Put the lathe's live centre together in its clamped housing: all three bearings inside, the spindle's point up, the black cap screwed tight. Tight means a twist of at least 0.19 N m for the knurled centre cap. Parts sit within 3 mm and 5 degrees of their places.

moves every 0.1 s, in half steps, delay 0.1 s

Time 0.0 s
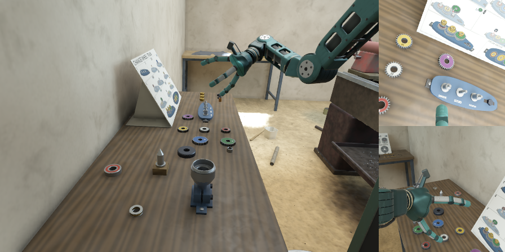C524 R525552482419558507513506599148t500416653i573542653m427542653e599531435

hold
R501502494498504499500t500506500i495497500m505497500
R503508484492510499500t500512500i490494500m510494500
R506514472486518498500t500511500i490494500m510494500
R509518463482522497500t500509500i491495500m509495500
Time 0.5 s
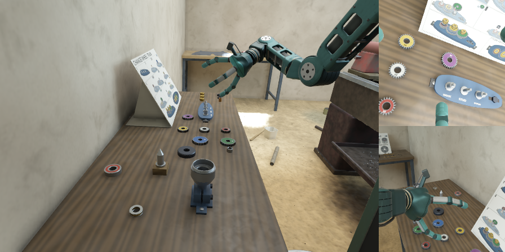C524 R526553480419559509518510598134t500424653i565538653m435538653e600532433

R511522455480526496500t500506500i491495500m509495500
R512524453478528495500t500505500i491495500m509495500
R512524453476528494500t500505500i491495500m509495500
R510524452476528494500t500507500i491495500m509495500
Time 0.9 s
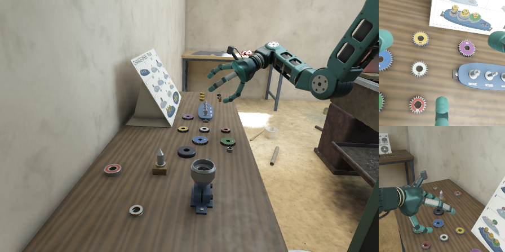C524 R528558471424563515537523590113t500433653i555532653m445532653e604539421

R510524452478528495500t500508500i490495500m510495500
R512524453479530493500t500508500i490494500m510494500
R512524453479530493500t500508500i490494500m510494500
R512524453479528493500t500508500i490494500m510494500
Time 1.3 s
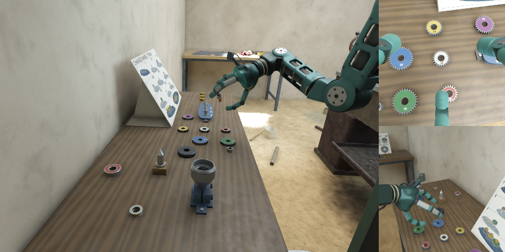C524 R531563461431570519556534575090t500442653i544525653m456525653e609543407

R510524452478528495500t500508500i490494500m510494500
R512524453479530493500t500508500i489494500m511494500
R512524453477530492500t500511500i489494500m511494500
R510524452477528492500t500512500i489493500m511493500
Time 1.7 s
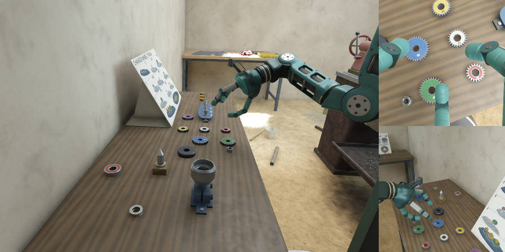C524 R533569451439577522572541555065t500452653i532519653m468519653e614545395

R510526452480528491500t500512500i495497500m505497500
R512526453480530491500t500513499i494497499m506497499
R512524453480530491500t500513499
R512524453480530491500t500505498i492495497m508495497
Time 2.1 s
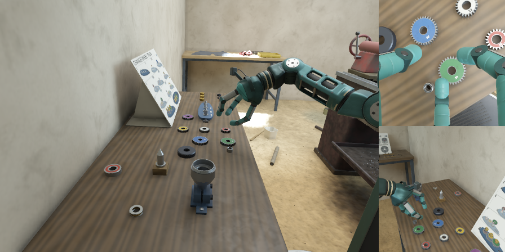C524 R536574441449584521584543531042t500467653i524514653m476514653e621545385

R510524452480530491500t500514495i479488490m521488490
R510526452480530491500t500503501i500500501m500500501
R512524453480528491500t500508498i493496497m507496497
R511522455482526492500t500497503i511506505m489506505
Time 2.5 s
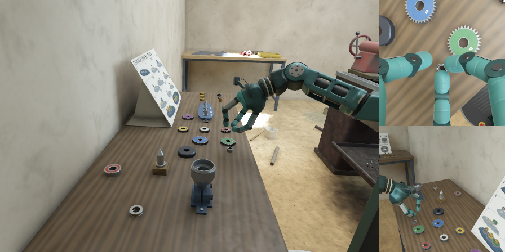C524 R538580431460590518591540506018t500478651i513507649m487507649e628544381

R508518462483522493500
R506516472487518494500
R504510485493512497500
hold
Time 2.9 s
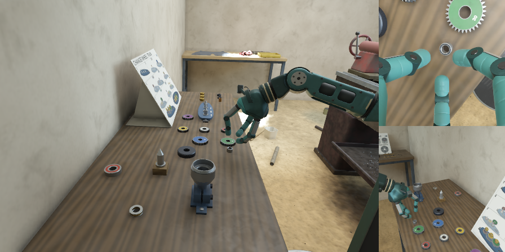C524 R540584424466593514593535488031t500476652i520512652m480512652e633543381

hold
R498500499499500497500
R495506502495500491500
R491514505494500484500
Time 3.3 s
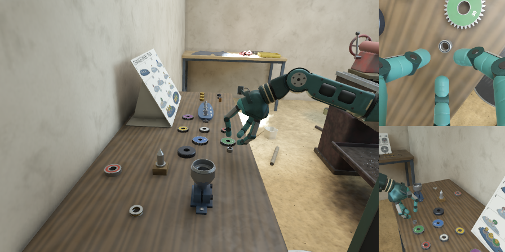C524 R540584423468594514593534487032t500476653i521512652m479512652e634543382

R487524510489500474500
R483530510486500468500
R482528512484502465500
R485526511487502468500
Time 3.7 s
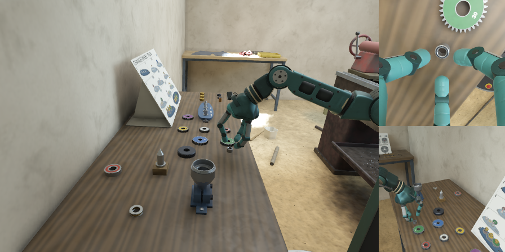C524 R538590425487599505598514484032t500476653i521512652m479512652e623545388

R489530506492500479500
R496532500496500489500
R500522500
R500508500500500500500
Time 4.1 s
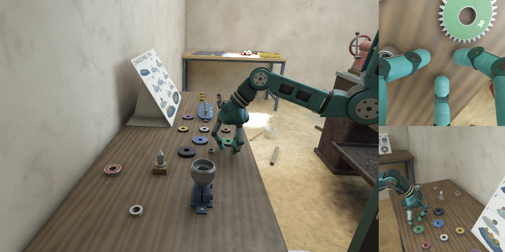C524 R536596426500600500599500483032t500476653i521512652m479512652e613545393

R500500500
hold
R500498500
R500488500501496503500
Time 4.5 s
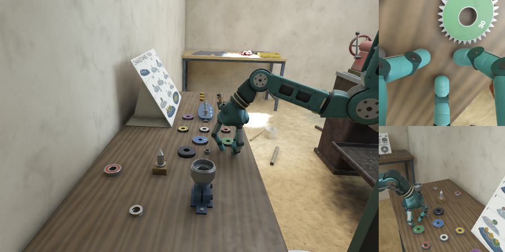C524 R536596426500600500599500483032t500476653i521512652m479512652e612545393

R499478497503492503500
R496478494508486508500
R495486491512478512500
R494490489513474514500
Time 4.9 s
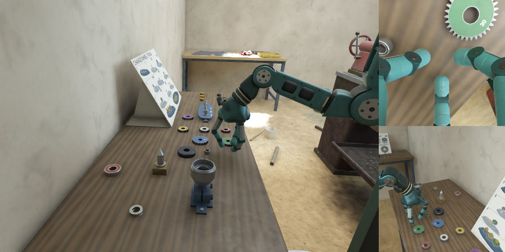C524 R536592425496600504599505491032t500476653i521512652m479512652e614545392

R492490488515472515500
R494488489515470515500
R493488491514470517500
R493488491514470517500
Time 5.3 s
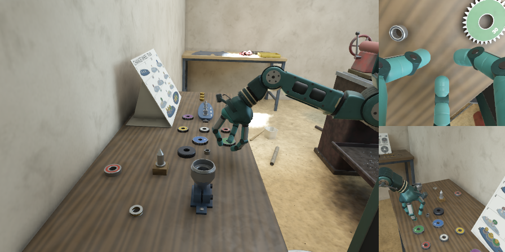C524 R534590423483598513598515513032t500476653i521512652m479512652e619545390

R491486490514470517500
R491486490514470517500
R493488491513470516500
R494488489513470516500
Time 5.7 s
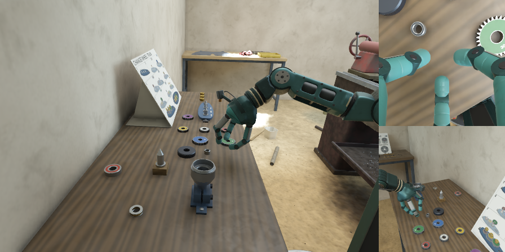C524 R532587421468593518590524536032t500476653i521512652m479512652e624545387

R493488491514470517500
R493488491514470517500
R493488491511472515500
R494492493508478512500
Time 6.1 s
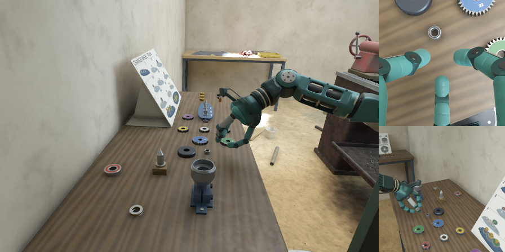C524 R530584419453586518576530557032t500476653i521512652m479512652e627544385

R495496496508484508500
R497498497505492504500
hold
hold
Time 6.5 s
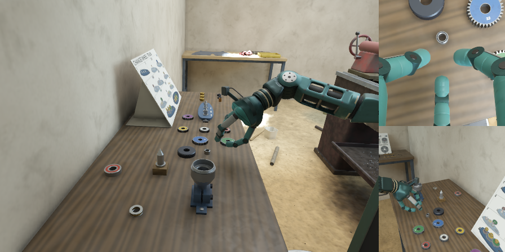C524 R529583418447583517569531566032t500476653i521512652m479512652e627544384

hold
R495504502497498492500
R487508505496498483500
R479514508493496475500
R474518511491494470500
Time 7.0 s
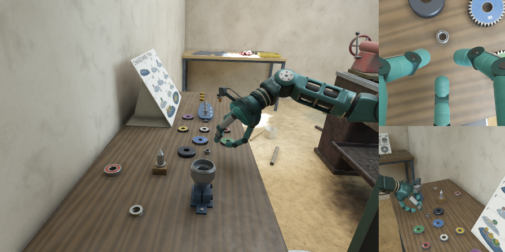C524 R528584418451586515570528566032t500476653i521512652m479512652e624545386

R471518512491494466500
R470518509492494464500
R470518509492494464500
R469518511491494466500
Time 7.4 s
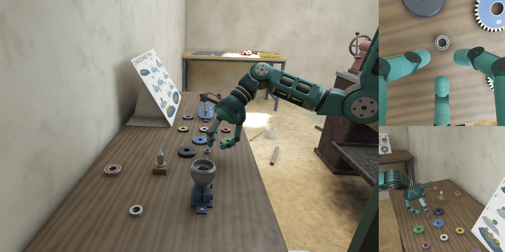C524 R523588420473596508572515568032t500476653i521512652m479512652e609545395

R472516510490494467500
R477516508493496471500
R485522504495498481500
R495528502498498490500
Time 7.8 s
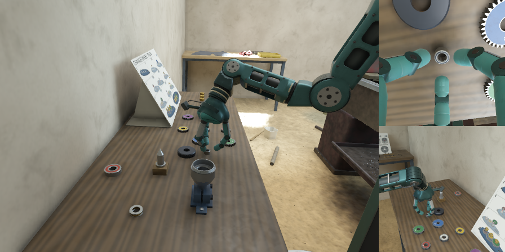C524 R518592422496600501572502570032t500476653i521512652m479512652e591540404

R500520500
hold
hold
hold
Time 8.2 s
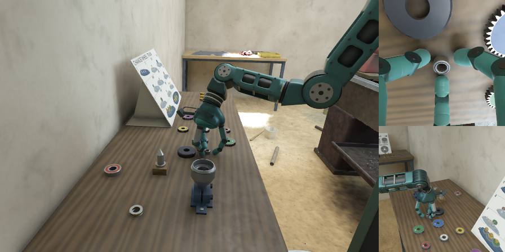C524 R517596422501600500571499570032t500476653i521512652m479512652e588539405

Rt500503500i498499500m502499500
Rt500505500i496498500m504498500
Rt500505500
Rt500505500i496498500m504498500
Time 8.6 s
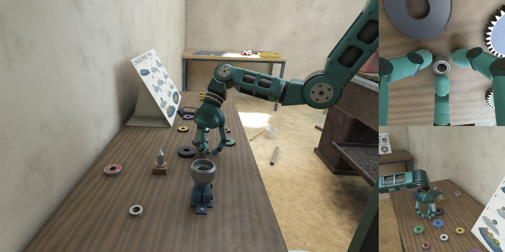C524 R517596422501600500571500570027t500479653i519511652m481511652e589539405

Rt500505500i496498500m504498500
Rt500505500i496498500m504498500
Rt500505500i496498500m504498500
Rt500501499i499499499m501499499
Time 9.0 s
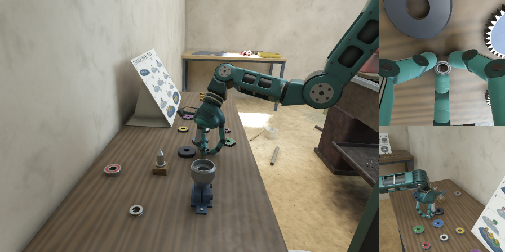C524 R517596422500600500571500570017t500484653i515509653m485509653e589539405

Rt500508495i489494494m511494494
Rt500516491i480488487m520488487
R498498499t500521488i474485482m526485482
R497480492500498500500
R495460481500494500500
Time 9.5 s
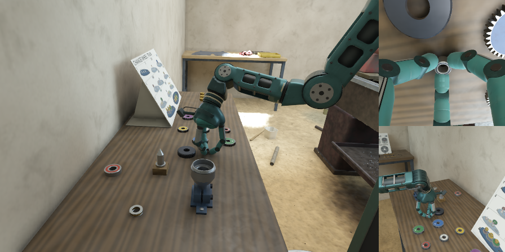C524 R517596422501600500571500570014t500486652i514508652m486508652e589539405

R491448455500488500500
R485444428500482500500
R483444412500478500500
R483444408500476500500
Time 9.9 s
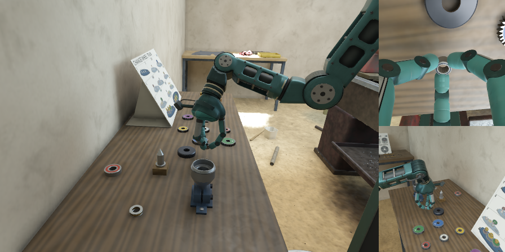C524 R515586413500600500565500576013t500487651i514508652m486508651e587539402

R484444406498476499500
R486448405498476499500
R490452402498474499500
R491456400498474499500
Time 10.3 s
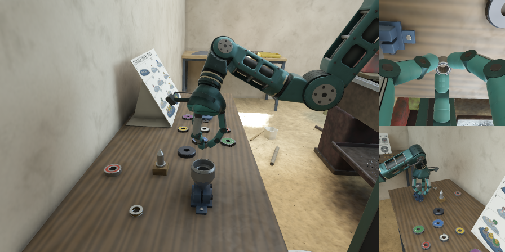C524 R512575393500600500551500586013t500487651i514508652m486508651e582538397

R493460405500476500500
R495468415500480500500
R497490440498486499500
R499508467498492499500
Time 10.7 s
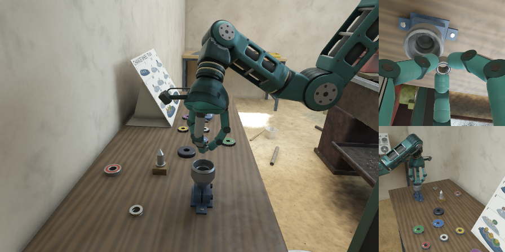C524 R510566373500600501535499594013t500487651i514508652m486508651e577535390

R499512487
hold
hold
hold
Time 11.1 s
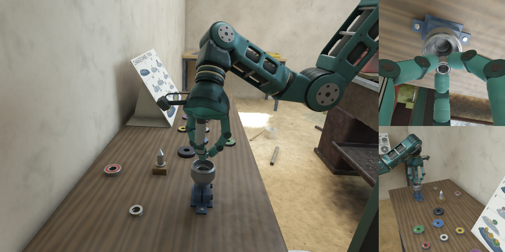C524 R510568369500600500532500595013t500487651i514508652m486508651e577535389

R499514497
R499528497
R501530498
R500522500t500514493i480489488m519490489
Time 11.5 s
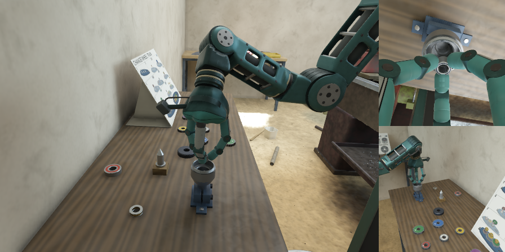C524 R510571368500600500532500595013t500487651i514508652m486508651e577536389

R500512500t500505498i493496497m507496497
Rt500499500i501500500m499500500
Rt500499500
Rt500499499i501501499m499501499
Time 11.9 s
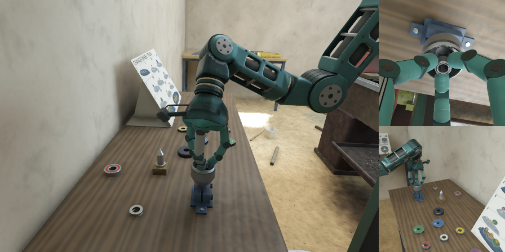C524 R510574368500600500532500595016t500485652i515509652m485508652e578536389

Rt500498499i502501499m499501499
Rt500497500i503501500m497501500
Rt500497500
Rt500497500
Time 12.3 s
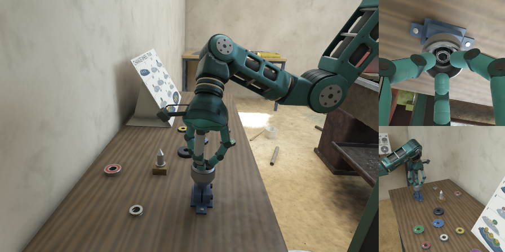C524 R510574368500600500532500595022t500482652i517510652m483510652e578536389

Rt500498500
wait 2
R499488502497502501500t500491501i505503500m493504501
R503478503494506504500t500483501i510506500m486508500
R507484509488516508500i511506501m488507501
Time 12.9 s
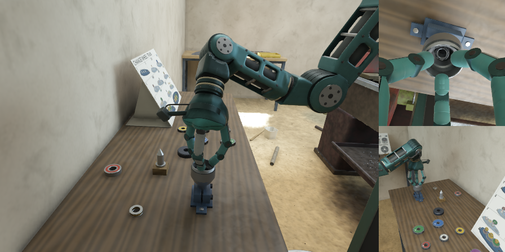C524 R510573368500600499532501595026t500479652i519511652m481511652e578536389

R510498513483524510500t500493500m493504500
R513504516482528512500i504502500
R514504517479530513500
R515506515478532515500
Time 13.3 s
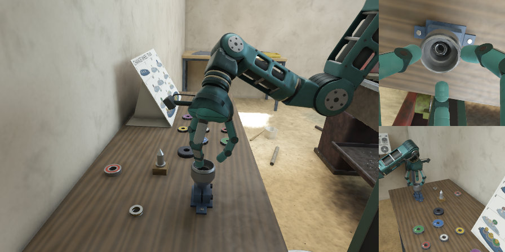C524 R511571370492599489546513588051t500465652i529517653m471517652e586540391

R514510513478532515500
R513516510480530516500
R511518509481528514500
R508516506485522509500
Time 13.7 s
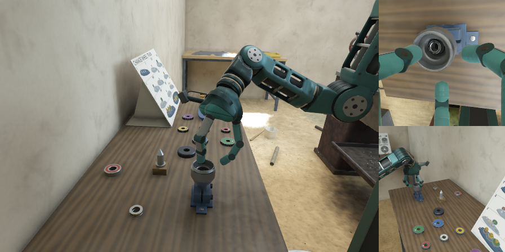C524 R514573373478595477562531572051t500466652i529517652m470517652e600544392

R507514505491514505500
R504520502496508505500
R502526501497504503500
R502530501
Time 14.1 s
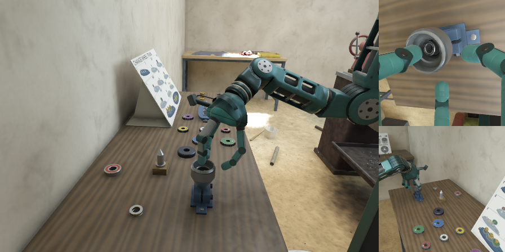C524 R515576374470592473568540562051t500466652i529517652m470517652e608545392

R502526501
R501518503
R503510503
R505504504
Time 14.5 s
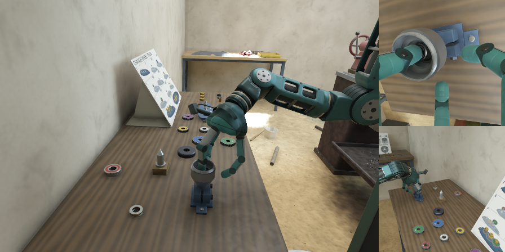C524 R516582374470591472568541561051t500466652i529517652m470517652e610545392

R507502505
R504502502
R500504500
hold
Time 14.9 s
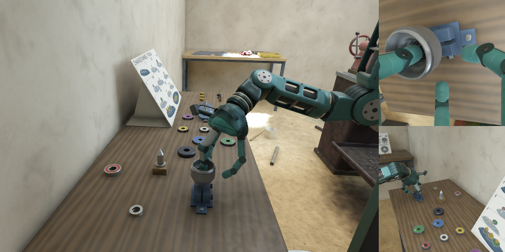C524 R516582375470591473568541561052t500466652i529517652m470517652e611545392

R498498499
R500484500
R500468500
R500464500
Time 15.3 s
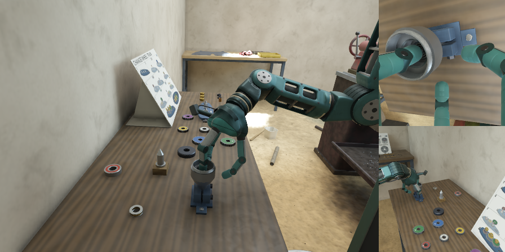C524 R516581375470591472568541561052t500466652i529517652m470517652e610545392

R500468500
R500480500
hold
hold
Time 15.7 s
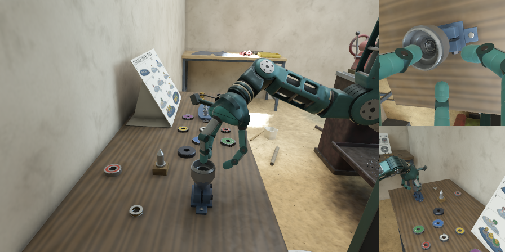C524 R516575375470591473568541561052t500466652i529517652m470517652e609545392

hold
R503492493504496506500t500504500i496498500m504498500
R507482483510490513500
R510472472516482518500t500504500m504498500
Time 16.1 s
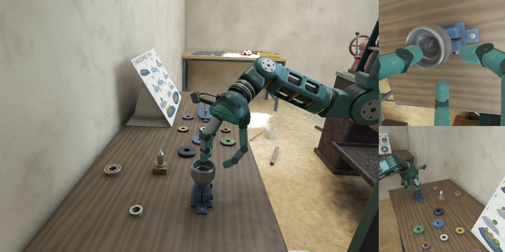C524 R516574374468591474566541563048t500467652i528516652m472516652e610545392

R512468466519478521500t500501500i499500500m501499500
R511464463518476523500t500506498i492496497m508495497
R512464462518474525500t500501500i499499500m502499500
R512464462518474525500t500504499i494497498m506497498
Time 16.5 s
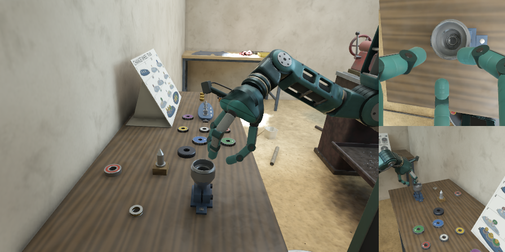C524 R519567367457588480548541578037t500472651i523513651m477513651e614545391

R510466465517476522500t500511496i487492494m513492494
R508472471514482517500t500501500i499499500m501499500
R507480479510488513500t500497502i505503503m495503503
R505490489504492506500
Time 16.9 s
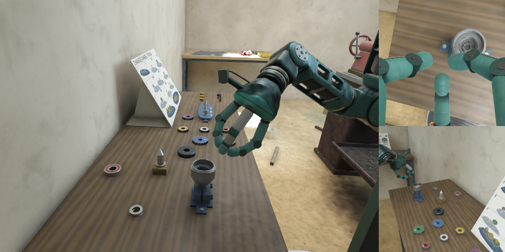C524 R520560360447583483529537588023t500478650i516509649m484509649e616545391

hold
hold
R497500501
B500500499
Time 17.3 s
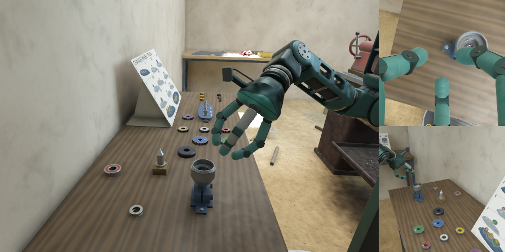C524 R521559359446582482526537589038t500473653i524514653m477514653e617545391

B503500492
B507500479
R499500502 B513500464
B518499450
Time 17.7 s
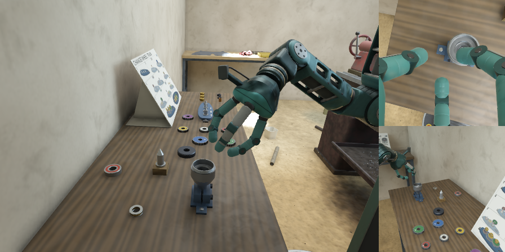C524 R518559364446582484530537588038t500473653i524514653m476514653e615545392

R496502505500502500500 B522499438
B524498431
B526498427
B527498425
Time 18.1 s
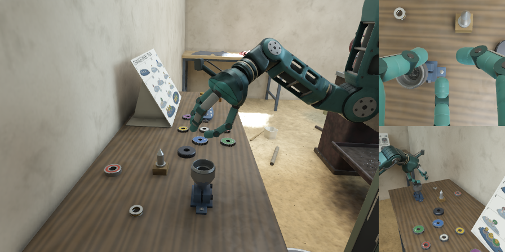C524 R506559389444582495546537581038t500473653i524514653m476514653e608545397

B527498427
B525498432
B522499440
B517499451
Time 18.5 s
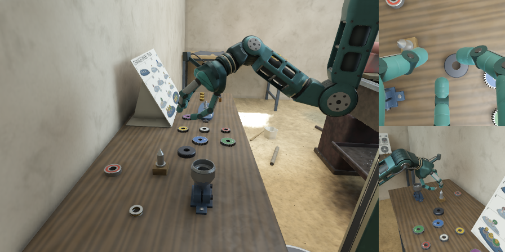C524 R499559420444582507562537569038t500473653i524514653m476514653e600545406

B512499464
B507500479
R502498496 B504500496
R500498496 B508500513
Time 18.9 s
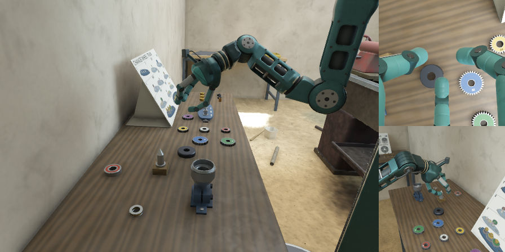C524 R498559433445582512568537563038t500473653i524514653m476514653e597545412

R499500497500498500500 B516500531
R496502498500498500500 B525501548
B531502561
B535502567
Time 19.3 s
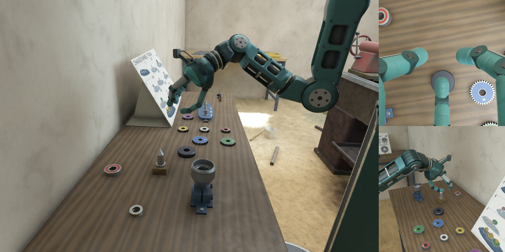C524 R490559425443582506561537571038t500473653i524514653m476514653e592545414

B536502567
B534502563
B530501556
B522501541
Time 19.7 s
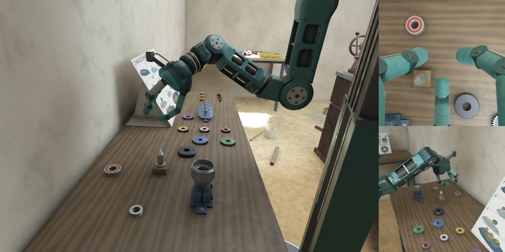C524 R474559410443582495546537581038t500473653i524514653m476514653e577545418

B513500524
hold
R506496501
hold
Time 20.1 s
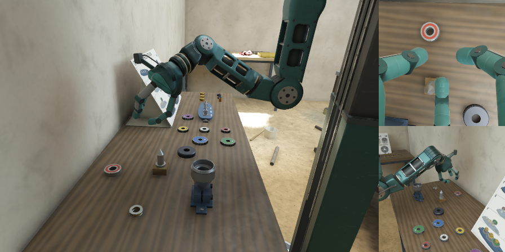C524 R470560405444582492541537583038t500473653i524514653m476514653e570545419

hold
hold
hold
hold
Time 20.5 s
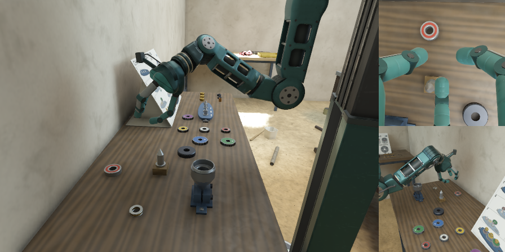C524 R471559405444582492541537583038t500473653i524514653m476514653e571545419

hold
hold
R504510480500494500500
R505522459502486501500
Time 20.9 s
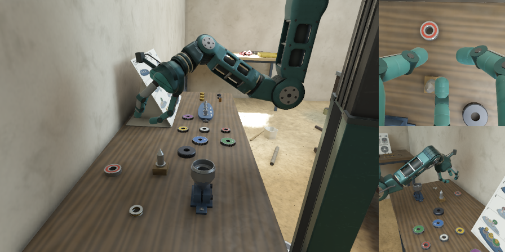C524 R471559405444582492541537583038t500473653i524514653m476514653e571545419

R508536436502478501500
R510542421503474503500
R512548411503472503500
R513548408502470501500
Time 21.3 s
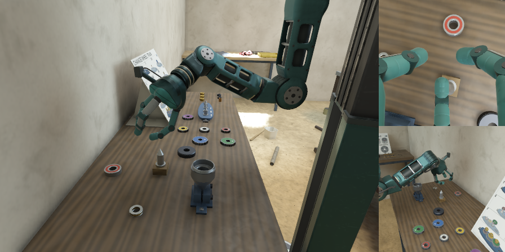C524 R473567390444582484527535590038t500473653i524514653m476514653e572545419

R513548408502470501500
R511548409501470503500
R509546413501470503500
R509542417501472503500
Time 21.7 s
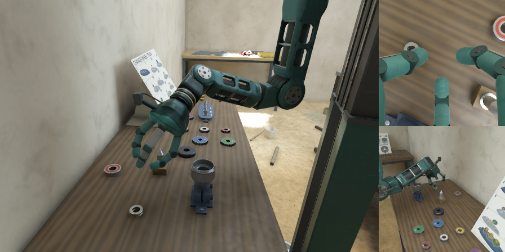C524 R475577371448582475506533594038t500473653i524514653m476514653e570545419

R509534434502478501500
R507524453500484500500
R504512476
hold
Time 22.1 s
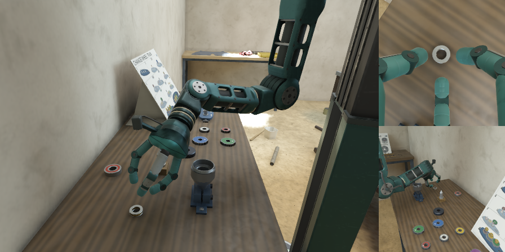C524 R477584358451581468493532594038t500473653i524514653m476514653e565545417

hold
hold
hold
R496504498505498493500
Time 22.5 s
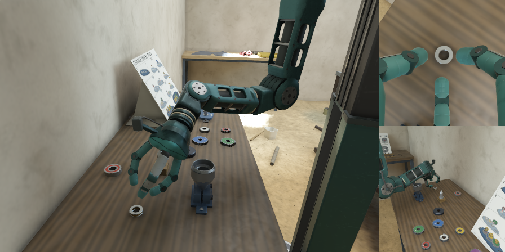C524 R477584357451581468493533594038t500473653i524514653m476514653e565545417

R493508497510496487500
R490512493513494480500
R488516493518494473500
R486516492520494469500
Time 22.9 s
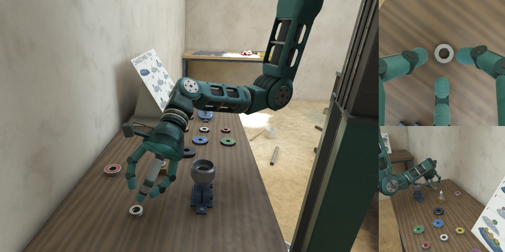C524 R476586357462588473493526596038t500473653i524514653m476514653e560544415

R485516494520494469500
R485516494522494470500
R486514492522494470500
R486512492520494469500
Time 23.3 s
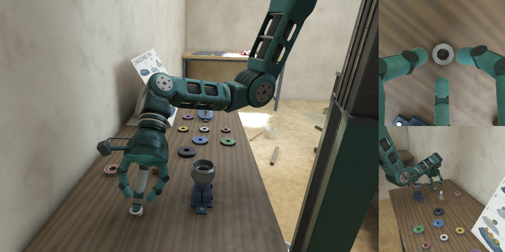C524 R474590356483598486493513599038t500473653i524514653m476514653e545540408

R490512493516494472500
R493520497512496483500
R498528499505498493500
R500522500501500498500
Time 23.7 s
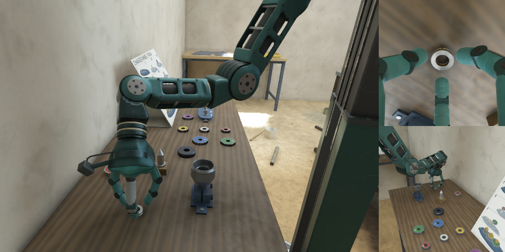C524 R472594355500600496491504600038t500473653i524514653m476514653e531534402

hold
hold
hold
Rt500503500i497498500m503498500
Rt500505500i495497500m505497500
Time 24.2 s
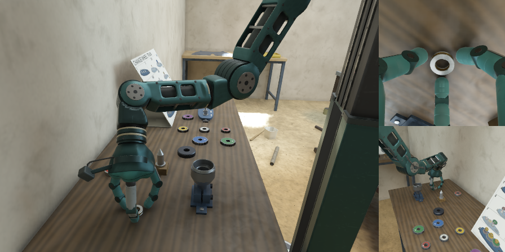C524 R472596355500600496491504600038t500473653i524514653m476514653e530533401

Rt500505500
Rt500505500i495497500m505497500
Rt500505500i495497500m505497500
Rt500505500i499500500m501499500
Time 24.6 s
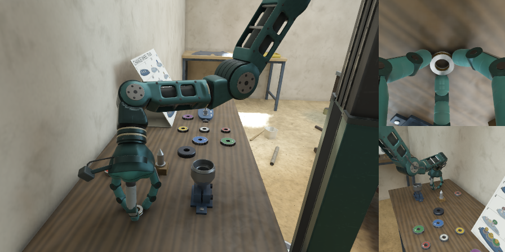C524 R472596355500600496491504600028t500478653i520511653m481511653e530533401

Rt500505498i492496496m508495496
Rt500514492i480489488m520488488
Rt500523487i470483480m530483479
Rt500521488
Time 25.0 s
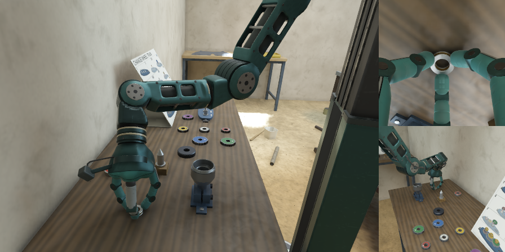C524 R472596355500600496491504600016t500485650i514508650m485509651e530533401

Rt500516491i477487485m524486484
Ri476486484m525486483
Rt500517490i475486483m525485482
Rt500518489i475485482m526485481
Rt500519489i474485481m527484480
R504502502
R510484502
R519462506500504500500
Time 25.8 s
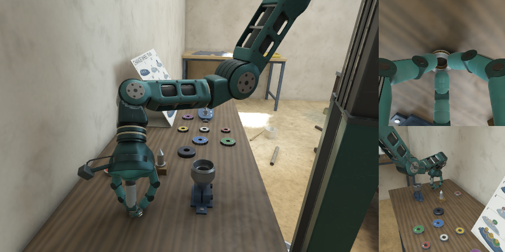C524 R472595355500600496491504600015t500485650i514508650m486508651e531533402

R542440514500508500500
R566430524501512498500
R577424529503514499500
R577424529503514499500
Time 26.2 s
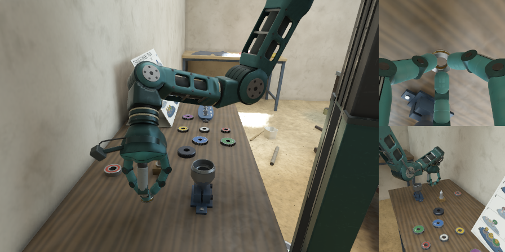C524 R480585358500600496496504600015t500485650i514508650m486508651e539538405

R579428529501514498500
R582434531501514498500
R587448531501514498500
R582464531501514498500
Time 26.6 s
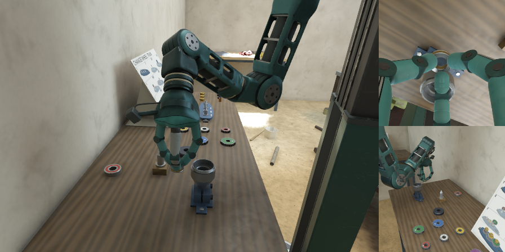C524 R497569364499600497506503600015t500485650i514508650m486508651e551542410

R561490524501510498500
R536508513
R515512504503502499500
hold
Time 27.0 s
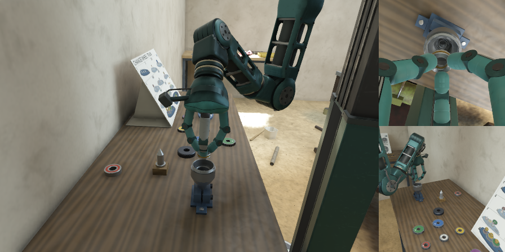C524 R510566369499600497513503599015t500485650i514508650m486508651e562545415

hold
hold
R497518503
R494536504
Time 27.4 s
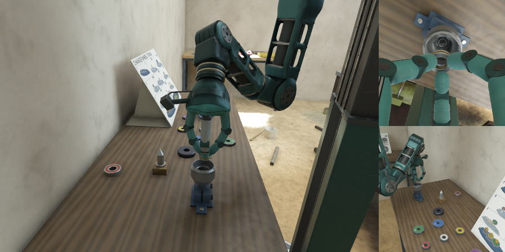C524 R511566369499600498514502599015t500485650i514508650m486508651e562545415

R495538502
R497528501t500519489
R500516500t500513493i481489488m520488487
Rt500502499i494496497m506496497
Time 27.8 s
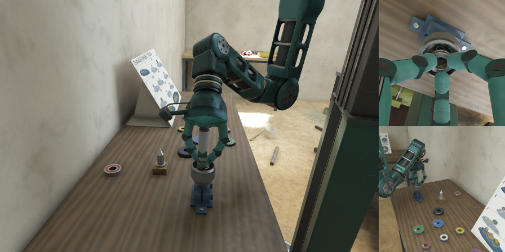C524 R510573369500600498514502599015t500484650i514508650m486508651e565545416

Rt500494502i504502502m496502501
Rt500493502i506503502m494503502
Rt500492502i507504502m493504502
Rt500497501i507504502
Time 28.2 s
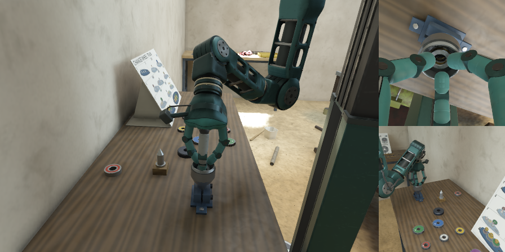C524 R510574369499600498514502599019t500480652i514508651m485508651e565545417

Ri507504502m493504502
hold
Ri507504503m493504503
hold
R499502502t500495501i510506503m490506503
R500492504498500499500t500488500i516509502m484509502
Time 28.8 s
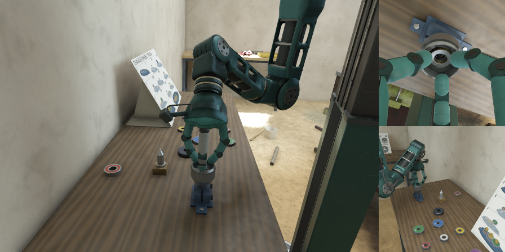C524 R510573369499600498514502599025t500478652i518510651m482510651e565545416

R501482507494502499500t500483500i521512502m480512502
R501488513487504501500i516509501m481511501
R500498520478506501500t500497500i502501499m497502499
R502506525472508505500i495497499m505497499
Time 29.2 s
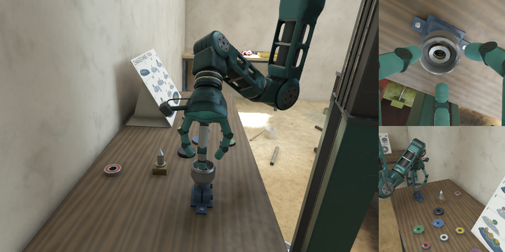C524 R510571370499600493515507599062t500463653i535520654m465520654e566545417

R502510527469508506500t500503500
R501514522469508506500t500502500
R497518516471508507500i498499500
R495518511480506507500m501499500
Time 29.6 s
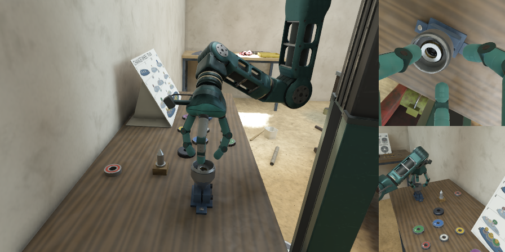C524 R510573375495596471520529594054t500465653i531518653m469518653e577545421

R495516507488504503500
R499516502493504501500
R499520502
R499524502499500502500
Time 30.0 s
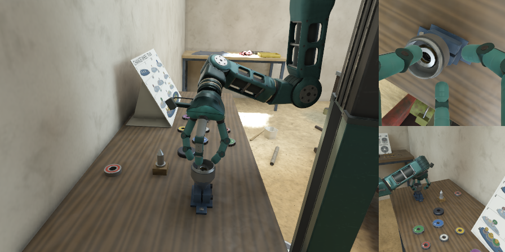C524 R509576376491592461522540589052t500466653i530517653m470517653e583544421

R500524500
hold
hold
R500490500
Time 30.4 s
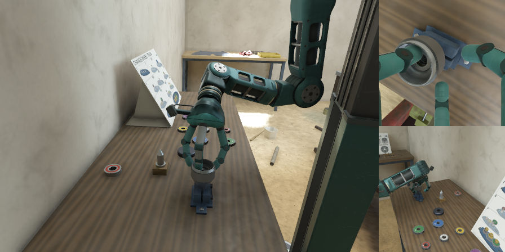C524 R509580376490591460522541589052t500466652i530517653m470517653e584544421

R500478500
R500472500
R500476500
R500486500
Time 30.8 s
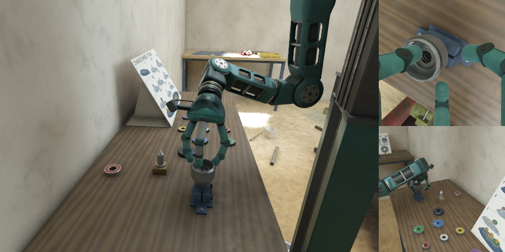C524 R509577376490591460522541589052t500466653i530517653m470517653e584544421

hold
hold
hold
R489496515502506505500t500505500i495497500m505497500
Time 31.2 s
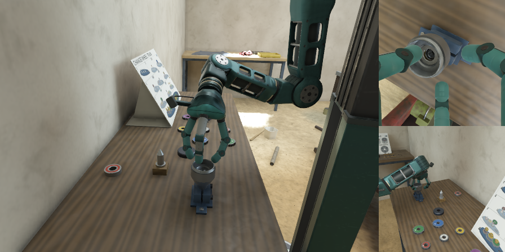C524 R509575376490591461522541589052t500466653i530517653m470517653e583544421

R476492531504512511500
R463492541506518518500t500505500m505497500
R455494544508524523500t500501499m502499499
R450496546511526524500t500508497i490494496m510494496
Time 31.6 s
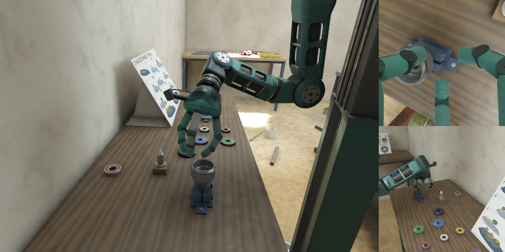C524 R503574383478591465527541587041t500471652i525515653m475515653e584544420

R447498547511528524500t500502500i498499500m502499500
R451498544511526526500t500505499i493496497m507496498
R455498539511524524500t500512496i485491493m515491493
R463498530509518519500t500499501i502501501m498501501
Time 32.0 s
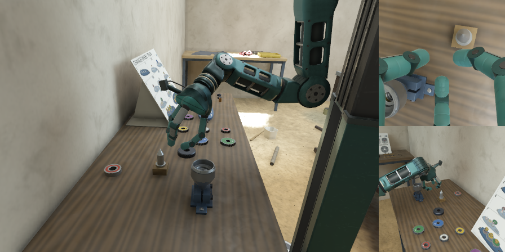C524 R492573393456587478536540584029t500476651i519511651m481511651e588543419

R473500521507514514500
R486502513505508509500
hold
Ri502501501
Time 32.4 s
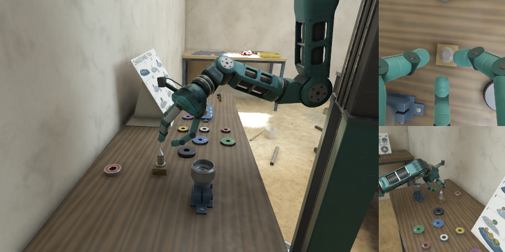C524 R487573397447584486540539583033t500474652i521512652m478512652e589543419

hold
hold
R496500498501498494500
R493502497504496485500
R488506497508496475500
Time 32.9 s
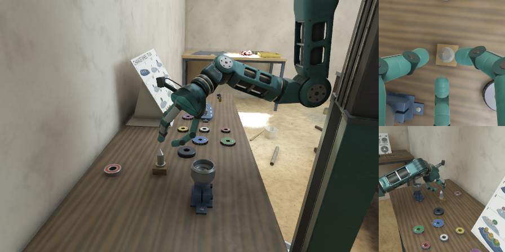C524 R486573397450585486540538583035t500474652i523513653m478513652e588543419

R486508496509496469500
R486508496510494465500
R486508496510494465500
R486508496510494465500
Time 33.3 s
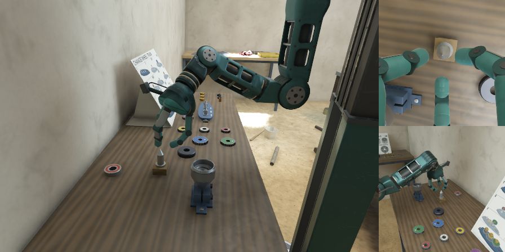C524 R484575396470595491544522587035t500474652i523513653m478513652e574545420

R486508496510494465500
R486508496512494466500
R486510496511494470500
R493524497505496483500
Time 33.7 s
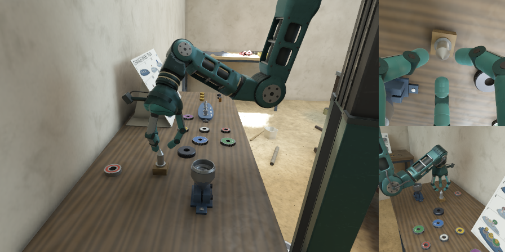C524 R482577395495600499543504590035t500474652i523513653m478513652e556544418

R498538499
R504540502
R502534501500500500500
R500520500
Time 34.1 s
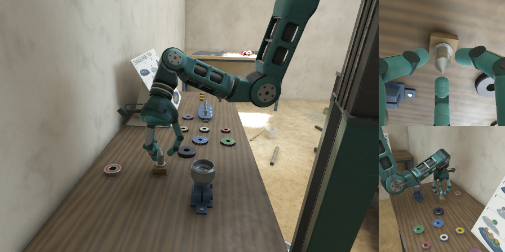C524 R482584395500600500542500591035t500474652i523513653m478513652e553543418

hold
hold
hold
hold
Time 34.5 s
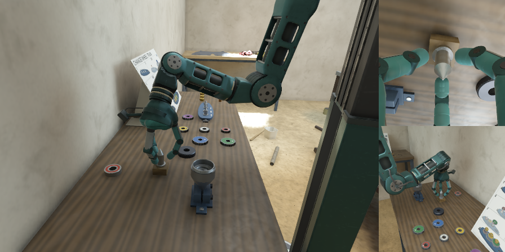C524 R482586395500600500542500591035t500474652i523513653m478513652e553543418

R499498502t500503500i497498500m502499500
Rt500505500i495497500m504498500
hold
Rt500505500i495497500m504498500
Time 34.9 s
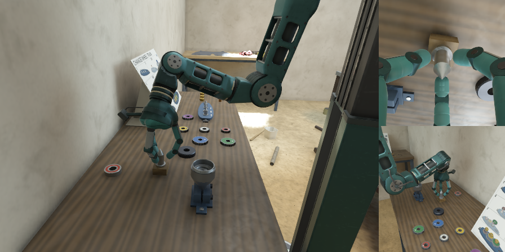C524 R482586396500600500542500591029t500477652i520511653m480512652e553543418

Rt500505500i495497500m504498500
Rt500505500i495497500m504498500
Rt500505500i495497500m504498500
Rt500505500i499499499m504498500
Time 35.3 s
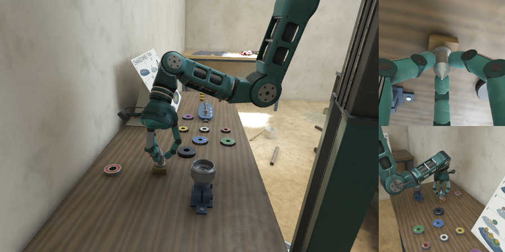C524 R482586396500600500542500591019t500483652i515509653m484509652e553543418

Rt500499500m504498500
Rt500505497i491495495m507496496
R500500500t500510495i485491493m512493493
Rt500512494i484491492m513493492
R500496500t500511495
R500478500i486492492
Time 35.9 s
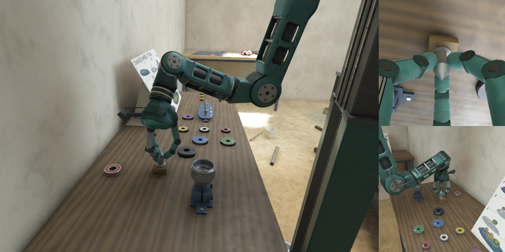C524 R482586396500600500542500591014t500485652i513508652m486508652e553543418

R503458497
R512450488
R524448475500498500500t500511495i485491492m513492492
R540446458t500512494i483490490m515491491
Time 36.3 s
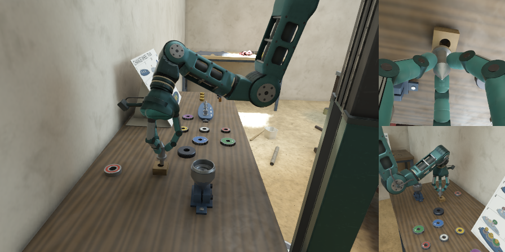C524 R483578394500600500542500591014t500485652i513508652m486508652e552543417

R553442449500496500500t500514493i482489489m517490490
R559438443i481489488m518490489
R559440443501496498500
R562446442501494498500t500514493
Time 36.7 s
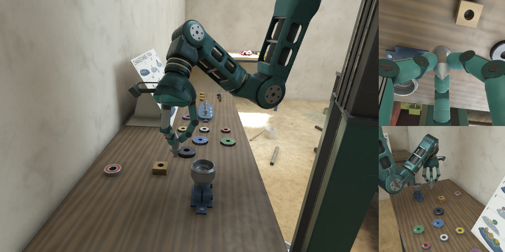C524 R494565383499600500540500592014t500485652i513507652m486508652e554544415

R562456442498494499500
R560474445498494499500
R552492455499494497500
R533512473
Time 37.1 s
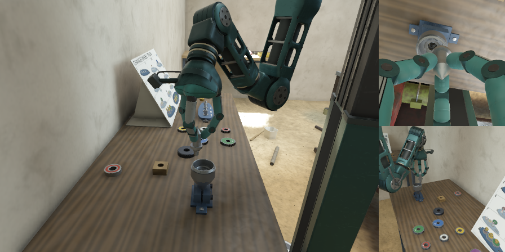C524 R507558371499600500536500593014t500485652i513507652m486508652e556544412

R514526488500498500500
R503522497
hold
hold
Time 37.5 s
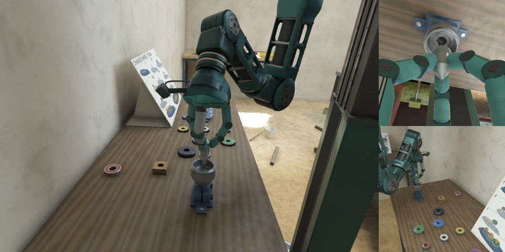C524 R510562369500600500534500594014t500485652i513507652m486508652e560544413

hold
R497516501
R497532501
R499542502
R500540500
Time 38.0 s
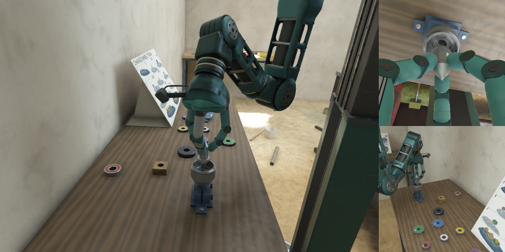C524 R510565369500600500534500594014t500485652i513507652m486508652e562545414

R500532500
R500522500t500511495i486491492m514492492
R500512500t500504499i495497498m505497498
Rt500499500i501500500m499500500
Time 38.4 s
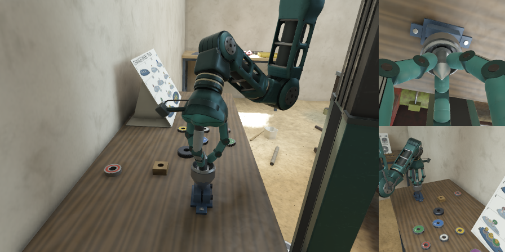C524 R509572369500600500534500594014t500485652i513507652m486508652e565545416

Rt500499500i501501500
Rt500498500i502501500m499501500
Rt500498500m498501500
Rt500494500i506503500m495503500
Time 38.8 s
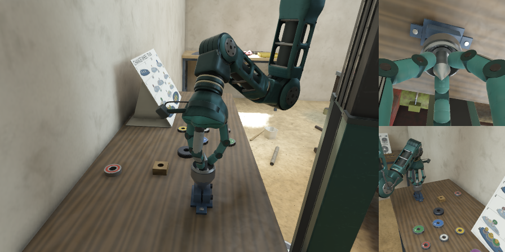C524 R509572369500600500534500594018t500483653i515509653m484509652e566545416

Rt500494500m494504500
Rt500495500i505503500m496502500
hold
hold
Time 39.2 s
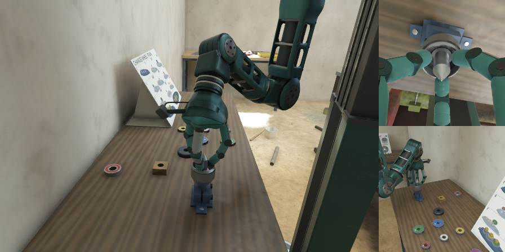C524 R509573369500600500534500594030t500477653i520511653m479512653e566545416

hold
R500478500
R499460502t500497500i502501500m498501500
R490462509500494504500t500492500i507504500m493504500
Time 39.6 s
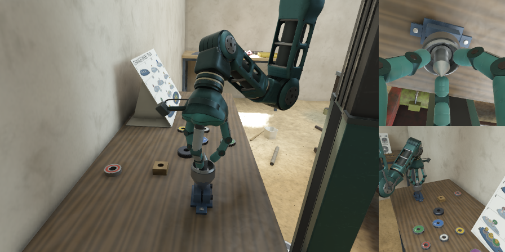C524 R509570369500600500534500594032t500476653i521512653m479512653e565545416

R479476519501488509500t500487500i511506500m489506500
R463492530501480513500
R449508537502476520500
R435520540501474524500
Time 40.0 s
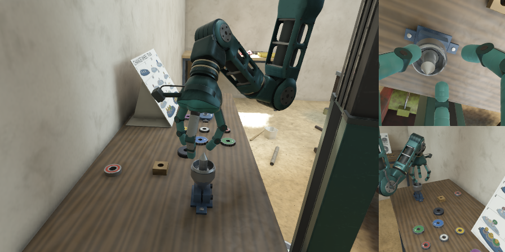C524 R504566373492600500524502597055t500464653i531518653m469518653e562545415

R430526537500474526500
R428530537502474527500
R430530537503474528500
R431530538503472528500
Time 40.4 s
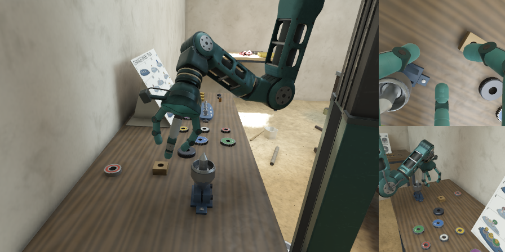C524 R488571381474596497504504600058t500463653i532518653m468519653e562545417

R431530538503472528500
R432528536503474528500
R432528536503474528500
R433528534506476527500
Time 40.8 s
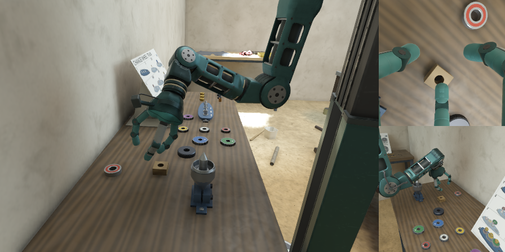C524 R473577389456590492484501599058t500463653i532518653m468519653e559544418

R438526532507478525500
R452520525507482520500
R468514519505486513500
R483508508
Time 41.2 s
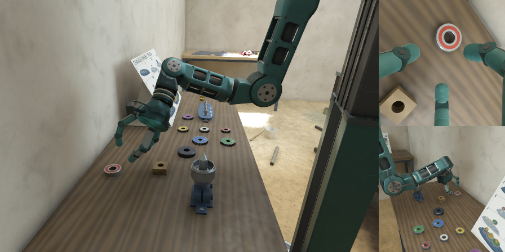C524 R461582395444582488470493595058t500463653i532518653m468519653e554544419

R495502502501498503500
hold
hold
R494504499501500492500
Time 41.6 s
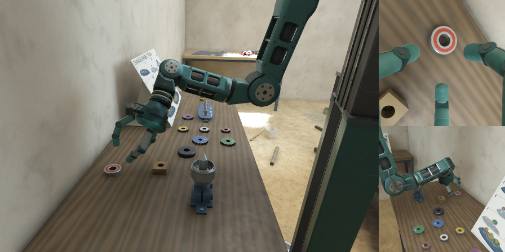C524 R460583396443581488468492595058t500463653i532518653m468519653e553543419

R486510496505500483500
R478514495508500475500
R475518493509500469500
R472518494510502465500
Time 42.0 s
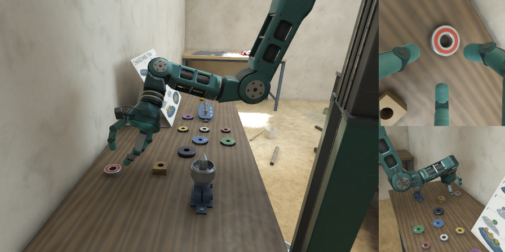C524 R457585395454588491467492594058t500463653i532518653m468519653e545541419

R470518494511502463500
R470520494511500463500
R470518494509500465500
R472516494510502467500
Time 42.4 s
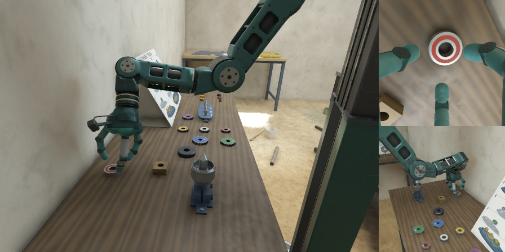C524 R452590394479598499466494594058t500463653i532518653m468519653e526533416

R476514494508502471500
R486522496506500481500
R496528498502500490500
R502522501
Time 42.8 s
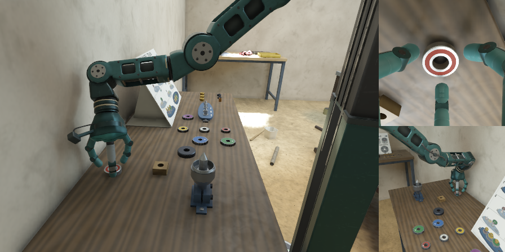C524 R448594393497600504466495594058t500463653i532518653m468519653e508518413

R502508501
hold
hold
Rt500502500i497498500m502499500
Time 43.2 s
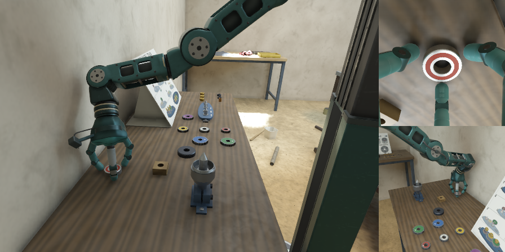C524 R448596393497600504466495594058t500463653i532518653m468519653e505515413

Rt500505500i495497500m505497500
Rt500505500
Rt500505500i495497500m505497500
Rt500505500i495497500m505497500
Rt500505500i498499500m505497500
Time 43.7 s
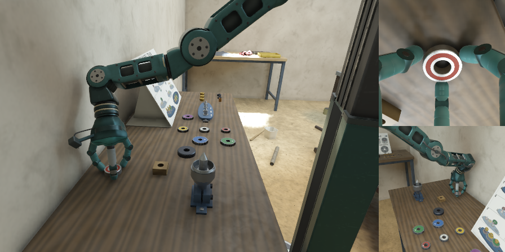C524 R448596393497600504466495594047t500468653i527516653m472516653e505515413

Rt500502500m501500500
Rt500505498i491495497m507496497
Rt500511496i484491493m515492494
Rt500516493i478487489m521488490
R500498500t500515494i479488490
R508484497500502500500
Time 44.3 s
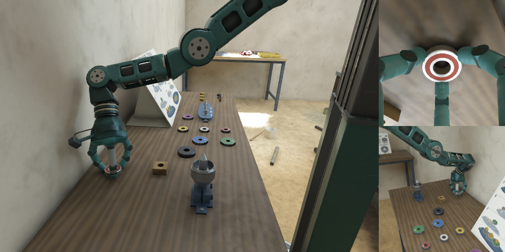C524 R448596393497600504466495594041t500471652i525514652m475514652e505515413

R518464493500506500500m519489491
R539458484499512502500
R555458478499516502500
R570458473497518501500
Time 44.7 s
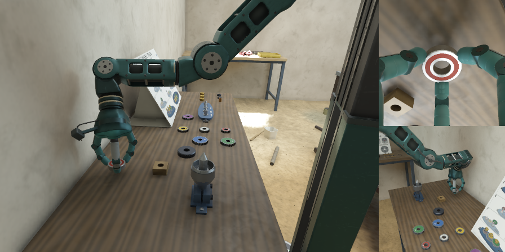C524 R454589391497600504472496596041t500471652i525514652m475514652e514523413

R579450468497522501500
R587446463498524499500
R593444461496526498500
R593444461496526498500
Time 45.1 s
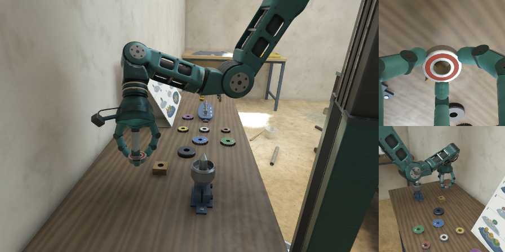C524 R471579384497600503487497599041t500471652i525514652m475514652e531535412

R595444462496526498500
R592444463497526497500
R590444462500524496500
R588448462500524496500
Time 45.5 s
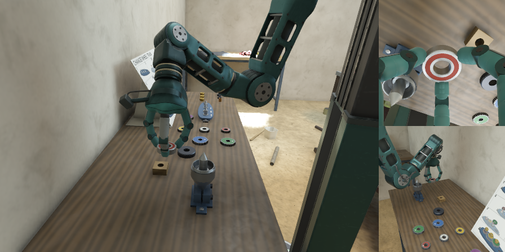C524 R490567376498600501506499600041t500471652i525514652m475514652e546541412

R587460465497524497500
R578478470497522497500
R554502480499514497500
R528516490501508498500
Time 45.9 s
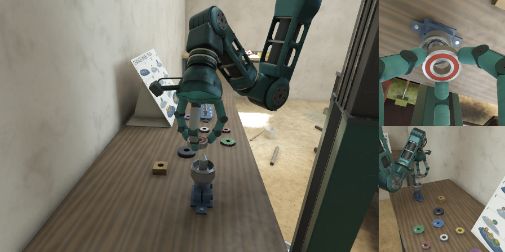C524 R508560369500600500522500597041t500471652i525514652m475514652e556544412

R510512498
R502504501498500499500
R498500499
hold
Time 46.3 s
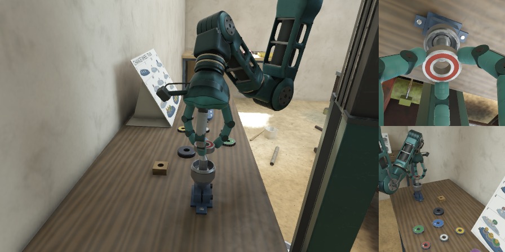C524 R510562369500600500524500597041t500471652i525514652m475514652e560544413

R500504500502500501500
R501518498507500499500
R501532498510500498500
R499540497
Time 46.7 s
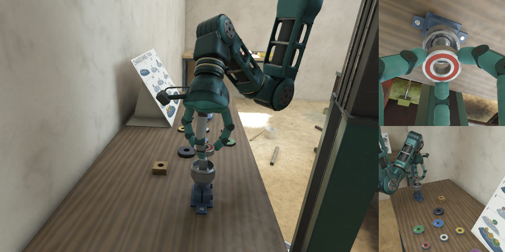C524 R510565368501600503524497597041t500471652i525514652m475514652e560544413

R500540500502500501500
R502532501
R500520500t500509497i486493495m513493495
R500510500t500502499i497498499m503498499
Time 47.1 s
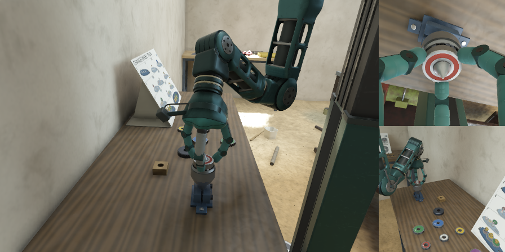C524 R510572368501600505524495597041t500471652i525514652m475514652e563545414

Rt500499500i501500500m499500500
Rt500498500i501501500m499501500
Rt500498500i501501500m499501500
Rt500498500i502501500m498501500
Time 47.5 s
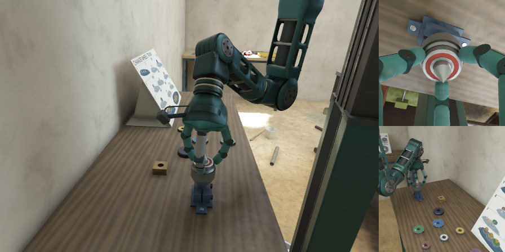C524 R510573368501600505524495597045t500469652i527516653m473516653e563545415

Rt500496500i505503500m496503500
Rt500496500
hold
hold
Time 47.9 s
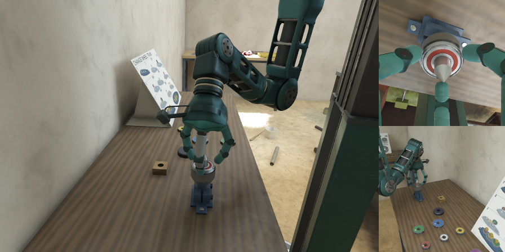C524 R510573368501600504524495597054t500465652i531518653m469518653e563545415

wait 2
R500478500
R498458504t500497501i502501500m497502500
R488462519498506504500t500491501i507504500m493504500
R479482539498510506500t500492500m493504500
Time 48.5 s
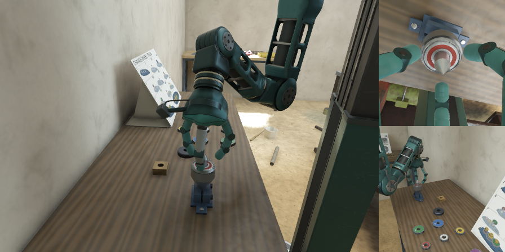C524 R510569369500600504524496597056t500464652i532518653m469518653e561545414

R482504568496512505500
R489518591495512507500
R503530604497510507500
R514534604499506508500
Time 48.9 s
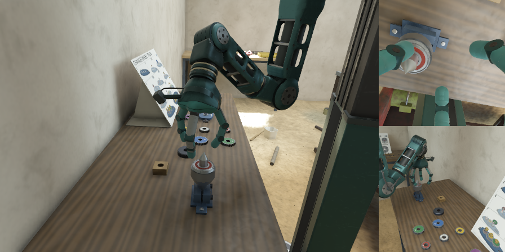C524 R506569381497600501532500595071t500456652i538522653m462522653e566545418

R521538603499504506500
R520538600499506506500
R518540599502506505500
R519538593502504505500
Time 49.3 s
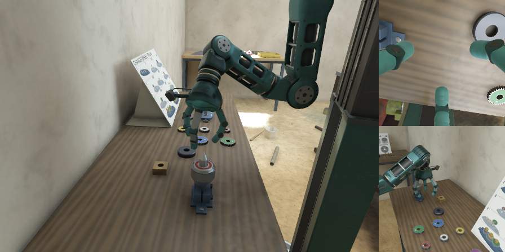C524 R509576403492600499536504593072t500456652i538522653m462522653e581545419

R516530574500504504500
R512522553501504503500
R505512528
hold
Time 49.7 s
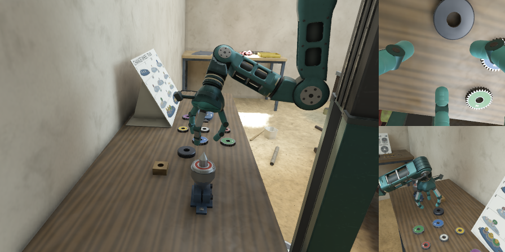C524 R513582419488599499539505592072t500456652i538522653m462522653e586544414

R499500502
hold
R497502501
R487510501501500498500
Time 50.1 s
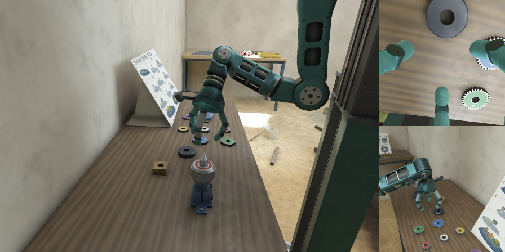C524 R513583421489599500539504592072t500456652i538522653m462522653e586544413

R471520501501500494500
R458532502500500489500
R449540502499500487500
R452538501498500488500
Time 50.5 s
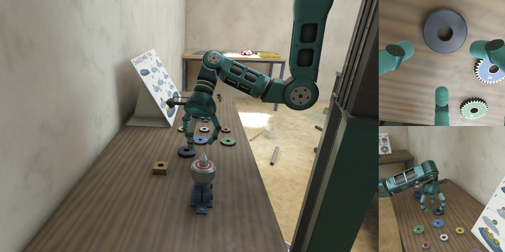C524 R507588421494600500539502592072t500456652i538522653m462522653e580545416

R462530501499500491500
R480528500
R496526500
R503518499500500500500
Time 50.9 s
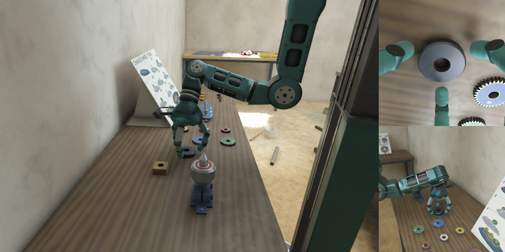C524 R500595421500600500540500592072t500456652i538522653m462522653e570545420

hold
hold
Rt500503500i497498500m503499500
Rt500505500i495497500m504497500
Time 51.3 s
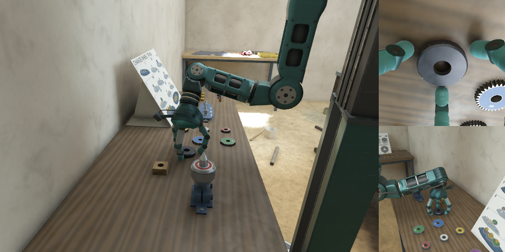C524 R500596421500600500540500592072t500456652i538522653m462522653e571545419

hold
Rt500505500i495497500m505497500
Rt500505500i495497500m505497500
Rt500505500i495497500
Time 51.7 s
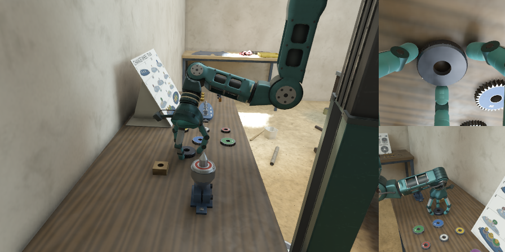C524 R500596421500600500540500592061t500462652i534520653m466520653e571545419

Rt500505500i495497500m505497500
Rt500499500i499500500m505497500
Rt500508498i489494497m510494497
Rt500516495i479488492m520488492
R498498499t500524491i471483486m528484487
R499478491500498500500
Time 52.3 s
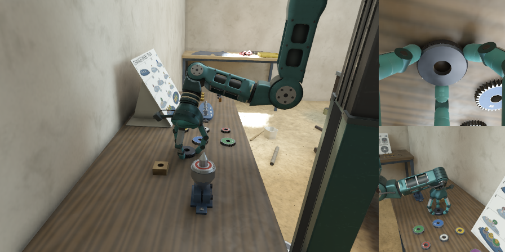C524 R500596421500600500540500592054t500465652i531518653m470517652e571545419

R501456478500496500500
R501438452500490500500t500521492
R503430427500484500500
R507428414500482500500
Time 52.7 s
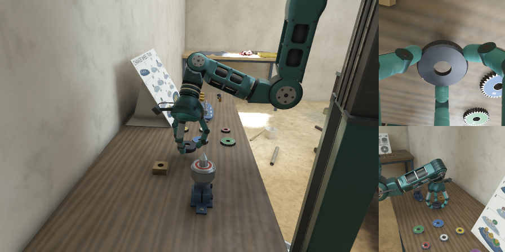C524 R500587414500600501535499594053t500466652i531518652m470517652e570545420

R510430411498482499500
R511432409498480499500
R513434408498480499500
R519436406498480499500
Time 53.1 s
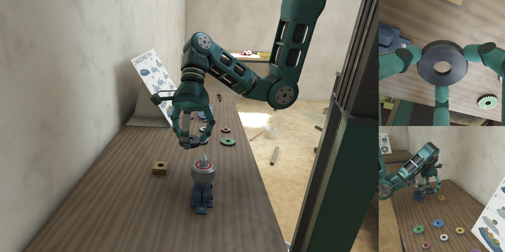C524 R503572395500600501521499598053t500466652i531518652m470517652e566545419

R523440405498482499500
R525452406498482499500
R526466413498484499500
R520492439498488499500
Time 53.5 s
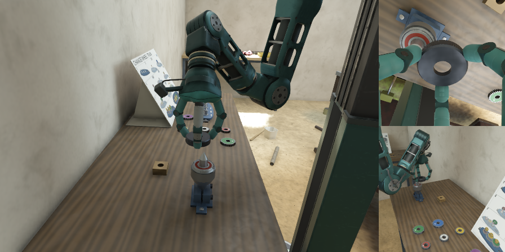C524 R507561375500600500508500600053t500466652i531518652m470517652e558544414

R510510465
R506514487
hold
hold
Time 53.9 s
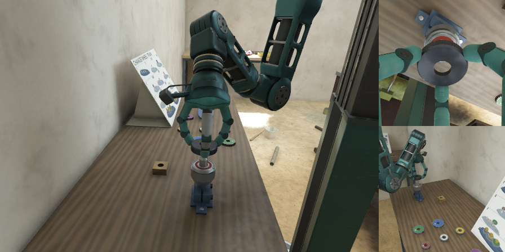C524 R510563368500600500504500600053t500466652i531518652m470517652e557544412

hold
R498516499
R499534497
R500542500
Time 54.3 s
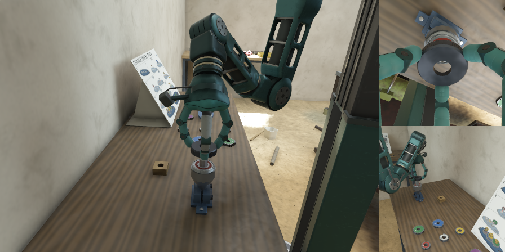C524 R510565368500600500504500600053t500466652i531518652m470517652e558544412

R502540501
R502532501
R500522500500502500500
R498510499500518500500
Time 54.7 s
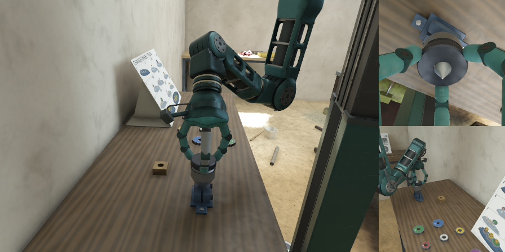C524 R510573368500600500504500600053t500466652i531518652m470517652e562545415

R498504499499534502500t500516495i479488492m521488492
R498502499499526502500t500505499i493496498m508496498
R498502499500510500500t500499500i501500500m500500501
Rt500499500i501501500m499501500
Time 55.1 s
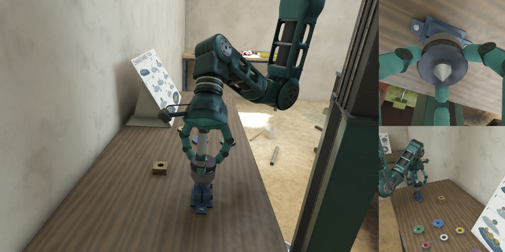C524 R510573368500600500520500598054t500465652i531518652m469518652e564545416

Rt500498500i501501500m499501500
Rt500498500i502501500m499501499
Rt500494500i505503500m496502500
Rt500492500i506504500m493504499
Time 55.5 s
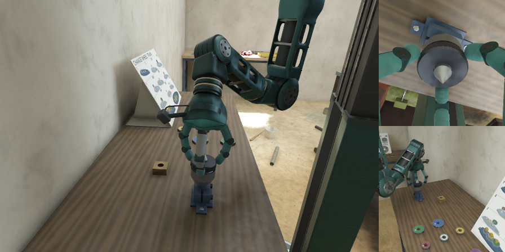C524 R510574368500600500520500598060t500463652i533519652m467519653e564545416

Rm493504500
Rm496502500
hold
R502496501493492501500
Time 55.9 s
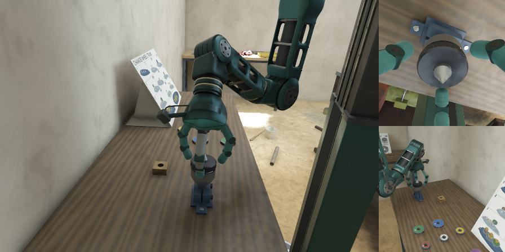C524 R510574368500600500520500598073t500455652i539522652m460523652e564545416

R501494503484482502500
R500494504481476503500
R499496506480476502500
R501498509472486503500
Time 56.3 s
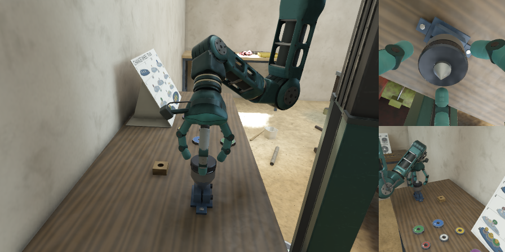C524 R510572368499599489508511599074t500455652i539522652m460523652e566545417

R501504513464494502500
R503510519462498501500
R501518522461500501500
R501526518461502501500
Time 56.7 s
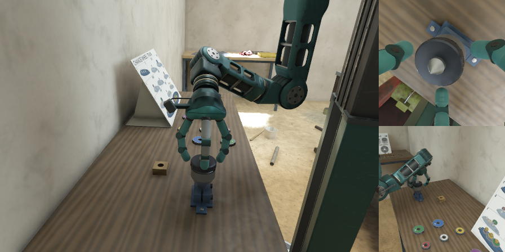C524 R510573371499593464502536593074t500455652i539522652m460523652e572545420

R497530512464502502500
R482522512478500501500
R466514518
R465510531
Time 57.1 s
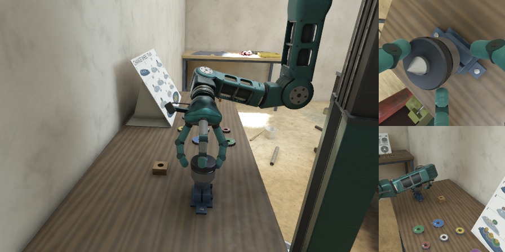C524 R508578374498583444502556583076t500452652i539522652m460523652e576545419

R478508541t500504500
R498506545t500506500
R519506543t500508500
R537504531t500509500
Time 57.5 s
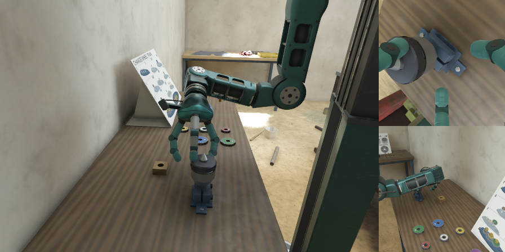C524 R505578381497583444502556583078t500449653i539522652m460523652e572545419

R548506516t500510500
R548506494t500510499
R544508478
R531508463t500508499
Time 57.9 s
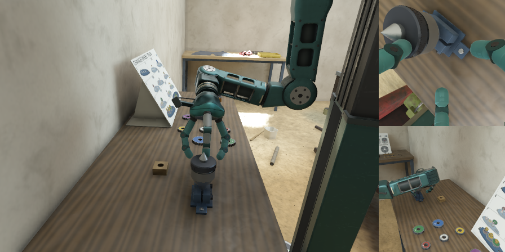C524 R513578383497583444503556583075t500454653i539522652m460523652e579545418

R516510457
R496510455t500506500
R479510458
R463512473
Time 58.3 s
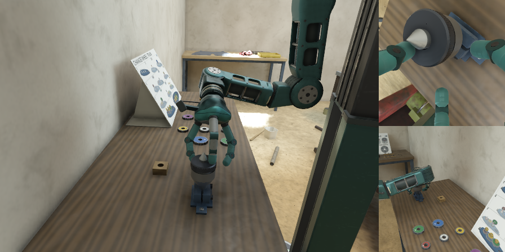C524 R514577375497583444503556583072t500458652i539522652m460523652e583544419

R455512489t500502501
R455512509
R461512525t500502501
R477510538t500503500
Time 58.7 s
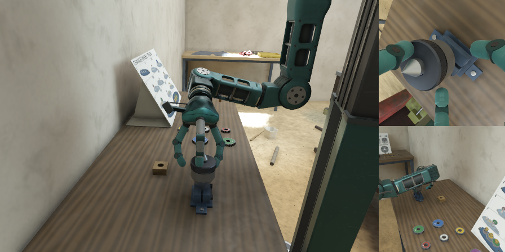C524 R507578375498582443502557582074t500455653i539522652m460523652e575545419

R494510545
R512510542
R532508533t500508499
R545508517t500509499
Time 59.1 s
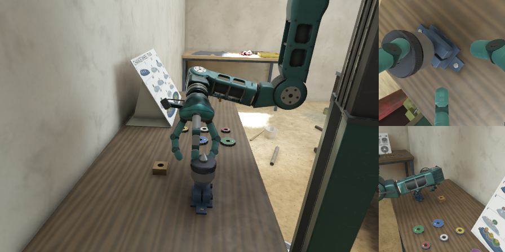C524 R506578383497583444502556583076t500451653i539522652m460523652e573545419

R550508500t500510499
R545508480
R535508465t500509499
R517510455
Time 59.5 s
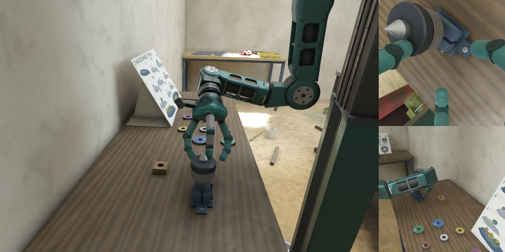C524 R514578382497583444503556583074t500455652i539522652m460523652e581545417

R500510454
R482512460
R465512470t500503501
R455512487
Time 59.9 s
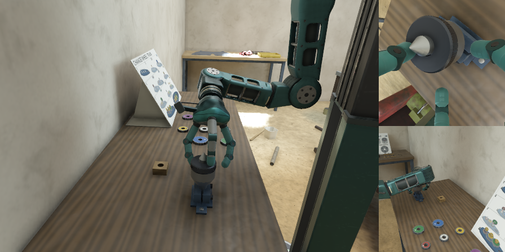C524 R513578374497582443502557582072t500458651i539522652m460523652e582544419

R453512504t500502501
R462512523
R473512537t500503500
R490510544
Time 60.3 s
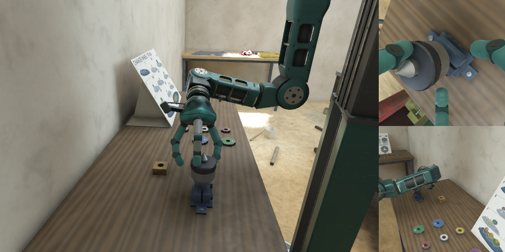C524 R505578376498582443502557582075t500454653i539522652m460523652e573545419

R510510543
R529508534
R543508523t500509499
R549508503
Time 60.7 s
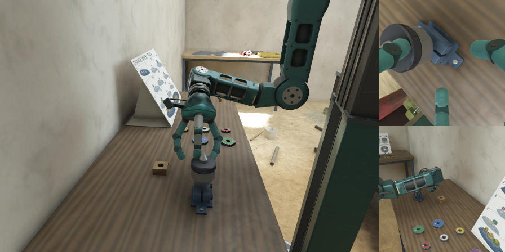C524 R508578384497583444502556583076t500452653i539522652m460523652e574545419

R548508484t500509499
R536510466t500509499
R521510457
R502510455
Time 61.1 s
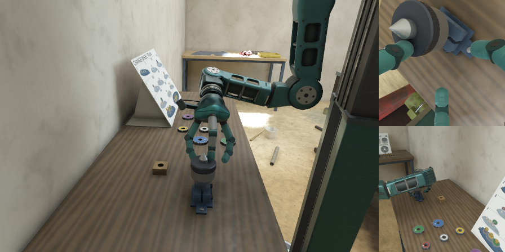C524 R515578380497583444503556583073t500456652i539522652m460523652e582544417

R484512456
R468512469
R457512484t500503501
R455512503t500502501
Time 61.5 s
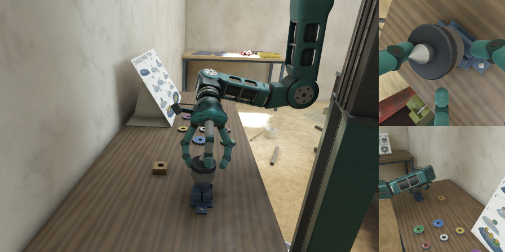C524 R511578373498582443502557582072t500457652i539522652m460523652e580545419

R458512521
R472510536
R486508544t500505500
R508506543
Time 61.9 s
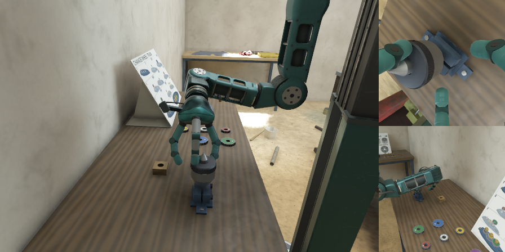C524 R505578378498582444502557582075t500453653i539522652m460523652e572545419

R525504537
R541504522t500508499
R548504505
R547506487
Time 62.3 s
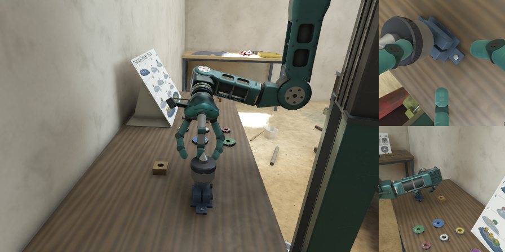C524 R510578384497583444503556583074t500454653i539522652m460523652e576545418

R539506471t500506499
R523506457
R505508452
R486508457t500501500
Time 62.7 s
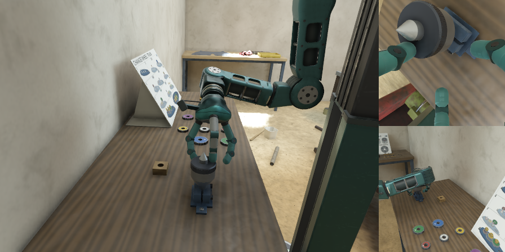C524 R516578378497583444503556583071t500459652i539522652m460523652e583544418

R471510466t500499501
R475510478t500498501
R488508488t500498501
Rt500498501
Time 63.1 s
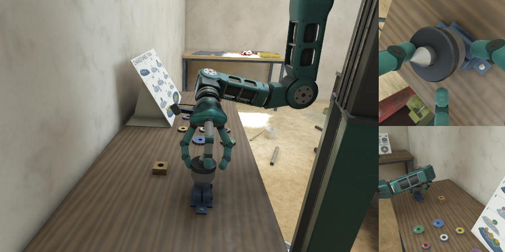C524 R512578373498583444502556583072t500458652i539522652m460523652e579545419

Rt500497502
R497504497507500499500
R491494496518492499500t500497501
R485482494529484499500t500498501
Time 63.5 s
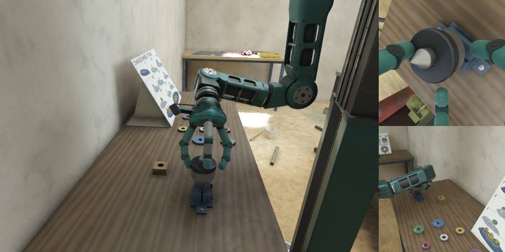C524 R512578373498584446502554584073t500456653i539522652m460523652e579545419

R486480487533482499500
R492484483534482502500t500499500
R499490482532480503500t500501499
R503492482531480504500
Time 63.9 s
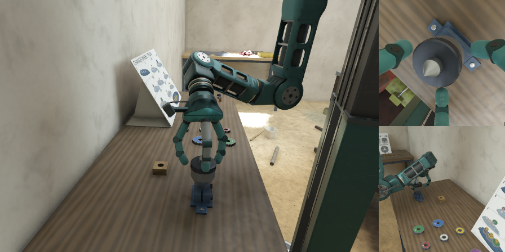C524 R509575371503594467490533594075t500454653i539522652m460523652e569545419

R502496486531482504500
R500500489530482506500
R499502493529482508500
R500502496529482508500
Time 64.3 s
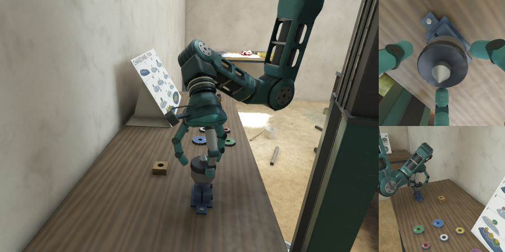C524 R510574369503599489476511596074t500455653i539522652m460523652e561545416

R501502498518488503500
hold
R502500501500500500500
Rt500503500i498499500m502499500
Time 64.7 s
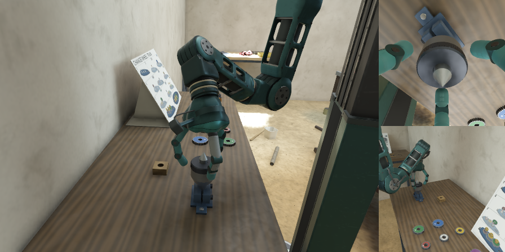C524 R510575368500600500469500595074t500455653i539522652m460523652e558544413

Rt500505500i496498500m504497500
Rt500505500
Rt500505500i496498500m504497500
Rt500505500i496498500m504497500
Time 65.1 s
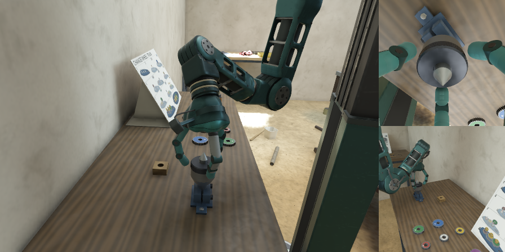C524 R510575368500600500469500595066t500460653i536521652m464521653e558544413

Rt500505500i496498500m504497500
Rt500505500i496498500m505497500
Rt500505500i496498500m505497500
Rt500501500i499500500m501500500
Rt500506498i492496498m508495498
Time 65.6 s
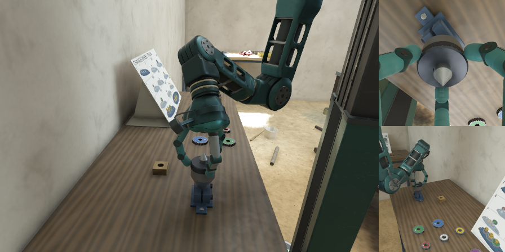C524 R510575368500600500469500595055t500465653i532518652m468518653e558544413

Rt500512496i485491495m515491495
Rt500517494i480488492m521488492
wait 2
R499500502500526500500
R499500502500552500500
R499500502500564500500
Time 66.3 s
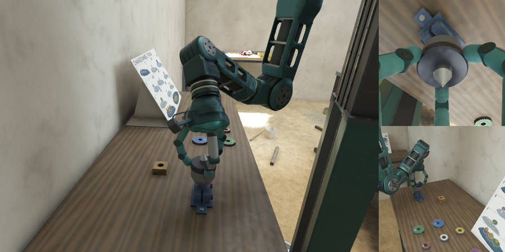C524 R510575368500600500481500598054t500466652i531518652m469518652e559544413

R499500502500566500500
R500500500500566500500
R502500501501566503500
R502500501501566503500
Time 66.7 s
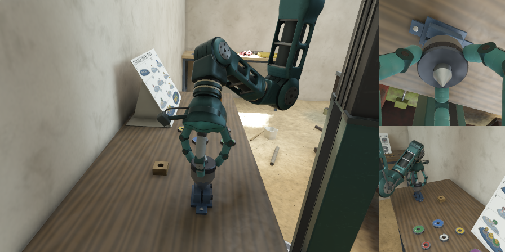C524 R510575368501600500527500596053t500466652i531518652m469518652e565545416

R502500501499562502500
R500500500500540500500
R500500500500518500500
hold
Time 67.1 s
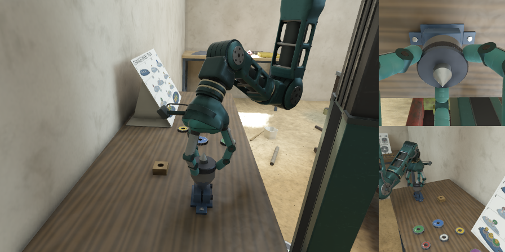C524 R510575368500600500557500582054t500466652i531518652m469518652e568545418

hold
Rt500512497i486492496m515491495
Rt500504499i495497499m505497499
Rt500499500i501500500m499500500
Rt500499500m499501500
Rt500498500i501501500m499501500
Rt500498500i501501500m498501500
R502500501500500500500t500494500i505503500m495503500
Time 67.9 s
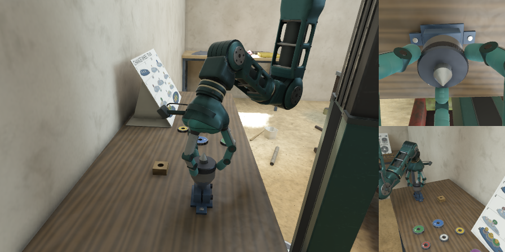C524 R510575368500600500559500581058t500464652i533519652m467519653e569545418

Rt500494500i506503500
Rt500495500i504502500m497502500
hold
R500500500500494500500
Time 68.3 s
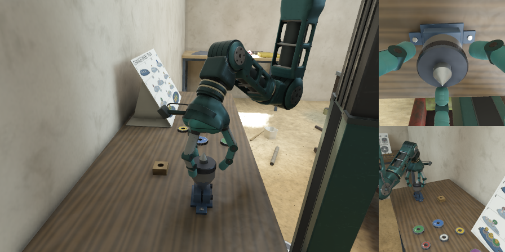C524 R510575368500600500559500581069t500457652i538522652m463522653e569545418

R499500502500466500500
R499500502500434500500
R498500499500416500500
R498500499500414500500
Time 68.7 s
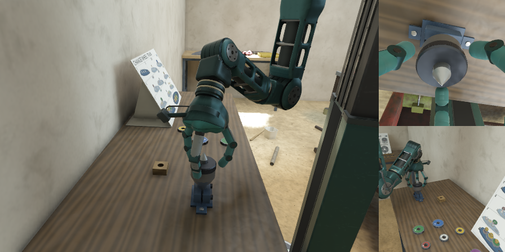C524 R510575369500600500530500595070t500457652i538522652m463522653e567545417

R498500499500414500500
R500500500501420498500
R500500500501448498500
hold
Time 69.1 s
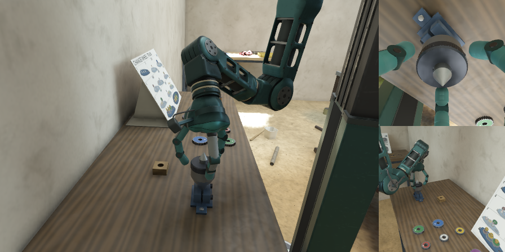C524 R510575369500600500472500596070t500457652i538522652m463522653e560544414

hold
Rt500503500i498499500m503498500
Rt500505500i496498500m505497500
Rt500505500
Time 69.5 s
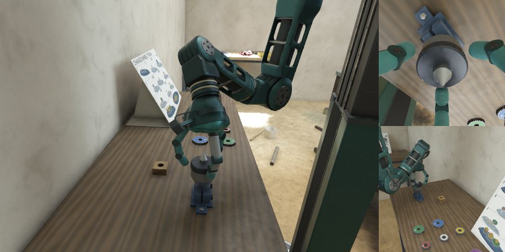C524 R510575369500600500469500595067t500458652i537521652m464521653e558544413

Rt500505500i496498500m505497500
Rt500505500i496498500m505497500
Rt500505500i496498500m501499500
Rt500500499i496498500
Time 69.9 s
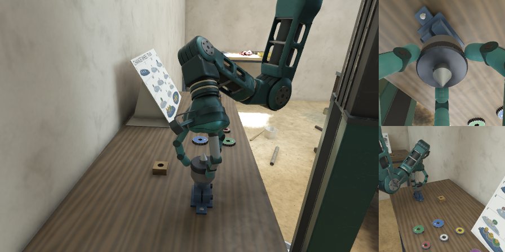C524 R510575369500600500469500595057t500464653i533519652m468519653e558544413

Rt500503499m505497498
Rt500509497i490494497m513493496
Rt500516496i483490494m520489493
Rt500517495i481489493m521487492
Ri481489493
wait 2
R500498500500526500500
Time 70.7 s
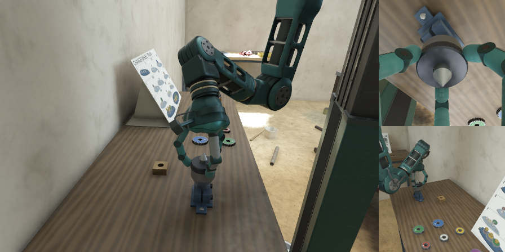C524 R510575369500600500469500595054t500465652i530518652m469518652e558544413

R500498500500552500500
R500498500500564500500
R500500500499566502500
R500500500499566502500
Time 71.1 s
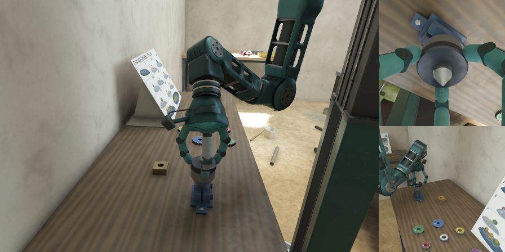C524 R510575368500600500503500600053t500465652i531518652m469518652e562545415

R500500500500566500500
R500500500500566500500
R500500500499564502500
R500500500499542502500
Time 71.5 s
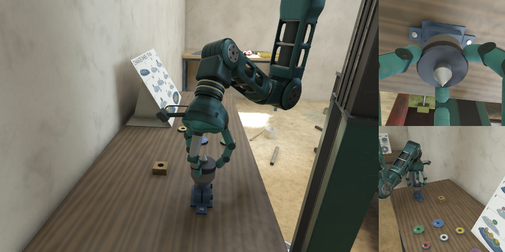C524 R510575368500600500548500588053t500466652i531518652m469518652e567545417

hold
R500500500
hold
Rt500512497i485492495m515491495
Rt500504499i495497499m505497499
Rt500499500i501500500m499500500
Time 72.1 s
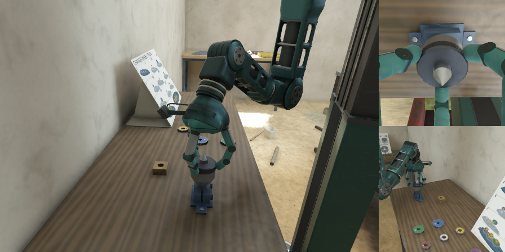C524 R510575368500600500558500582054t500465653i531518652m469518652e569545418

Rt500499500i501501500
Rt500498500i501501500m499501500
Rt500498500i502501500m498501500
Rt500495500i504502500m496502500
hold
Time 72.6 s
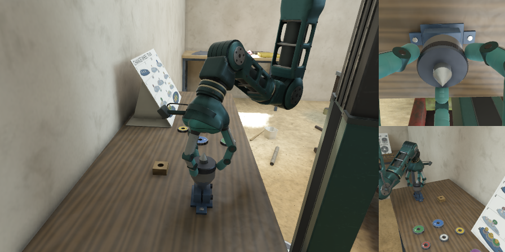C524 R510575368500600500558500581060t500462653i533519653m467519653e569545418

hold
hold
R500496500t500498500i502501500m498501500
R500480500t500493500i505503500m494503500
R500462500500498500500i505503500
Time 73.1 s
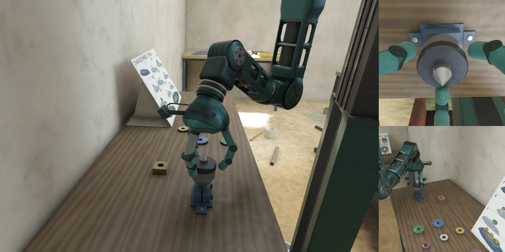C524 R510575368500600500559500581067t500458653i537521653m464521653e569545418

R500450500498490504500
R499446502497478507500
R501442503496470509500
R502440501494470508500
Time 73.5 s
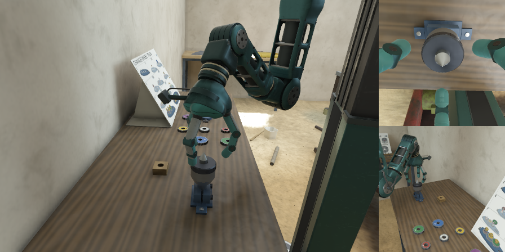C524 R510565368497600498552503585079t500452653i541524653m459524653e566545416

R500442500494470508500
R500448500494472508500
R500460500497478507500
R500472500498486504500
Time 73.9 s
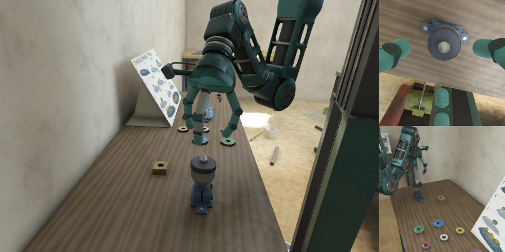C524 R510553368491599493532510594079t500452653i541524653m458524653e561544413

R500486500499492502500
hold
R502500501
hold
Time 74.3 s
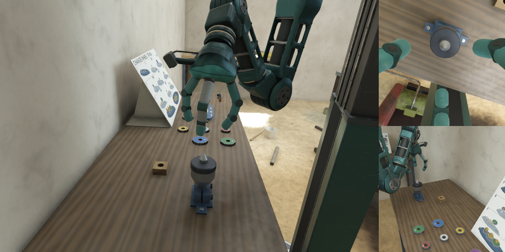C524 R510549368489599491525511596079t500452653i541524653m458524653e558544412

hold
hold
hold
hold
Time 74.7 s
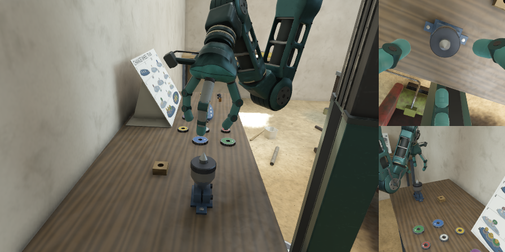C524 R510549369489599491525511596079t500452653i541524653m458524653e558544412

hold
hold
hold
hold
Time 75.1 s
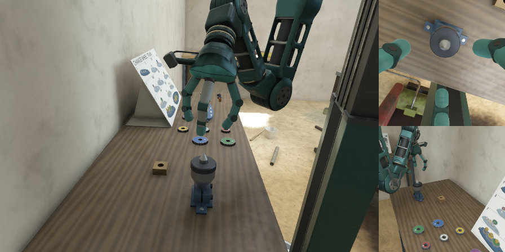C524 R510549368489599491525511596079t500452653i541524653m458524653e558544412

done
